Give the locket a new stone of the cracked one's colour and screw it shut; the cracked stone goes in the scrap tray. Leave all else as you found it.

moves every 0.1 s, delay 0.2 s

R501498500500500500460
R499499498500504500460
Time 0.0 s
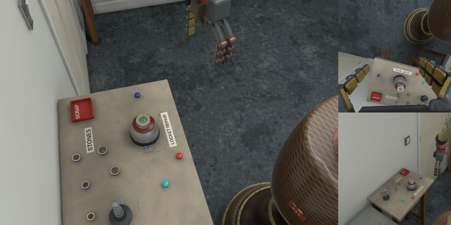C554 R523645410500600499552499415132e594515362

R495500494500510500460
R491501491500516500500
R489501490500518501460
R489501490500518501460
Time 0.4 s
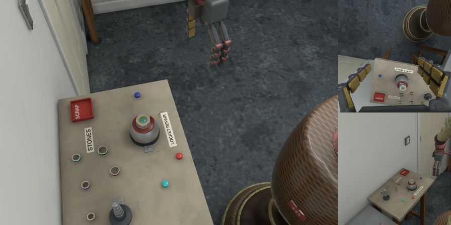C554 R521645409501600499544499410123e593515362

R490501490500519500460
R490501490500519500500
R490501491500519501500
R490502491500519501500
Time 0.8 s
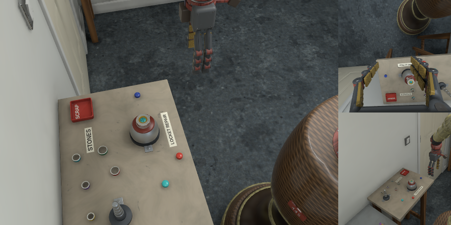C554 R516647405501600499517499401087e590516362

R490502490500518500500
R490502490500518500500
R489501490500519501500
R490502490500519501500
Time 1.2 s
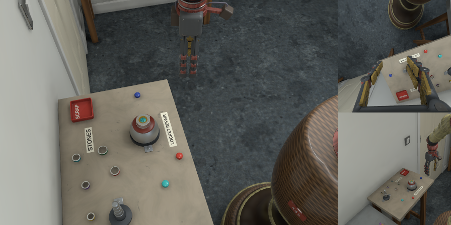C554 R511648401501600500489500401071e587517362

R490502490499519501500
R490502490499519500500
R489502491500519500500
R489502490500518501500
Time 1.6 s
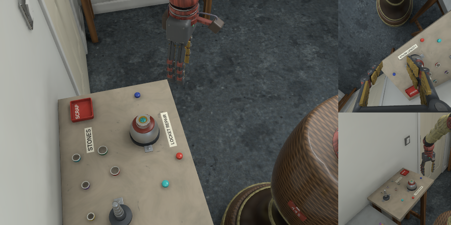C554 R506650397500600499461500408071e584518361

R490502490500518501500
R491502490500519500500
R490503491500519500500
R489503490500519501500
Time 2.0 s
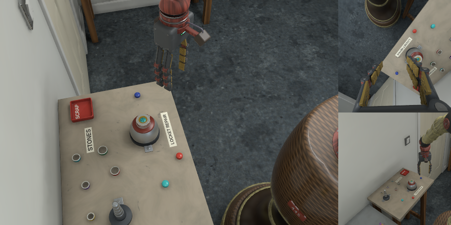C554 R501651393500600500437500422071e580520360

R490503490500519501500
R490503490500518501500
R490503491500518501500
R490503491499519501500
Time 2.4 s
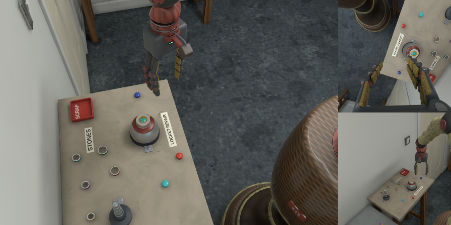C554 R496653389500600500420500440071e576521360

R490504491499519500500
R490504490500519500500
R490504490500519501500
R490504491500519501500
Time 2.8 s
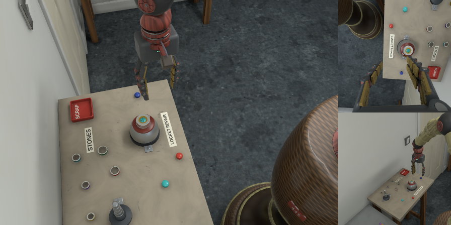C554 R491656385501600500405500468071e572523359

R491505491500518501500
R491505491500518500500
R491506491500519500500
R491507492500519501500
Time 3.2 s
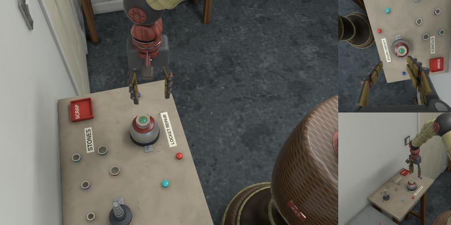C554 R486658381500600500400500495071e568525358

R491507492500519501500
R493508493500519501500
R494510493500518501500
R496510495500516501500
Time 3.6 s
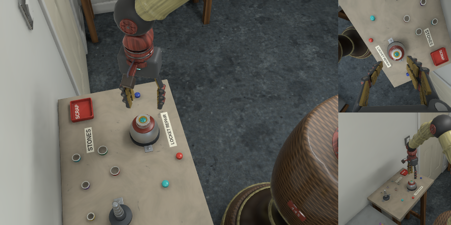C554 R482662377500600500403500524071e564528357

R498510497500512500500
R501507499499507500500
hold
R502498500500501501500
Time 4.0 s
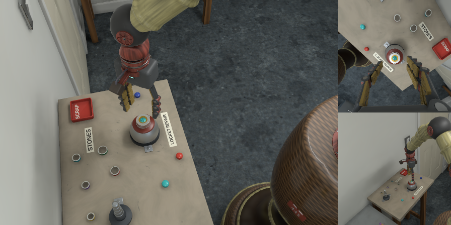C554 R480667376501600500410500544071e560531357

hold
hold
hold
hold
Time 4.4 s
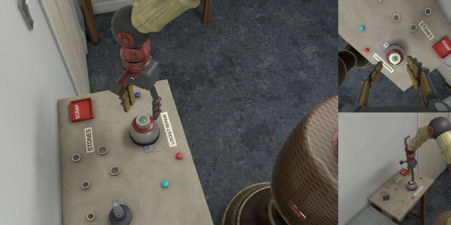C554 R480668376500600500411500545071e560531357

hold
R502497500
hold
R502497499
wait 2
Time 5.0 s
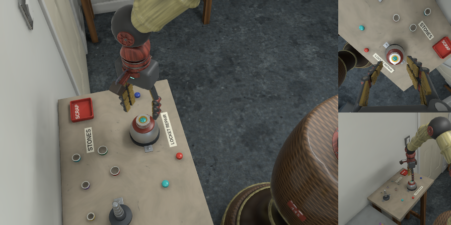C554 R480667376500600500411500545071e560531357

R500506500500500500485
R500514500
R500521499
R500522499
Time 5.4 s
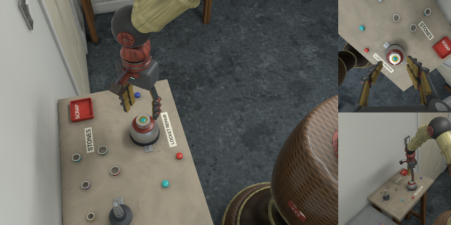C554 R480668376500600500411500545071e559531357

R502518499
R502510500
R502503500
hold
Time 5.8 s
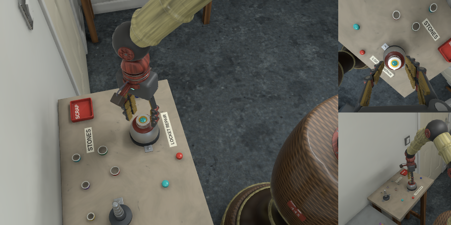C554 R479678375500600500411500545058e555536358

hold
R501499500500500500460
R501499500500500500460
R501498500500500500460
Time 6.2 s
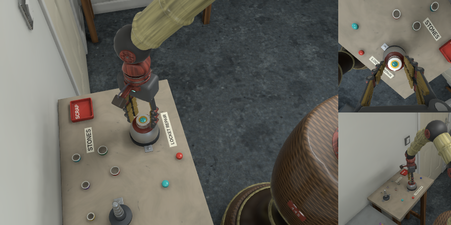C554 R479679376500600500411500545056e554537358

hold
R501498499500500501460
R501498499500500501460
R501498500500500500460
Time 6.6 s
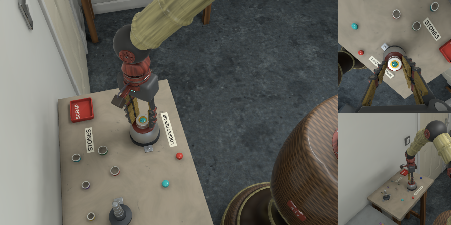C554 R479679376500600500411500545046e554537359

hold
hold
hold
R501498499500488500500
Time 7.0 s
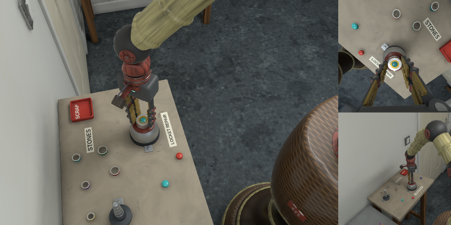C554 R479679376500600500411500545039e554537359

R501498499500475500500
R501498499500462500500
R501498500501452500500
R501498500501448500500
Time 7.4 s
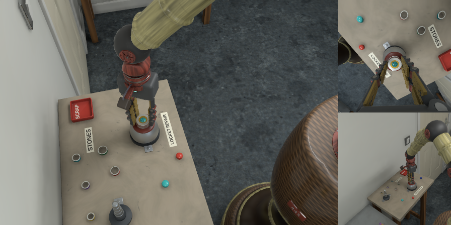C554 R479679376500600500404500529039e554537358

R501498500500448500500
R501498499500448500500
R501498499500448500500
R501498499501448500500
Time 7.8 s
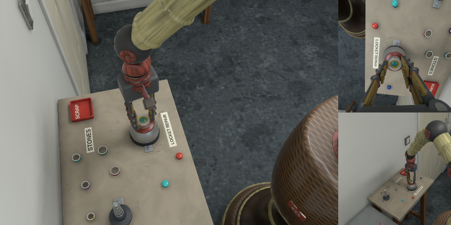C554 R480679376500600500413500450039e554537358

R501498499501448500500
R501498499501448499500
R501498499501448499500
R501498499501448500500
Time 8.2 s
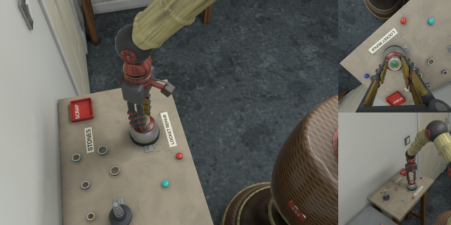C554 R480679376499600500472499404039e555537358

R501498499501448500500
R501498499501447500500
R501498499501447500500
R501498499501448500500
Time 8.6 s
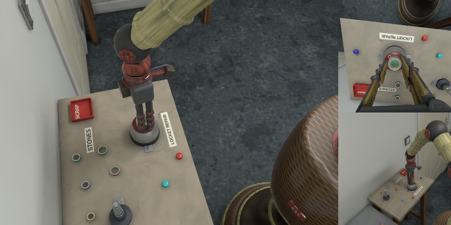C554 R479679376500600500547500412039e554537359

R501498499501448500500
R501498499501448500500
R501498499500448500500
R501498499500448500500
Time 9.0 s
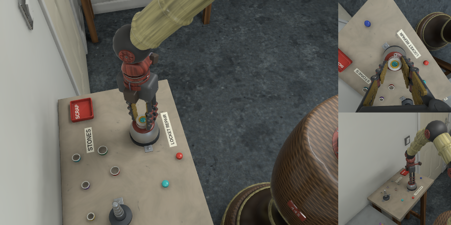C554 R479679376500600500595500469039e554537358

R501498499500448500500
R502498499500448500500
R502498499500449500500
R502498499500457500500
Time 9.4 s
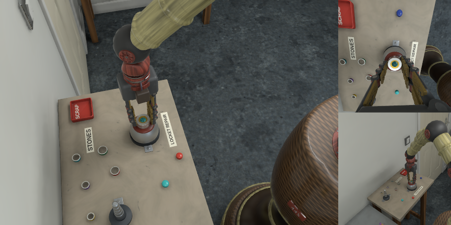C554 R479679376500600500590500544039e554537358

R501498499500468500510
R501498499500482500509
hold
hold
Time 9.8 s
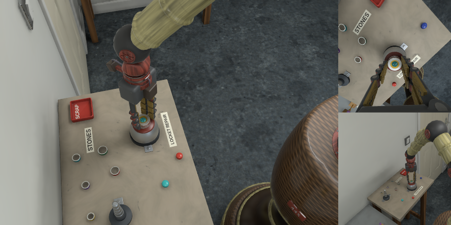C554 R479679376500600500552500585039e554537358

R502498500
hold
R502498500500502500500
R502498500500513500500
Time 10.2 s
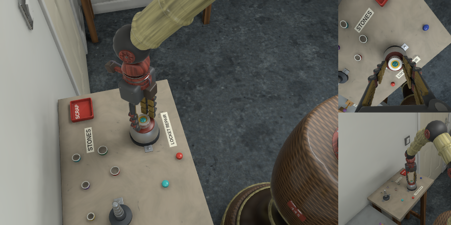C554 R479679375500600500550500586048e554537358

R501498500500525500500
R501499500500539501500
R501499499500549501500
R502498499500554500500
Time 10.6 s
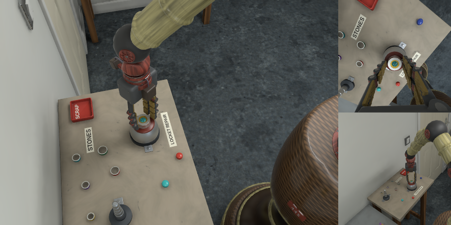C554 R479679376500600500571500571048e554537358

R501497500500555500500
R501498500500555500500
R502499500500554501500
R502498500500554501500
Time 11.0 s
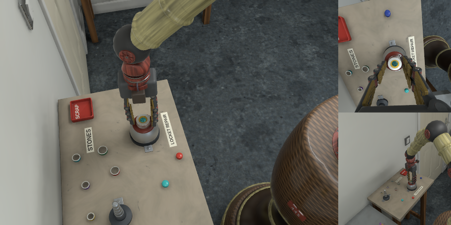C554 R479679375500600500600500500048e554537358

R502498500499555501500
R501498500499555500500
R501498500500555500500
R500498499500554500500
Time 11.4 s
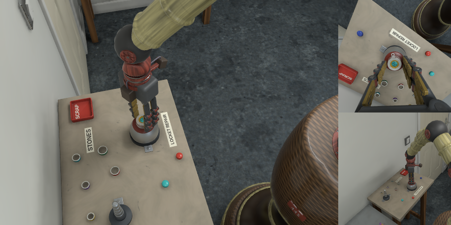C554 R480679376500600500569500428048e555537358

R501498499500554501500
R502498500500555501500
R502498500499555500500
R502498500499555500500
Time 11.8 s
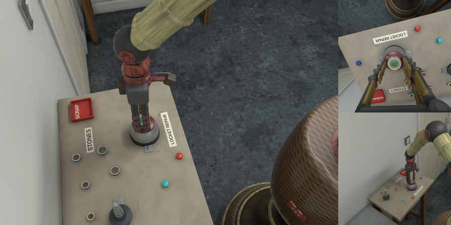C554 R479679375500600500496500400048e555537358

R501498500500554501500
R501498499500554501500
R502498499499555500500
R502498500499555500500
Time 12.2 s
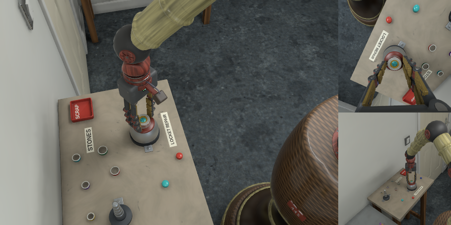C554 R479679376500600500425500434048e555537358

R501498500500555501500
R501498499500554501500
R502498499500554500500
R502498500500555500500
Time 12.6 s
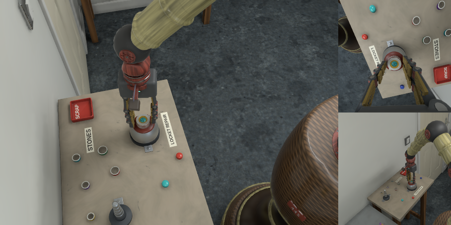C554 R479679376500600500400500498048e555537358

R501498500500555501500
R501498500499554501500
R502498499499553501500
R502499499500545500500
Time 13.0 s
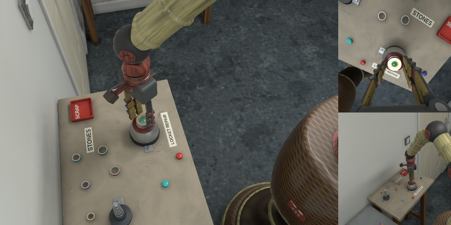C554 R479679376500600500437500578048e555537358

R501499499500533500500
R501498500500518500500
hold
R502498500500501500500
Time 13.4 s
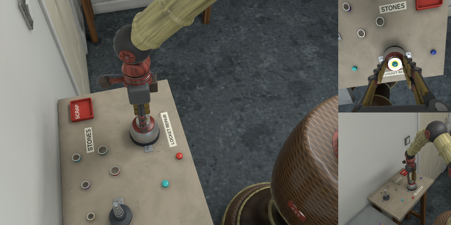C554 R479679375500600500490500600048e555537358

R501498499500500500460
R501498499500500500460
R501498500500500501460
hold
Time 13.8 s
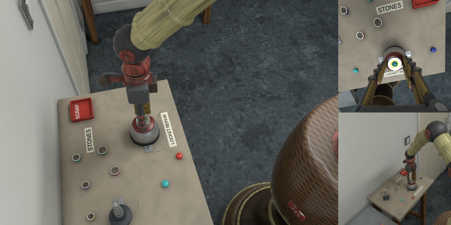C554 R479679375500600500493500600048e555537358

Re493500500
hold
hold
hold
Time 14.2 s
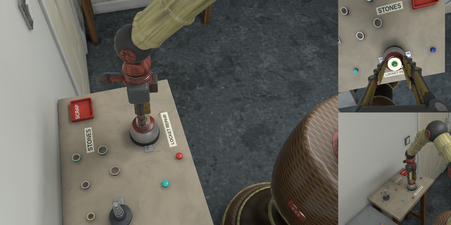C554 R479679376500600500493500600048e555537358

R502498499500500500460
R502498500500500500460
hold
hold
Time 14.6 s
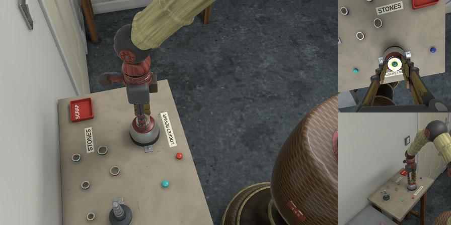C554 R479679376500600500493500600039e555537358

hold
hold
R502498499500487500500
R502498499500474500500
R502498499501460500500
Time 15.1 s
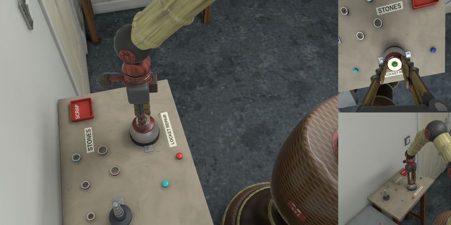C554 R479679376500600500491500600039e555537358

R502498500501451500500
R502498500501446499500
R501498500501446499500
R501498500501445500500
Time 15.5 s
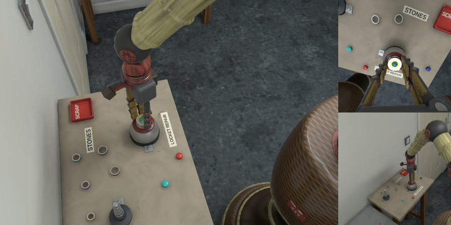C554 R479679375500600500435500576039e555537358

R501498500500445500500
R501498500500445500500
R501498500500446500500
R501498500501446500500
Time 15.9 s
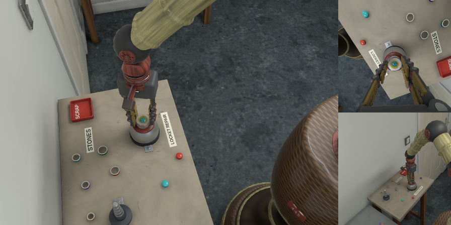C554 R479679375500600500400500505039e554537358

R501498500501445500500
R501498500501445500500
R500498500501445499500
R500498500501445499500
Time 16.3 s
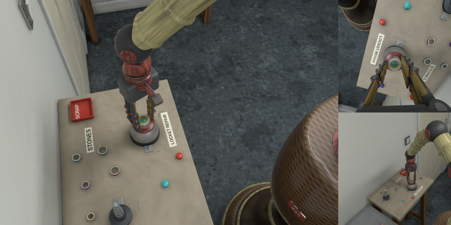C554 R480679375500600500420500440039e555537358

R500498499501445500500
R500498499501446500500
R500498499501446500500
R500498499501445500500
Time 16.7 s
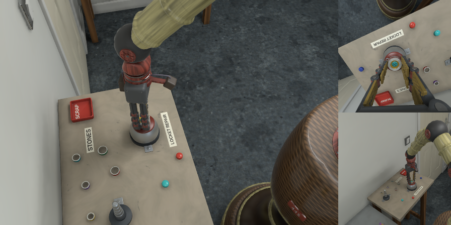C554 R480679376500600499499499400039e555537359

R501498499501445500500
R501498499501445501500
R501498499501445501500
R501498498501445501500
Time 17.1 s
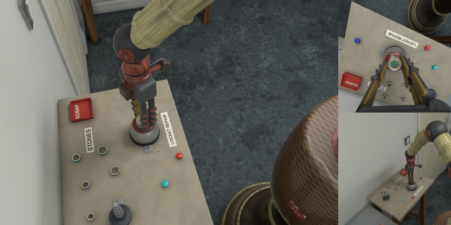C554 R479679376501600500571499429039e554537359

R501498498501445500500
R501498498500445500500
R501498499500445500500
R502498499500446500500
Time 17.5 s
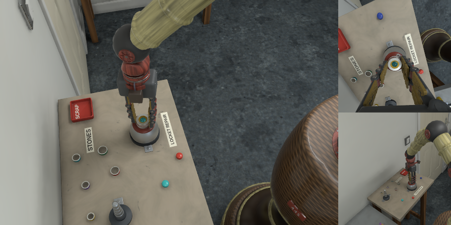C554 R479679376500600500600500503039e554537358

R502498499500447500500
R502498499500455500500
R502498499500466500510
R502498499500481500509
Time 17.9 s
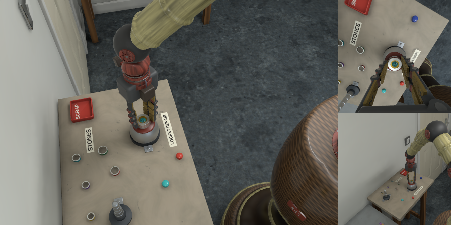C554 R479679376500600500569500572039e555537358

hold
hold
hold
hold
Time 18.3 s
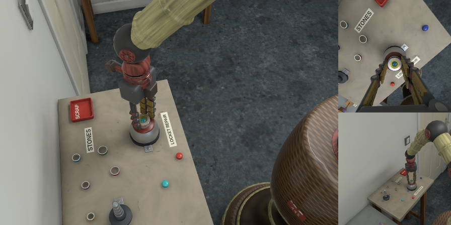C554 R479679376500600500550500586041e555537358

R501498500500502500500
R501498500500513500500
R501498500500525500500
R501498500500539501500
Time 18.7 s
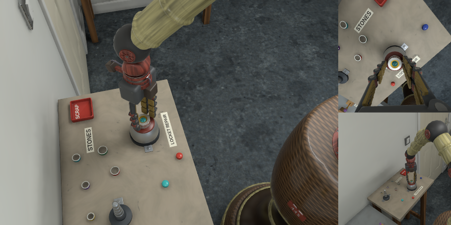C554 R479679375500600500553500585048e555537358

R502499499500549501500
R502499499500554500500
R501498500500555500500
R501498500500555501500
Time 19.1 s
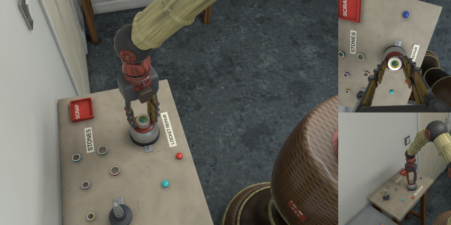C554 R480679375500600500592500539048e555537358

R502498500500554501500
R502498500499554500500
R501498500499555500500
R501498500500555500500
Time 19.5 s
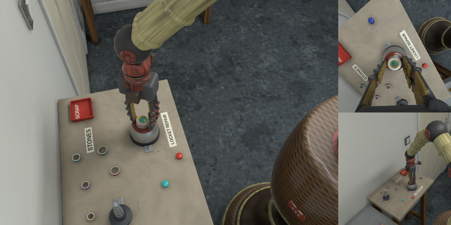C554 R479679375500600500592500461048e555537358

R501498499500555501500
R501498499500554501500
R502498500499554500500
R502498500499555500500
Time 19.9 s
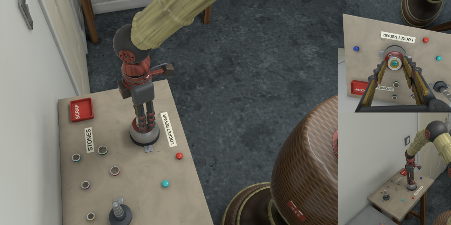C554 R479679375500600500544500410048e555537358

R502499500500555500500
R501498499500554500500
R501498499500554501500
R501498500500555501500
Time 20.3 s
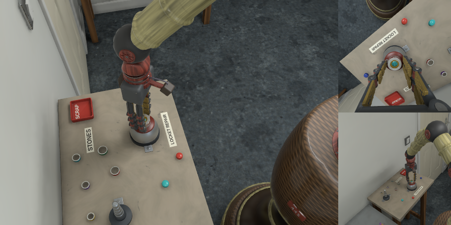C554 R479679376500600500457500410048e555537358

R502498500500555501500
R502498500499555500500
R502498499499555500500
R501499500500554501500
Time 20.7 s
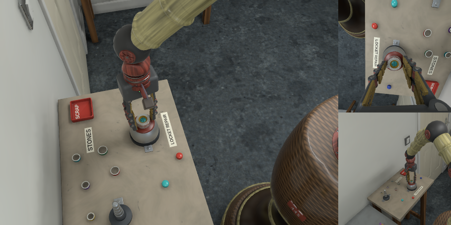C554 R479679375500600500405500469048e555537358

R501498500500554501500
R502498499500555501500
R501498499500555500500
R501498499499554500500
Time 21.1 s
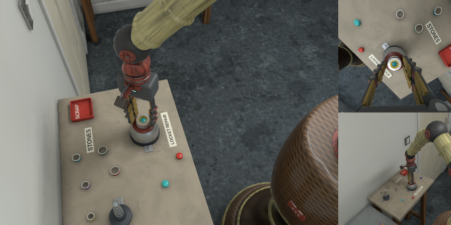C554 R479679376500600500412500547048e555537358

R501498500499553501500
R502498500500545501500
R502498500500533500500
R501498500500518500500
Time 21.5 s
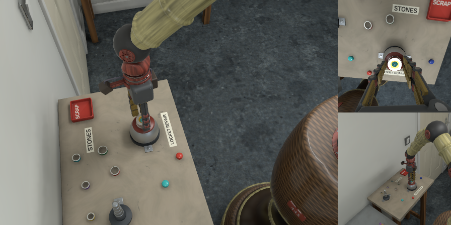C554 R479679375500600500470500595048e555537358

hold
R501498499500501500500
R502498499500500500460
R502498500500500500460
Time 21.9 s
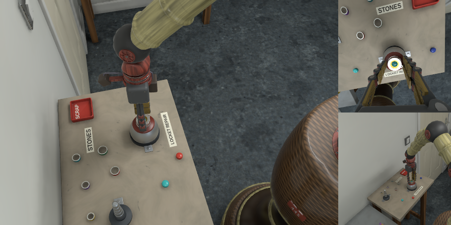C554 R479679376500600500493500600048e555537358

R502498500500500500460
hold
hold
hold
R501499500500500501460
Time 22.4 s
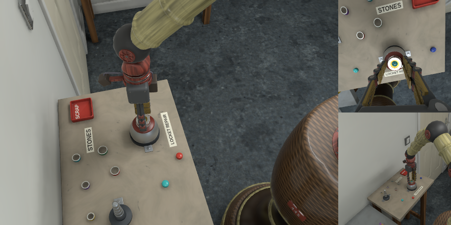C554 R479679376500600500493500600047e555537358

R501499499500500501490
R501499499500500500490
R501499499500500500490
hold
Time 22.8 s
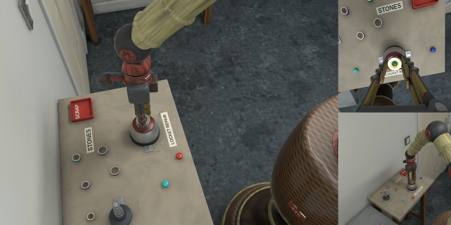C554 R479679376500600500493500600039e555537358

hold
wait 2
R501499500500487500500
R501499500500473500500
R501498499501460500500
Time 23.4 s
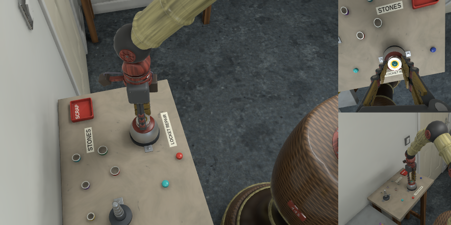C554 R479679376500600500493500600039e555537358

R501498499501451500500
R501498499500446500500
R501498499500445500500
R501498499500445500500
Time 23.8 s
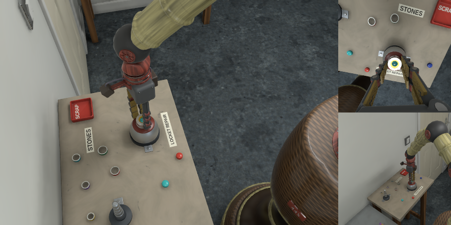C554 R479678376500600500443500582039e555537358

R501498499500445500500
R501498499500445500500
R501498499500445500500
R501498499500445500500
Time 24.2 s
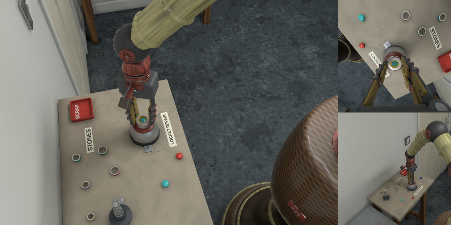C554 R479678376500600500401500516039e555537358

R501499499501445500500
R501498499501445500500
R501498499500445500500
R501498499500445499500
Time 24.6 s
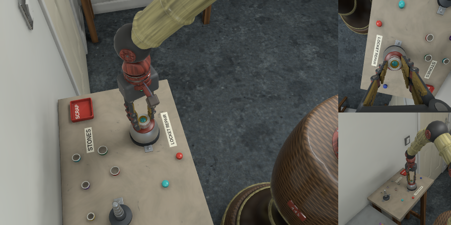C554 R479678376500600500420500440039e555537358

R501498499501445499500
R501498499501446500500
R501498499501446500500
R501498499501445500500
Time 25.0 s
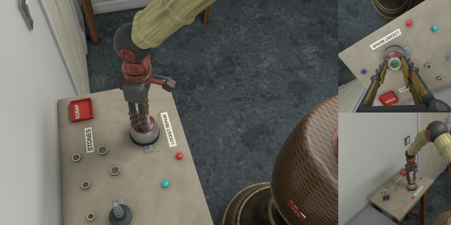C554 R479678376500600499489499401039e555537358

R501498499501445500500
R501498499501445500500
R501498499501445500500
R501498499501445500500
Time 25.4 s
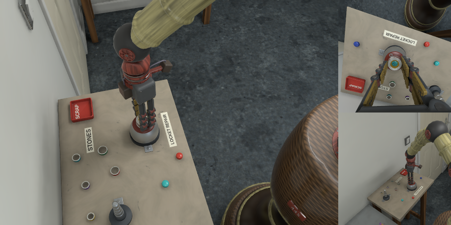C554 R479678376500600499563499423039e555537358

R501498499501445501500
R502498499500445501500
R501498499500445500500
R501498499500445500500
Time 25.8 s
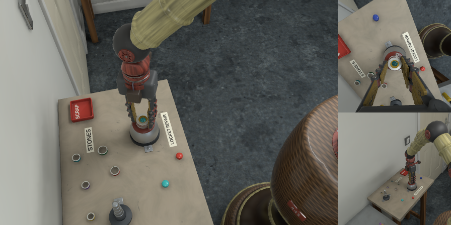C554 R479678376500600500600500492039e555537358

R501498499500447500500
R501498499500456500500
R501497500500467500500
R501496500500481500500
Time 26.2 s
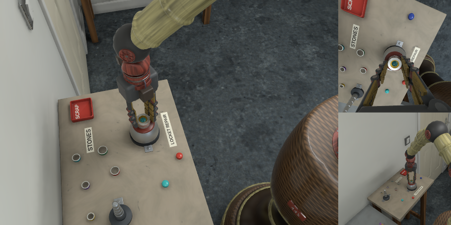C554 R479678376500600500575500566039e555537358

R502494500
hold
hold
hold
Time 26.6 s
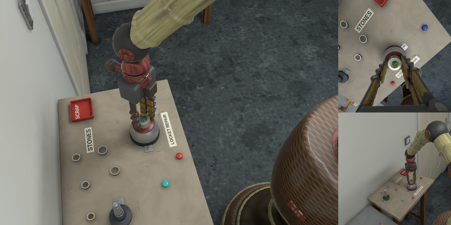C554 R479678375500600500551500586039e555537358

Re494497500
hold
hold
R501494499
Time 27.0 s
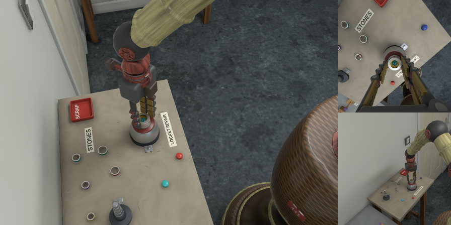C554 R479677375500600500551500586039e555536358

R501488499
R500481501
R497477502500501500500
R490483506500502500500
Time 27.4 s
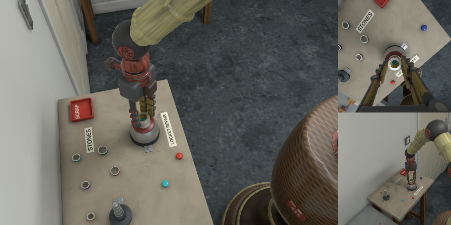C554 R479675375500600500551500586039e556535358

R482494509500503500500
R475511513500503500500
R469522515500504501500
R469531516500504501500
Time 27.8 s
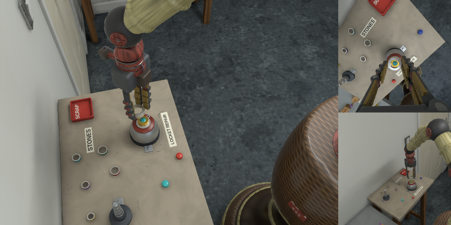C554 R475669378500600500553500585039e555535359

R471533515501504501500
R477533512501504501500
R483529509501503502500
R490522506500502502500
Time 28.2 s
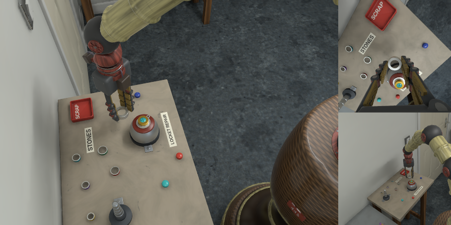C554 R461682384501600499558500582039e542548363

R496515502500502501500
R500510500
R501506500501500501511
R501502500
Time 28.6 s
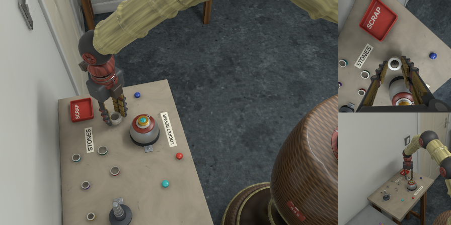C554 R456693387500600499561500579039e536557366

hold
hold
hold
hold
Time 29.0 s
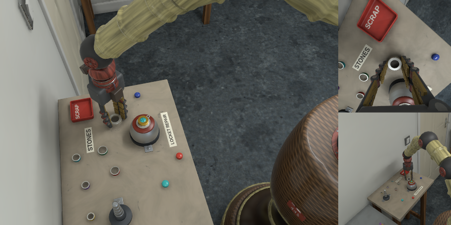C554 R456695387500600500561500579041e535559366

hold
hold
R502491499500500500494
R503483499
R505470498
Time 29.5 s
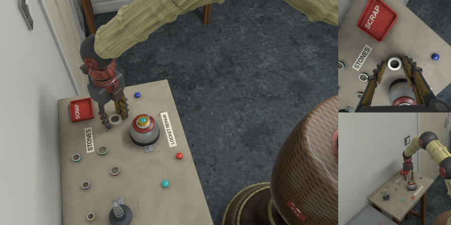C554 R456695387500600500561500579050e535559366

R510461496
R519457491
R528460486
R535468483
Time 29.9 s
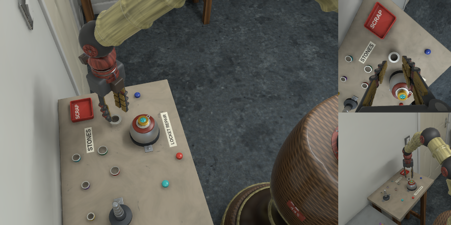C554 R458682386499600500561500579044e540551364

R538477481
R536491483
R529502486
R519514491
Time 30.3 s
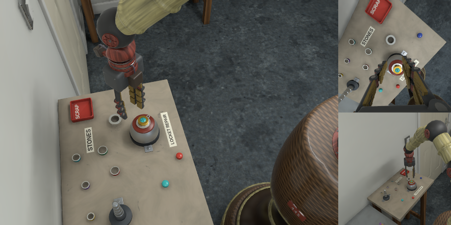C554 R473670379499600501561500579044e553537359

R509517495
R504516498
R502510499
hold
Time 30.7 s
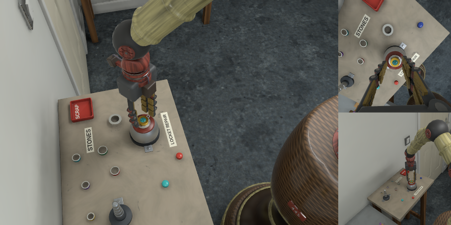C554 R479677375500600500561500579044e556536358

hold
hold
hold
R501499501
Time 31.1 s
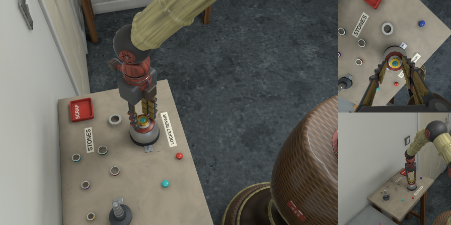C554 R479679375500600500561500579044e555537358

R501499501500500500460
R501498501500500500460
R501498500500500500460
hold
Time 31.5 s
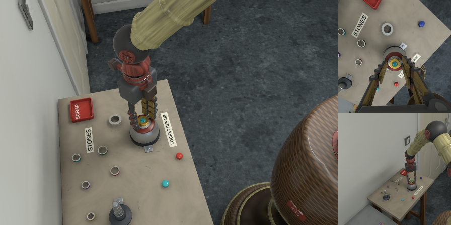C554 R479679376500600500561500579044e555537358

hold
R501498500500500500462
hold
hold
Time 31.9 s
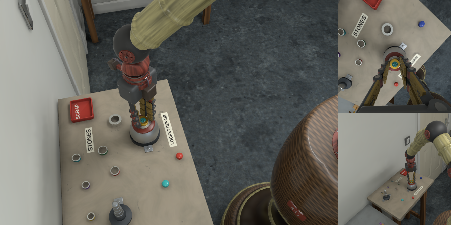C554 R479679376500600500561500579029e555537358

hold
R502498499
hold
hold
hold
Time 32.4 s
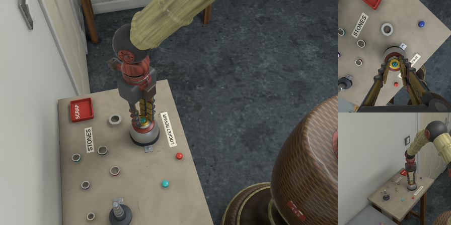C554 R479679376500600500561500579029e554537358

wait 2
R501493500
R502487500
R502479498500501501500
R503474494500502500500
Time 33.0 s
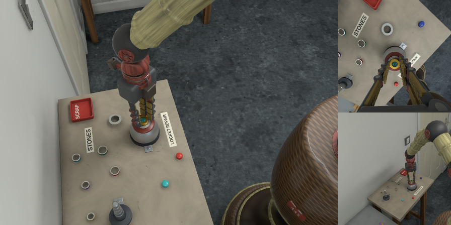C554 R479677376500600500561500579029e555537358

R505478485500503500500
R508489476500503500500
R510506466500504500500
R511519460499505500500
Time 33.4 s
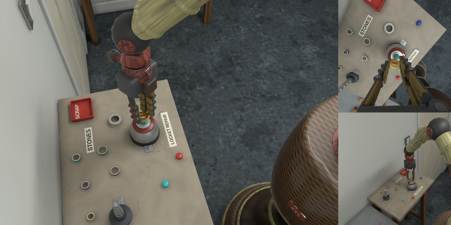C554 R480669371500600500564500577029e560532356

R511530460499505500500
R511535464499505500500
R509536472499505500500
R507534480499505500500
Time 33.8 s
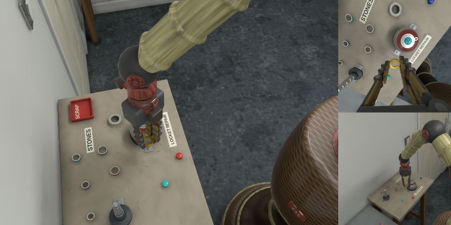C554 R485679355500600500569500573029e559533349

R505527489
R503519496500502501500
R502511499
R502507499500500501511
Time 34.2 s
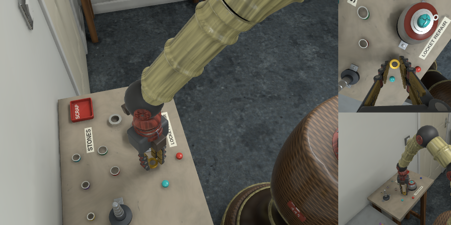C554 R486692348501600500573500569029e552540346

R500502499
R501500499500500500500
R501499500
hold
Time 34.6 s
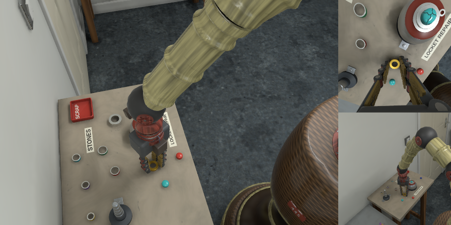C554 R487696348500600500573500568029e550542346

R501498500
hold
hold
R501490500500500500494
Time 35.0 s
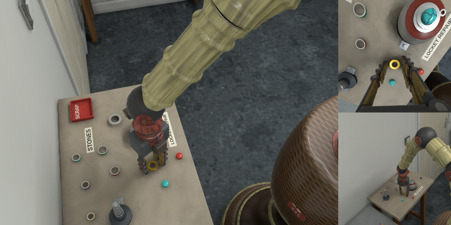C554 R487696348500600500573500568040e550542346

R501481501
R499468507
R498460515
R495457525
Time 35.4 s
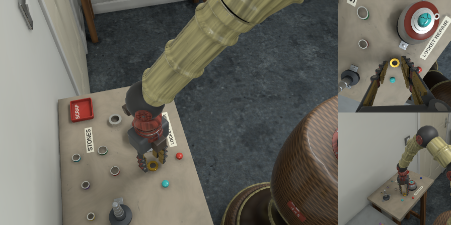C554 R486691348500600500573500568040e552540346

R493460534
R491467539
R490476541
R492490536
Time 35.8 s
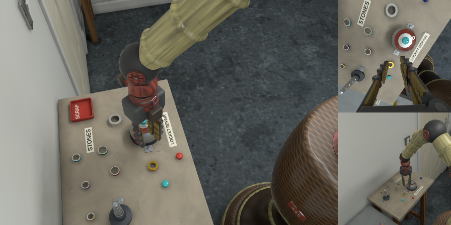C554 R483674360500600499573501568034e559533350

R493502529
R497514517
R499519508
R501517502
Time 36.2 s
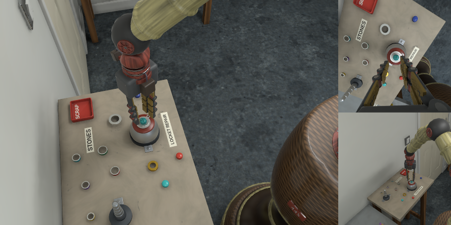C554 R479672375500600499573501568034e558533357

R501511500
hold
R502500499
hold
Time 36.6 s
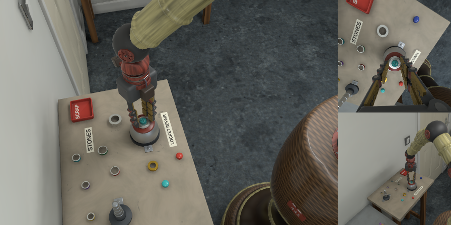C554 R479679376500600500573500568034e555537359

hold
R501498500500500500466
hold
hold
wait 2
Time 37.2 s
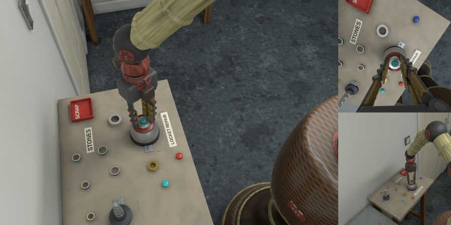C554 R479679376500600500573500568034e554537359

hold
hold
hold
hold
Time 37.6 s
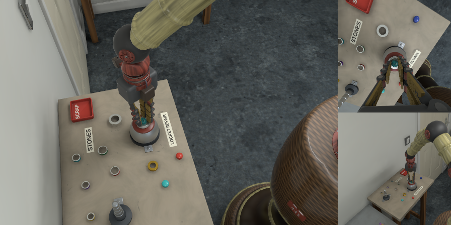C554 R479679376500600500573500568019e554537359

hold
R502493500
R502488500
R501481500
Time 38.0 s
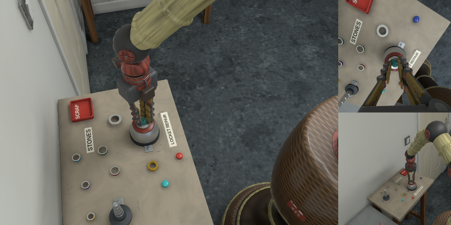C554 R479679376500600500573500568018e554537359

R500478500500501500500
R492481503500503500500
R482488508500506500500
R468497513500509500500
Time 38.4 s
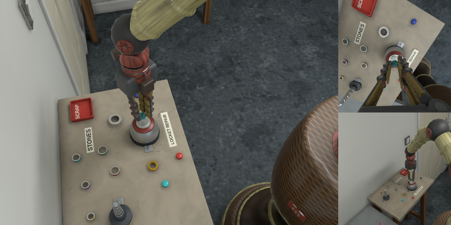C554 R479672376500600500574500567018e557534358

R458503517500511500500
R455508519500512500500
R455510520501512501500
R456512519501513502500
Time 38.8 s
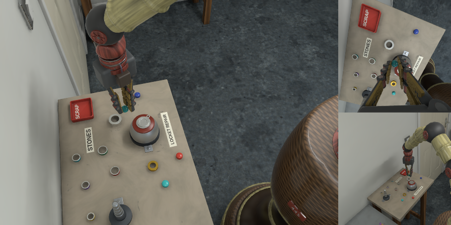C554 R464672382501600499582499557018e549540361

R456513519501513502500
R457515518500512502500
R458516518500512502500
R464516515501511501500
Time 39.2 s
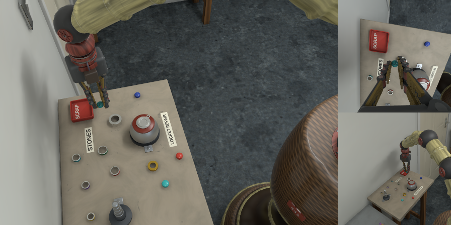C554 R444678390501600500591499541018e536556366

R472515512501509501500
R484512506501505502500
R494509503500503502500
hold
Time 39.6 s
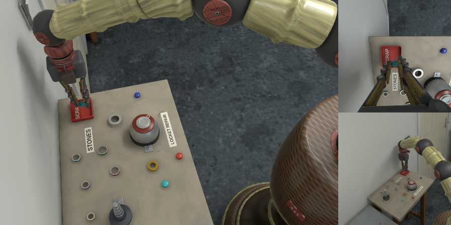C554 R429686396501600500596499527018e525575370

R501499500
hold
hold
R500504500
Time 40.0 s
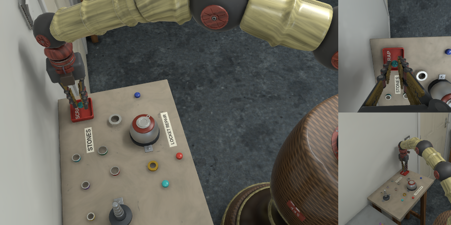C554 R428687396500600500597500525018e524578370

R499509501
R500512501
R501511501
R502508500
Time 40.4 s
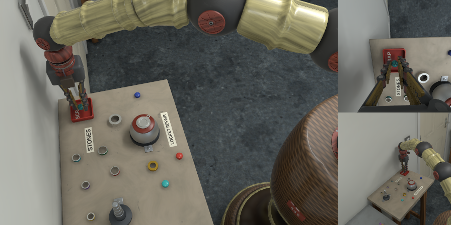C554 R427691397500600500597500525018e523581371

R502505499500500500510
R501500499500500500508
hold
hold
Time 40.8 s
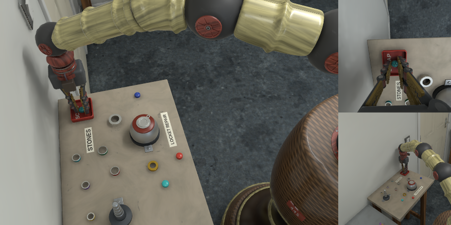C554 R427695397500600500597500525018e522583371

hold
R502498500
hold
hold
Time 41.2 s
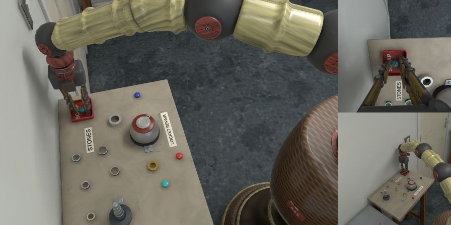C554 R427695397500600500597500525026e522584371

hold
hold
R503497499
hold
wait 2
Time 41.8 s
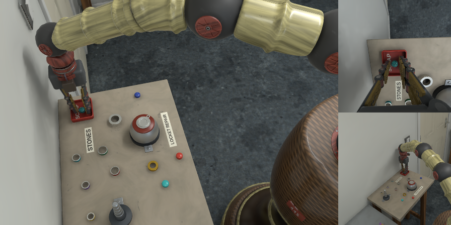C554 R427695397500600500597500525026e522583371

R502490499
R502481499500500500508
R506470496501499500500
R513466490500498500500
R522466480500496500500
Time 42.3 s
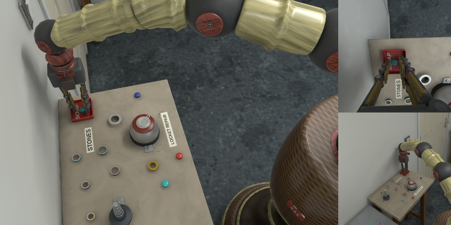C554 R427691397500600500597500525026e522581371

R533474471500496500500
R539483464500496500500
R541488463500496499500
R542494463500495499500
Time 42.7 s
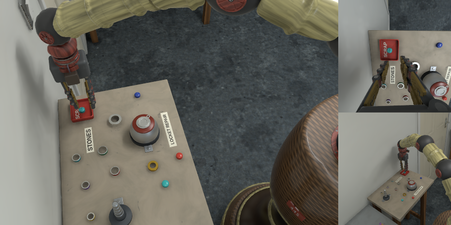C554 R436679389499600500595501530034e530564366

R541497463500495499500
R542500463499495499500
R542501463499496499500
R542503463499496499500
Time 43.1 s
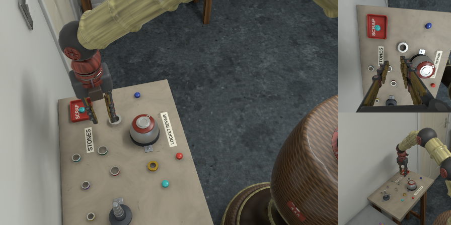C554 R453676373499600501593501536034e541548357

R541504463500496499500
R541507463500495499500
R541508463499495499500
R541510463499496500500
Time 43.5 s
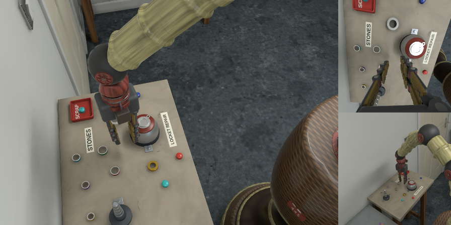C554 R470678358499600501591500542034e551539350

R539511465499496500500
R535514469500496499500
R528515475500497499500
R518514484499498499500
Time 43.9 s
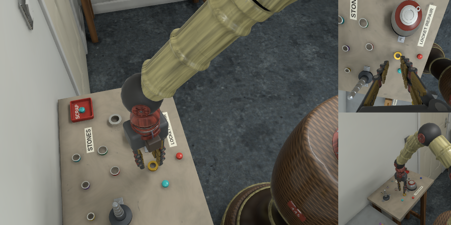C554 R487683342499600500588501548034e558535342

R509511492
R503505498499499500500
R502501500
hold
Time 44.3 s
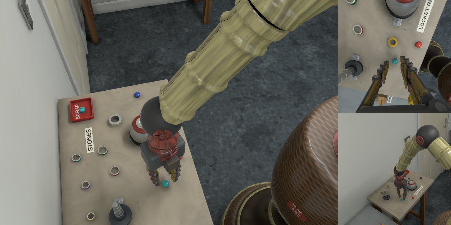C554 R495689335500600500586500550034e559536339

hold
R502505498
R502511497
R502513497
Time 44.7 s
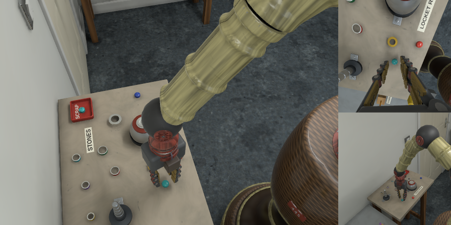C554 R496690335500600500586500551034e558536339

R501509499
R502504500
hold
hold
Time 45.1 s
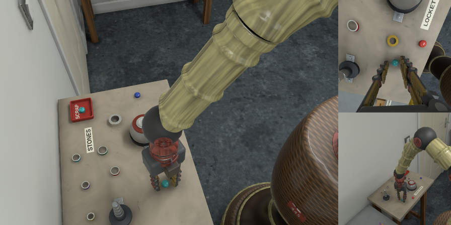C554 R496695334500600500586500551034e556539338

R501498500500500500466
hold
hold
hold
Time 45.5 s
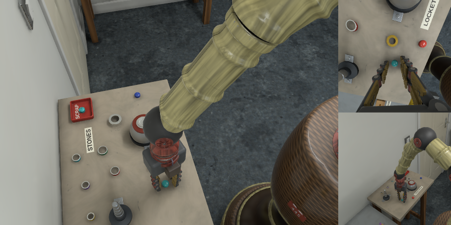C554 R496695334500600500586500551034e555539338

hold
hold
hold
hold
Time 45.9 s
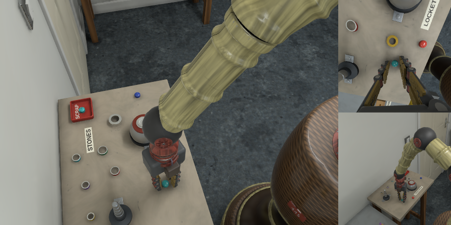C554 R496695334500600500586500551025e555539338

hold
hold
hold
hold
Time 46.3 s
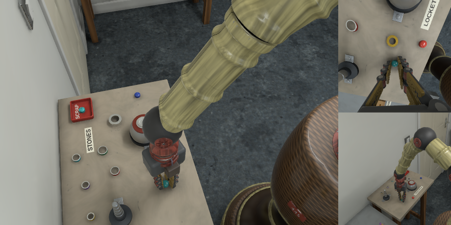C554 R496695334500600500586500551018e555539338

R501493500
R501485500
R499473505
R497465513
R492462524
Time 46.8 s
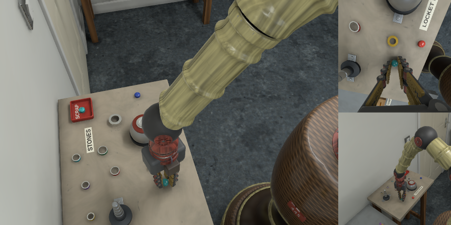C554 R496692335500600500586500551018e557537338

R488464534
R485469540501500500500
R483474544
R483480546
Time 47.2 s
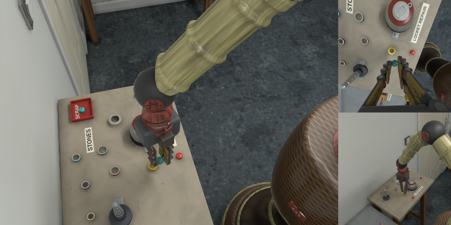C554 R491677346500600499586500551018e563531343

R483485547
R484494544
R485501539
R491510526
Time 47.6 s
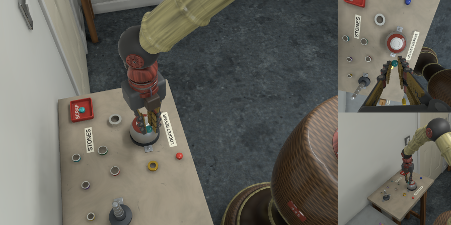C554 R483670366500600499586500551018e562530352

R496515514
R500515504
R501510500
R501504499
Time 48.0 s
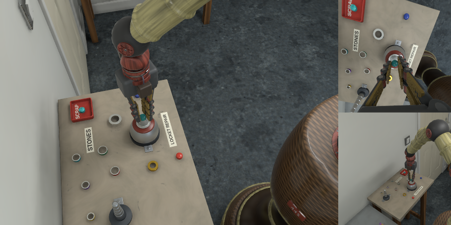C554 R479675376500600500586500551018e557535358

hold
hold
hold
R502499500
R502500500
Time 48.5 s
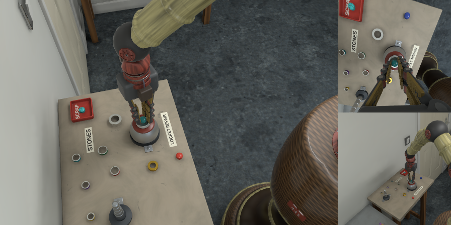C554 R479677376500600500586500551018e556537358

R502502500
R501502500
R501501500
R501500500
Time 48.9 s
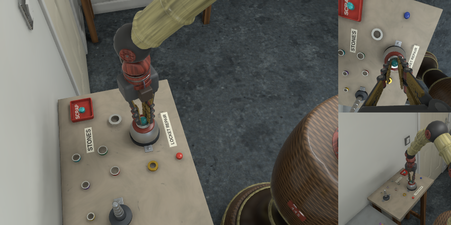C554 R479678376500600500586500551018e555537358

hold
R502500500
hold
hold
R501500500500500500511
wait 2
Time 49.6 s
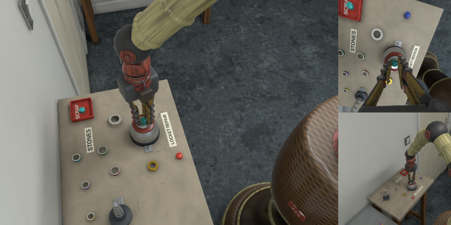C554 R479679376500600500586500551018e555537358

hold
hold
hold
hold
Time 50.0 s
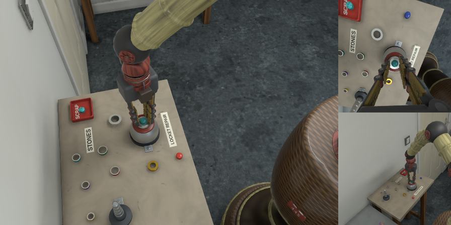C554 R479679376500600500586500551028e555538358

hold
R502492499
R502484499500500500515
R502476497500499500500
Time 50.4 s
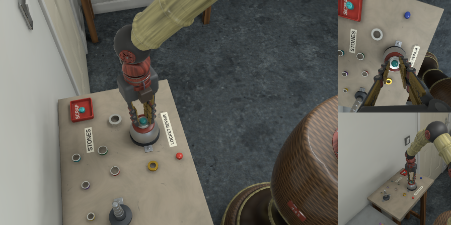C554 R479679376500600500586500551029e555538358

R504474493500497500500
R505481484500496500500
R508494475500495500500
R509509467500494500500
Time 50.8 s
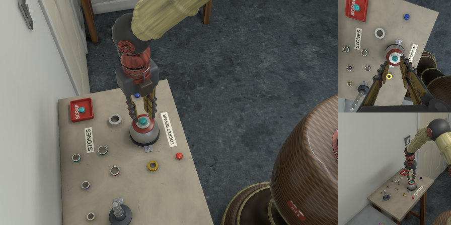C554 R480670374499600500585500553035e559533357

R510520463500493500500
R511527462500493500500
R510529465499493500500
R510528472499494500500
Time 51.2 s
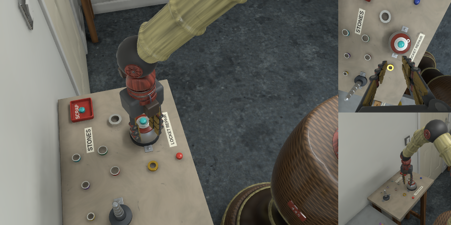C554 R484676360500600501579500561044e560533351

R507525479499495500500
R505519487500496500500
R502512494
R502505498
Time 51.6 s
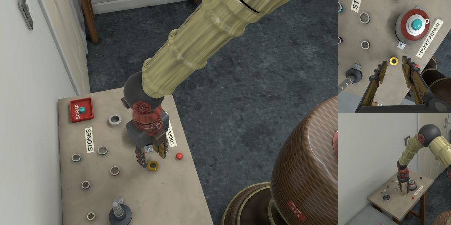C554 R487688349500600500574500567044e555537346

hold
hold
R501498500
hold
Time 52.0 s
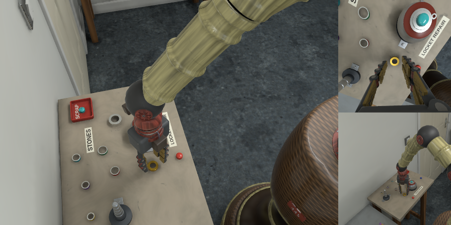C554 R487691348500600500573499568044e554539345

hold
R500498500
hold
R501499500
hold
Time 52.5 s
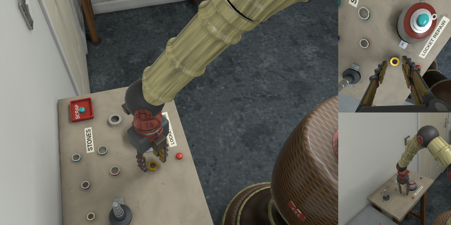C554 R486690348500600500573500568044e553539345

hold
hold
R502503499
R502509499
R502511499
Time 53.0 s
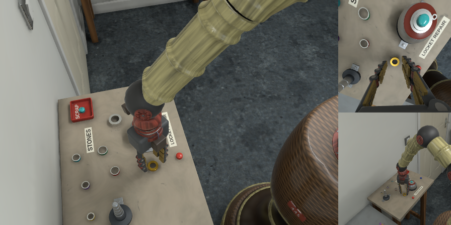C554 R487691348500600500573500568044e553539345

R501508499
R501504500
hold
R502498500
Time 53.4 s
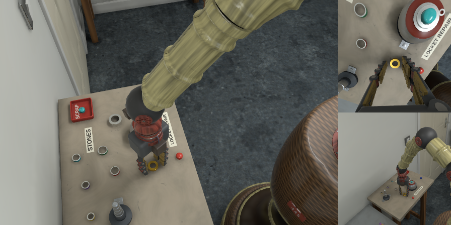C554 R487696348500600500573499568044e551542345

R502498499500500501460
R501498499500500500460
R501498500500500500460
hold
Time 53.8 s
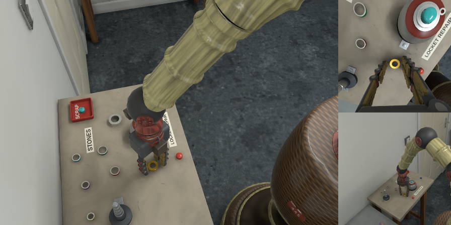C554 R487696348500600500573500568044e551542345

hold
hold
R501498499500500500463
hold
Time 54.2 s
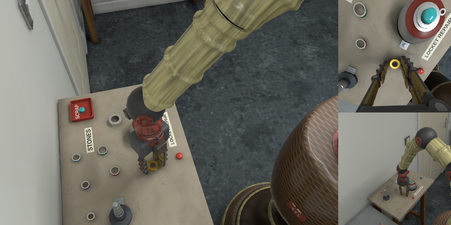C554 R487696348500600500573500568033e551542345

R501498500
hold
hold
hold
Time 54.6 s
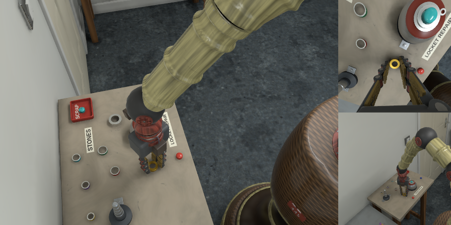C554 R487696348500600500573500568029e551542345

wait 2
R502493499
R502486500
R501476500
R501468503
R498463512
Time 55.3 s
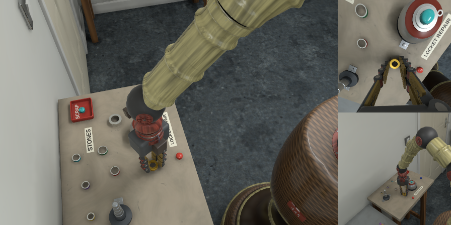C554 R487693348500600500573500568029e552541345

R496463522
R492467533
R490473540
R489481542
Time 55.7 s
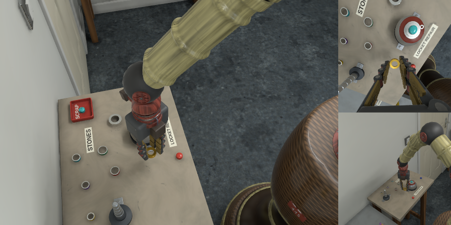C554 R486679352500600500573500568029e559534347

R491489540
R493498532
R496505522
R499509510
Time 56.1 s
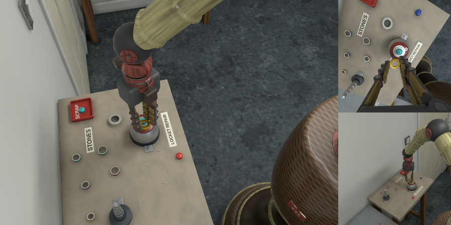C554 R481671370500600499573500568029e559533355

R500508503
hold
hold
R502498499
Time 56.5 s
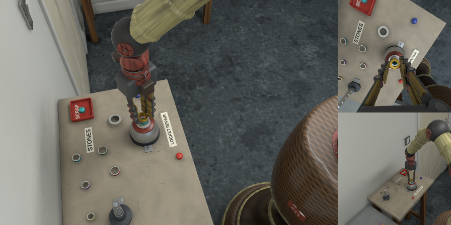C554 R479675376500600500573500568029e557536358

hold
hold
R501498500
R501499500
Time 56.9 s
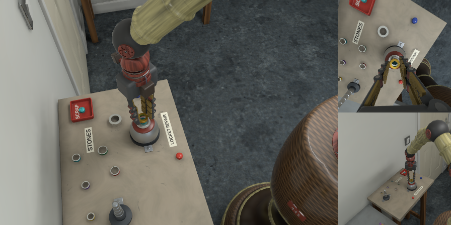C554 R479675376500600500573500568029e557536358

R502500500
R502502499
R502503499
R501504500
R501504500
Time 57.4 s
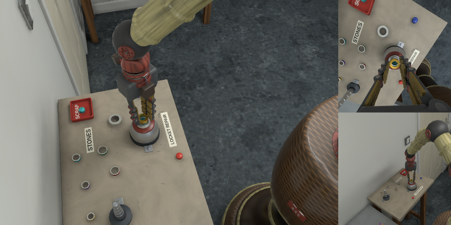C554 R479676376500600500573500568029e556536358

R501503500
R502501500
R502500500
hold
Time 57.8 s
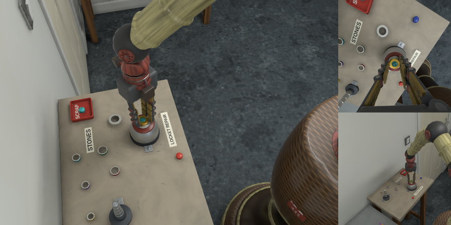C554 R479679376500600500573500568029e555537358

hold
R501499499500500500511
hold
hold
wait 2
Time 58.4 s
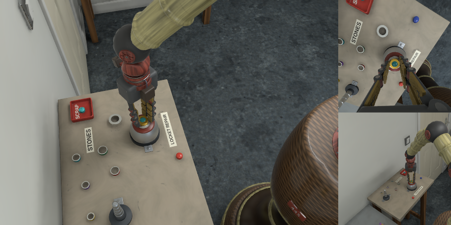C554 R479679376500600500573500568029e555538358

hold
R502498500
hold
hold
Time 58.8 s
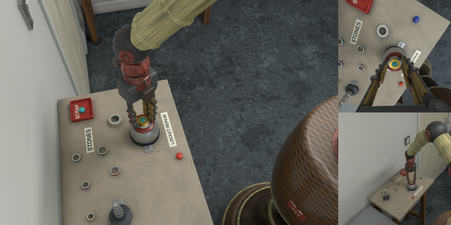C554 R479679376500600500573500568040e555538358

hold
R501490500500500500516
R501482500
R497478502500499500500
R492481504500497500500
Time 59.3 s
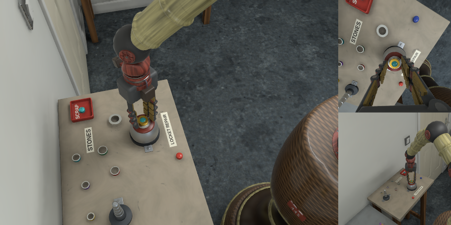C554 R479678376500600500573500568040e555537358

R480491510500496500500
R471505514500495500500
R465519517500494500500
R464527518500493500500
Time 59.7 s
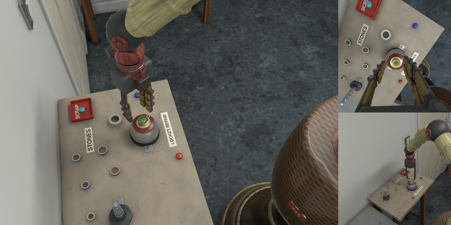C554 R475671378500600500571500571054e555536359

R469528516500493501500
R477526512500495501500
R488520506501497501500
R496513502501498502500
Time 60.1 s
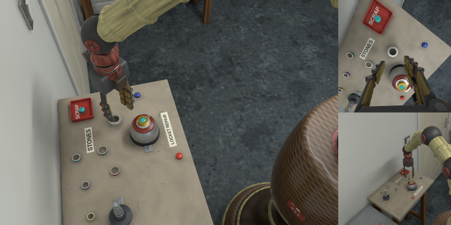C554 R459682385501600499564500577056e542550364

R500505500
Re492502501
R501499500500500500500
hold
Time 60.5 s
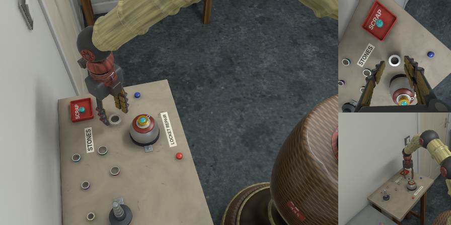C554 R456689387500600500561500579056e538556365

hold
R500504500
R500511500
R500513500
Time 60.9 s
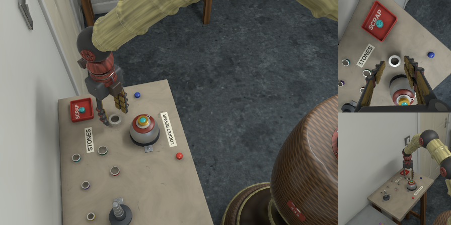C554 R455689387500600500561500579056e537555365

R500509500
R501504500
hold
R502498500
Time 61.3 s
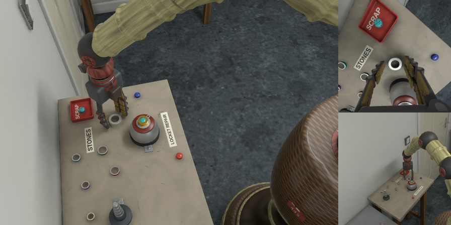C554 R455694387500600500561500579056e535559366

R502498500500500500460
R502498500500500500460
R501498499500500500460
hold
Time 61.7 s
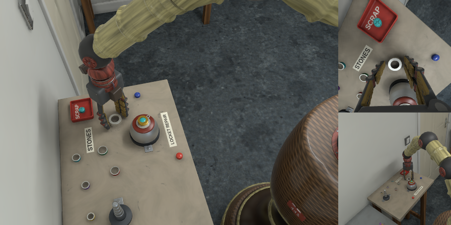C554 R455695387500600500561500579056e535559366

hold
hold
R502498500500500501460
R502498500500500501460
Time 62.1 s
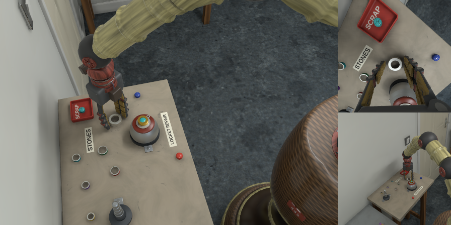C554 R455695387500600500561500579051e535559366

R502498500500500500460
hold
hold
hold
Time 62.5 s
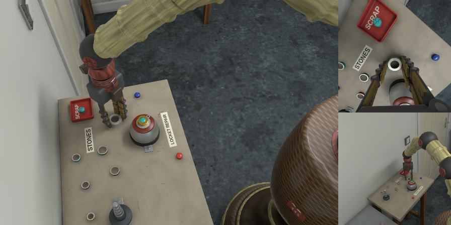C554 R455695387500600500561500579039e535559366

R501492500
R502483499
R506470497500498500500
R512461494500496500500
R522456490500496500500
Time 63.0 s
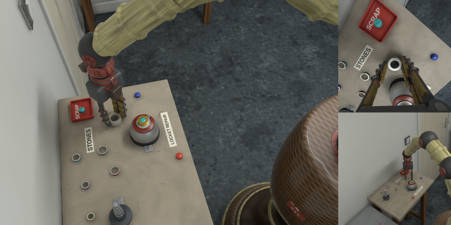C554 R455692387500600500561500579039e536557366

R532459485500496500500
R539468482500495500500
R542478480500495499500
R536492483500496498500
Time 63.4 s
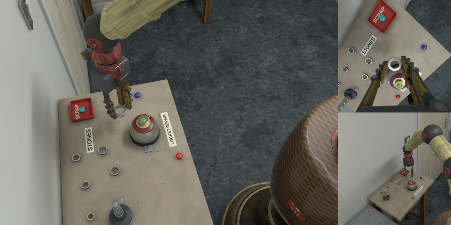C554 R463676383499600500556500583039e547543362

R526503488499497498500
R515510493
R506509498
R503505499500500500500
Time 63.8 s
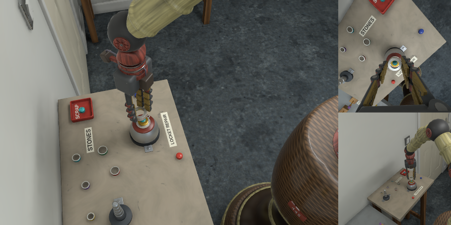C554 R478672376500600500551500586039e557534358

hold
hold
hold
hold
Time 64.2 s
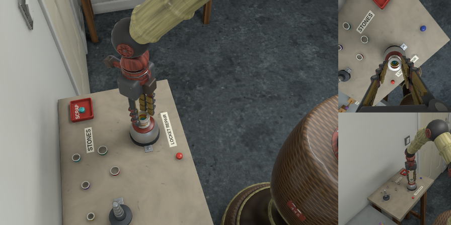C554 R479675376500600500551500586039e556535358

hold
R500500500
R501501500
R501503500
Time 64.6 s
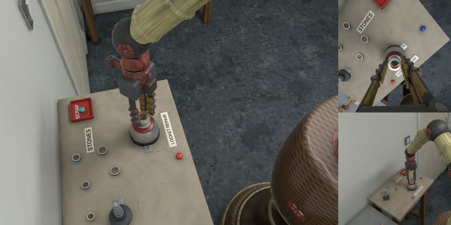C554 R479675376500600500551500586039e556535358

R501504500
R501504500
R501504500
R502502499
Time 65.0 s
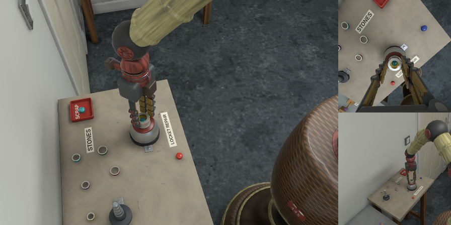C554 R479677376500600500551500586039e555536358

R501501500
hold
R501500500
hold
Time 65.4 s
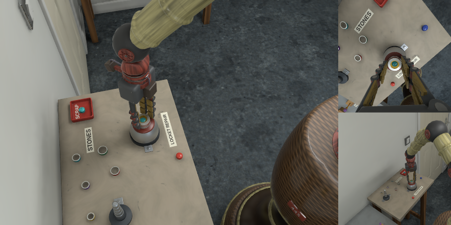C554 R479678376500600500551500586039e554537358

hold
R501500500500512501500
R502500500500526501500
R502500500500540501500
R501500499500549501500
R501500499499554501500
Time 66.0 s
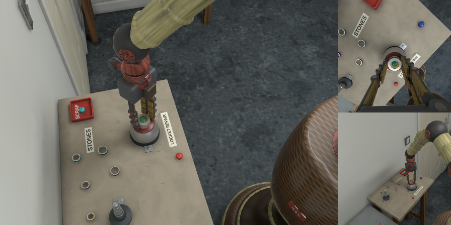C554 R479678376500600500565500576039e555537358

R501500499499555501500
R501500499499556501500
R501500499500556501500
R500500499500555501500
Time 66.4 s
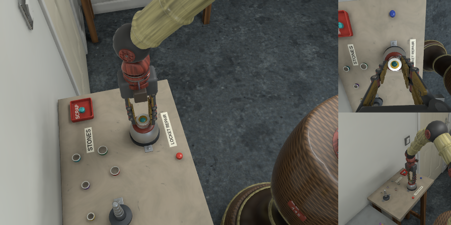C554 R479678376500600500599500511039e555537358

R500500499499555501500
R500500499499555502500
R500500499500555502500
R499500499500555501500
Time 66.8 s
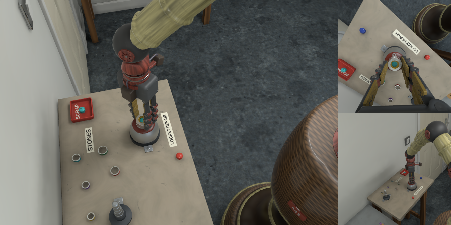C554 R480678376501600500583500444039e554537358

R499500499500556501500
R499500500499556501500
R499500500499555502500
R499500500500555502500
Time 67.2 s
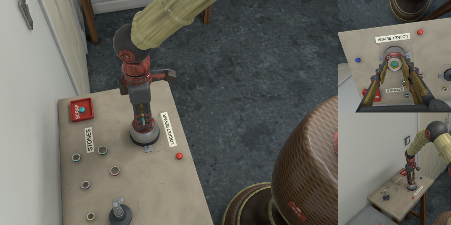C554 R480678376501600500506500400039e554537358

R499500500500555501500
R499500500500555501500
R499500501500556501500
R499500501500556502500
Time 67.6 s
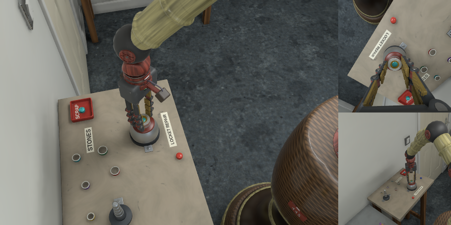C554 R480678375501600500433500426039e554537358

R500500501500555502500
R500500501500555502500
R500500501500555501500
R500500501500556501500
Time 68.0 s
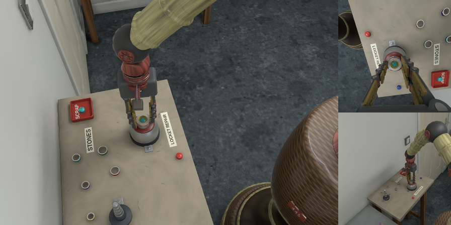C554 R479679375501600500400501498039e554538358

R500500501501556501500
R500500501501555501500
R501500501500553501500
R501500501500545501500
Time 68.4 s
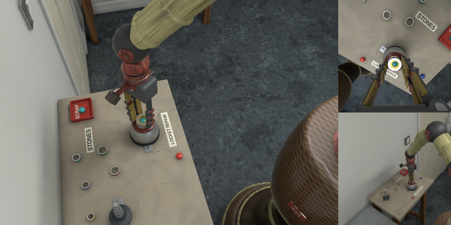C554 R479679375501600500429501571039e554538358

R501500501501535501510
R501500501501520501509
hold
hold
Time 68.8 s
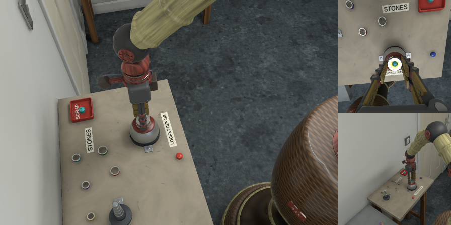C554 R479679376500600499487501599039e555538359

hold
Re493499501
R502497499500498500500
R502497498500488500500
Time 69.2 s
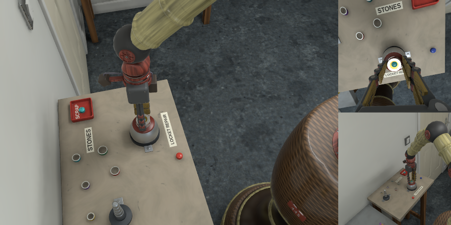C554 R479679376500600500493500600048e555538359

R502497499500475500500
R501497500501461500500
R501498500501451500500
R501498500500446500500
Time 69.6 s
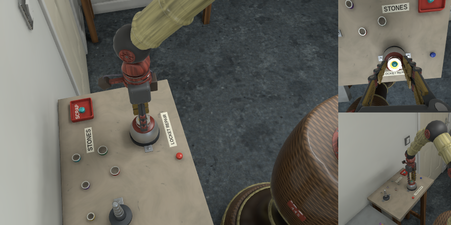C554 R479679376500600500475500597048e554537359

R502498500500445499500
R502498500500445500500
R502499499500446500500
R502498500501446500500
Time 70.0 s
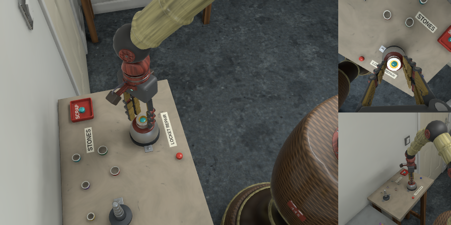C554 R479679376500600500415500553048e554537359

R501498500501445500500
R501498499500445500500
R501498500500445499500
R501498500501446500500
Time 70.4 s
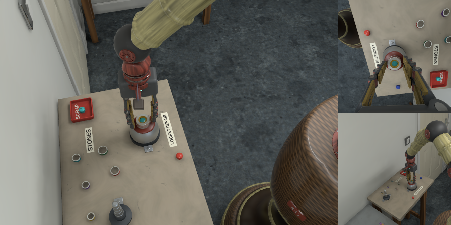C554 R479679376500600500403500476048e555537358

R501498500501446500500
R502498499500445500500
R501498500500445500500
R501499500501445500500
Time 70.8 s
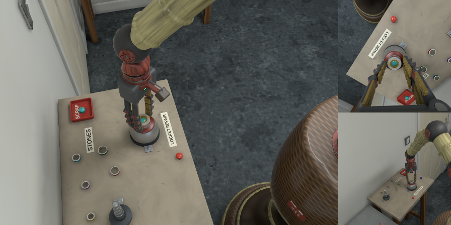C554 R479679376500600500450500413048e555537358

R501499500501446500500
R502498499500446500500
R502498500500445500500
R502498500501445500500
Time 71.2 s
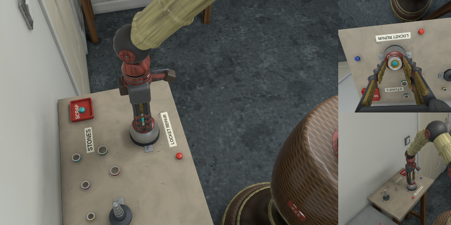C554 R479679376500600500528500404048e555537358

R501498500501445500500
R501498499501446500500
R501498499501446500500
R501498499500445500500
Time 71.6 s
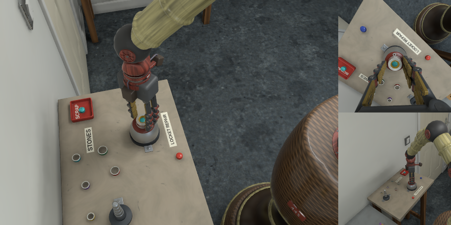C554 R479679376500600500589500454048e555537358

R501498500500445499500
R502498500501446500500
R502498500501447500500
R502498499500455500500
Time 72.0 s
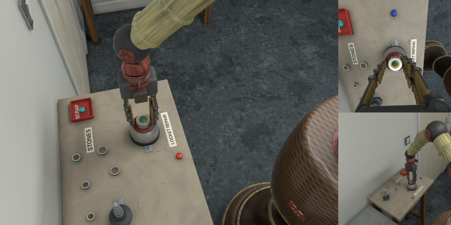C554 R479679376500600500595500532048e554537359

R501498500500466500500
R501498500500482500500
R501498500500494500500
hold
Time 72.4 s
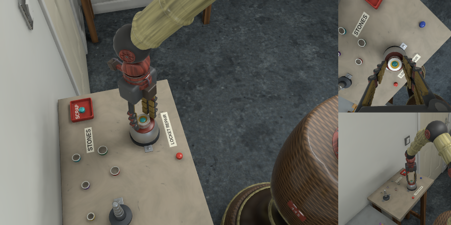C554 R479679376500600500555500583048e555537358

R502498499500500500460
R502498499500500500460
R501498500500500500460
hold
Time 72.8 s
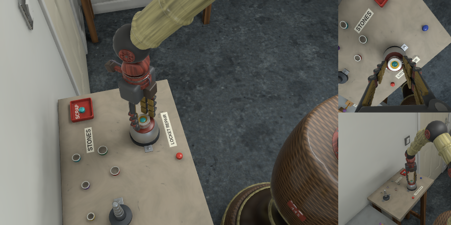C554 R479679376500600500550500586048e555537358

R501498500500500500460
R502498499500500500460
hold
hold
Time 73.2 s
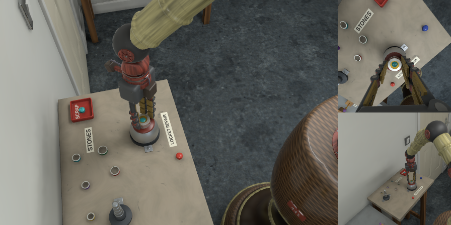C554 R479679376500600500550500586039e554537358

hold
hold
R502498499500513500500
R502499499500527501500
R502499499500540501500
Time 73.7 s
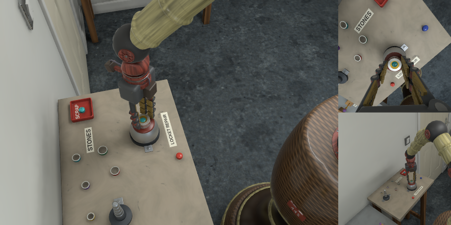C554 R479679376500600500552500585039e555537358

R502499499500549500500
R501499499499554500500
R501499499499555501500
R501499499499556501500
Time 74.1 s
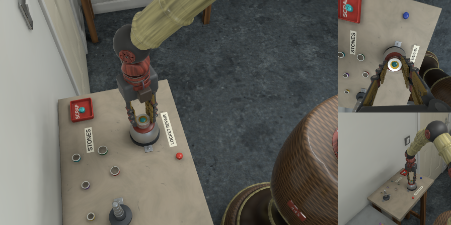C554 R479679376500600501592500540039e555537358

R500499499499556501500
R500499499499555501500
R500499499499555502500
R499499499500555502500
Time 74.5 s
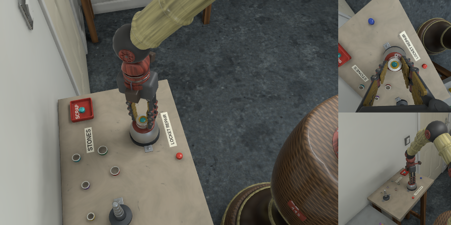C554 R480679376501600500592499461039e554537358

R499499499500556501500
R499499499500556501500
R499499499500555502500
R499499500500555502500
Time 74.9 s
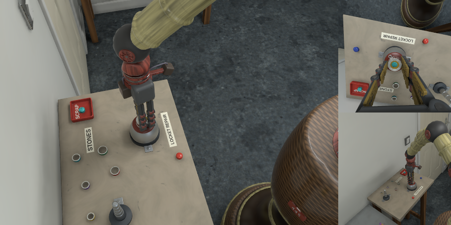C554 R480679376501600500536500407039e554537358

R498499500500556501500
R498498500500556501500
R498498501500555502500
R499498501500555502500
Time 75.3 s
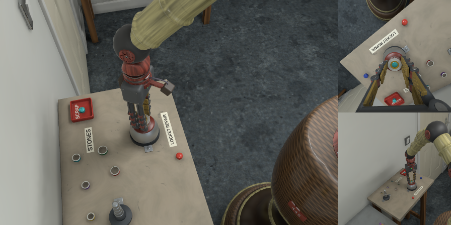C554 R480679375501600500467500406039e554538358

R499498501501555501500
R499498501500556501500
R499498502500556502500
R500498502501555501500
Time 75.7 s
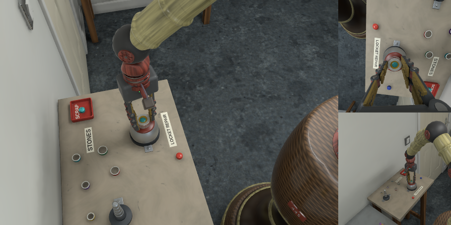C554 R480679375501600500405501468039e554538358

R500498502501555501500
R500498502501556501500
R501498502501556501500
R501498502501555501500
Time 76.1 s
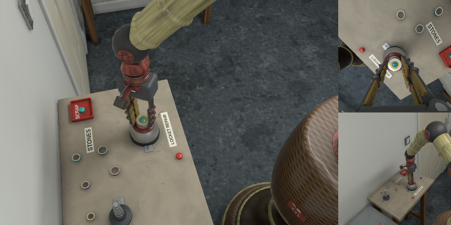C554 R479679375501600499411501546039e554538359

R501498501501553501500
R502498501501545501500
R502498501501535501510
R502498501501519500509
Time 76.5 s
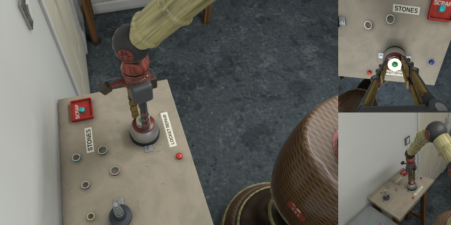C554 R479679375500600499469501595039e555538359

R502498501501507500500
hold
hold
hold
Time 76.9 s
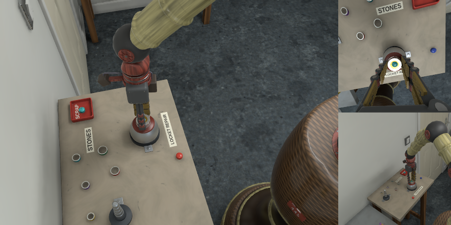C554 R479679376500600499493501600042e555537359

R501499499500498500500
R501499499500488500500
R501498499500476500500
R501498500500462500500
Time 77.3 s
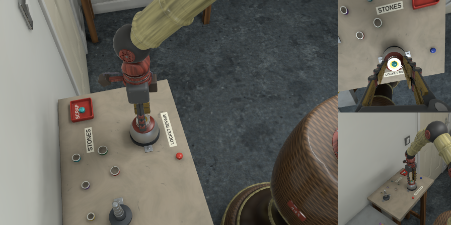C554 R479679376500600500490500600048e555538358

R501498500501452500500
R502498500501448500500
R502498499500447500500
R501498500500447500500
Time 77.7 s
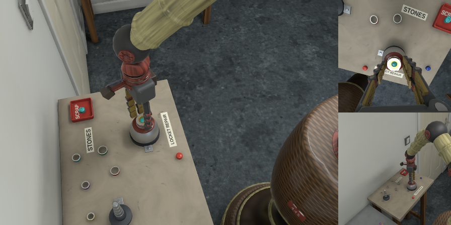C554 R479679376500600500436500577048e555538358

R501498500500448500500
R501498500500448500500
R502498500500447500500
R502498500501447500500
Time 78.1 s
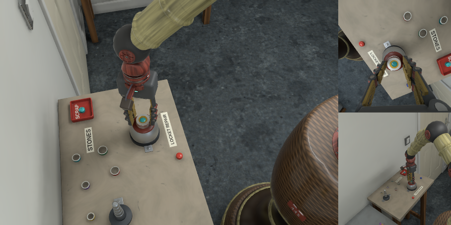C554 R479679376500600500401500511048e555538358

R501498499501447500500
R501498499501447500500
R501498500500447499500
R502498500500448499500
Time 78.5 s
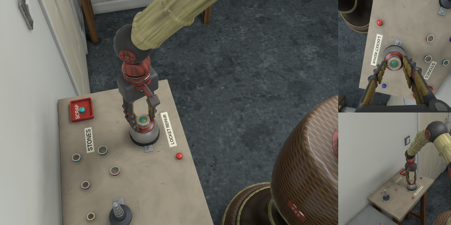C554 R479679376500600500422500437048e555537358

R501499500500448500500
R502499500500447500500
R502498500501447500500
R501498499501447500500
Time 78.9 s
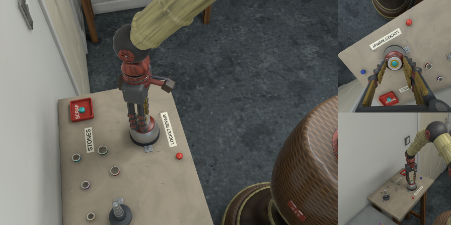C554 R479679376500600500488500401048e555538358

R501498499500447500500
R501498500500447500500
R501498500500448500500
R502498500501448500500
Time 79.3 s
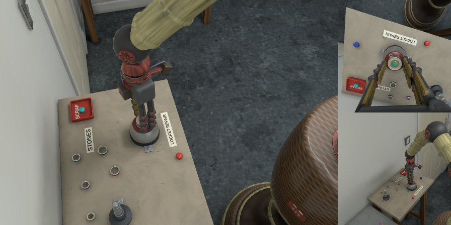C554 R479679376500600500561500421048e555538358

R502498499501447500500
R502498499500447500500
R501498500500449500500
R501498500500457500500
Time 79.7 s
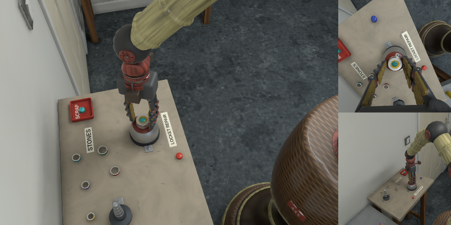C554 R479679376500600500599500487048e555538358

R501498500500468500500
R501498499500482500500
hold
hold
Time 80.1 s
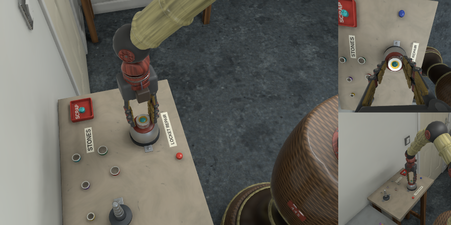C554 R479679376500600500591500542048e555538358

R502498500500500500460
R502499500500500500460
R502499500500500500460
Re494497500
hold
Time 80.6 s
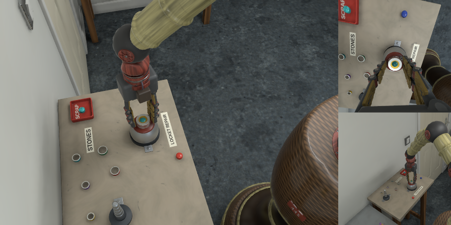C554 R479679376500600500590500544048e555538358

R501498500500500501460
R501498500500500501490
R501498500500500500490
R500498500500500500490
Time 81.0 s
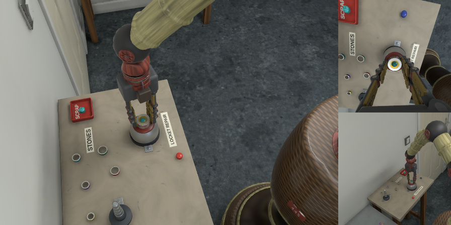C554 R479679376500600500590500544039e554537359

hold
hold
hold
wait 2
R501498500501512501500
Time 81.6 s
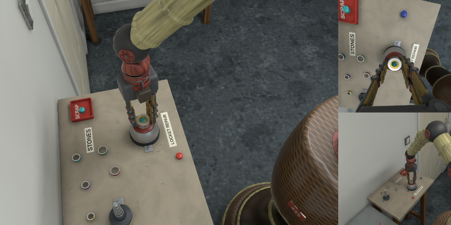C554 R479679376500600500590500544039e554537359

R501498500500526501500
R500498500500539500500
R500498500500547500500
R500498500500551501500
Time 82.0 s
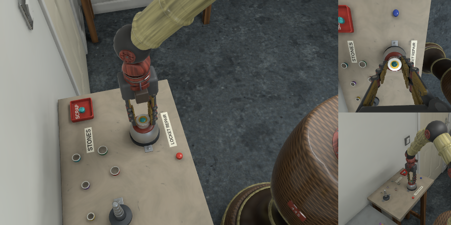C554 R479679376500600500598500521039e554537359

R500498499500553501500
R500498500500553501500
R500498500500553501500
R500498500500553501500
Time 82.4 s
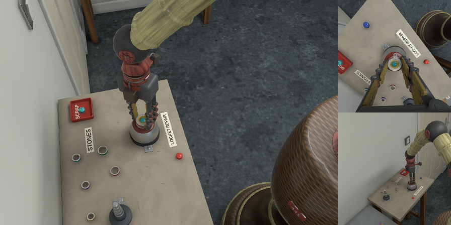C554 R479679376501600500590500457039e554537358

R500498500500553501500
R500498500500553502500
R500498500500553502500
R500498500500553501500
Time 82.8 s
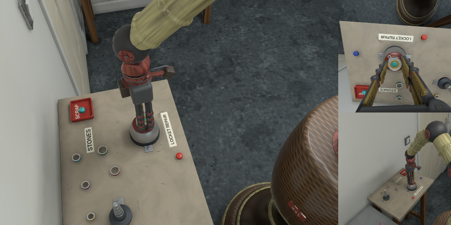C554 R480679376501600500525500403039e554537359

R499498500500553501500
R499498500500553501500
R500498500500553501500
R500498500500553501500
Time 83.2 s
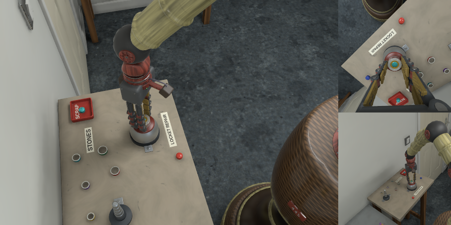C554 R480679376501600500450500413039e554537359

R500498501500553501500
R500498501500552501500
R500498501500552501500
R500498501500553501500
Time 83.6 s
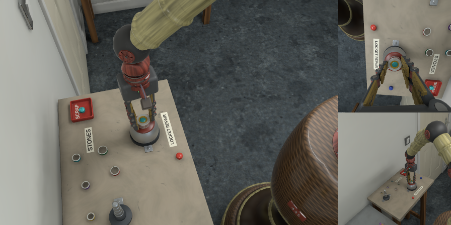C554 R479679375501600499404501473039e554538359

R500498501501552501500
R500498501501547501500
R500498501500540501500
R501498501500533501500
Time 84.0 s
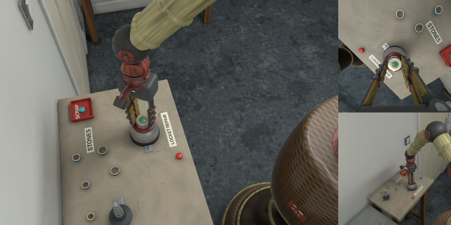C554 R479679375501600500408501538039e554538359

R501498501501527501500
R501498501501522501500
R500498500500517501500
R500498500500510501500
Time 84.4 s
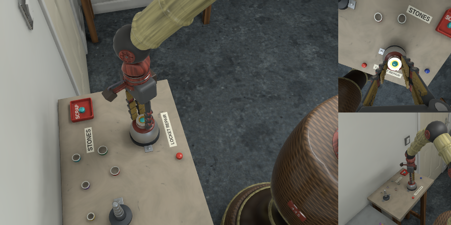C554 R480679376500600500440500580039e554538359

hold
hold
R500498501501502500513
Re495498500
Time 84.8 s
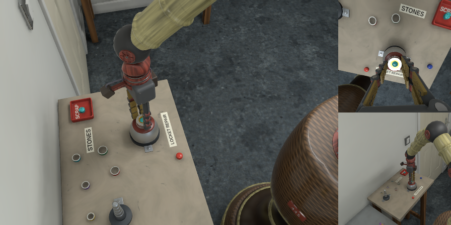C554 R479679376500600500449500586039e554537359

R500498501500501501500
hold
hold
hold
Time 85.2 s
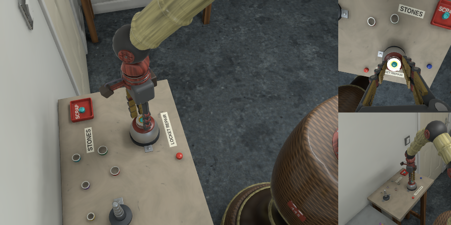C554 R479679376500600500450500587048e554537359

R502497498500500500518
R502493499
R501487500
R501478500
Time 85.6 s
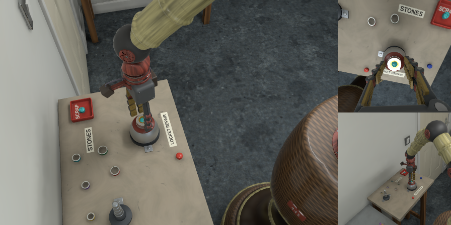C554 R479679376500600500450500587059e554537359

R502470500
R502466500
R502468500
R501475499
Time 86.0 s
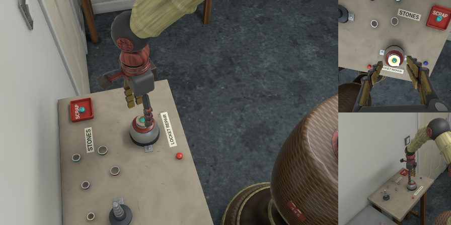C554 R479669376500600500450500587070e558533358

R501483499
R501491500
hold
hold
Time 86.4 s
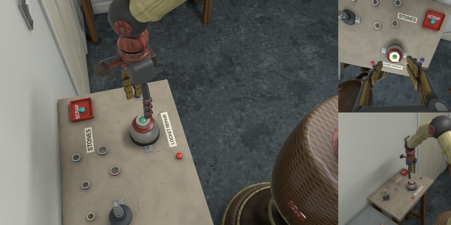C554 R479660376500600500450500587070e562529357

hold
hold
hold
R502498499
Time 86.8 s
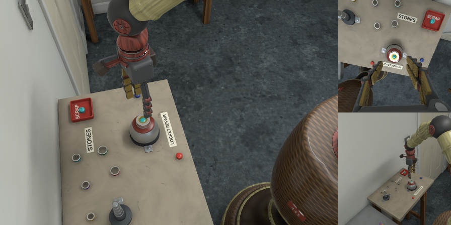C554 R479660376500600500450500587070e563529357

hold
hold
hold
hold
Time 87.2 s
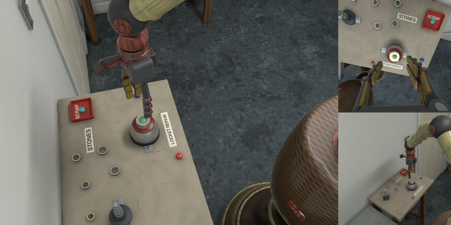C554 R479660376500600500450500587070e563529357

done
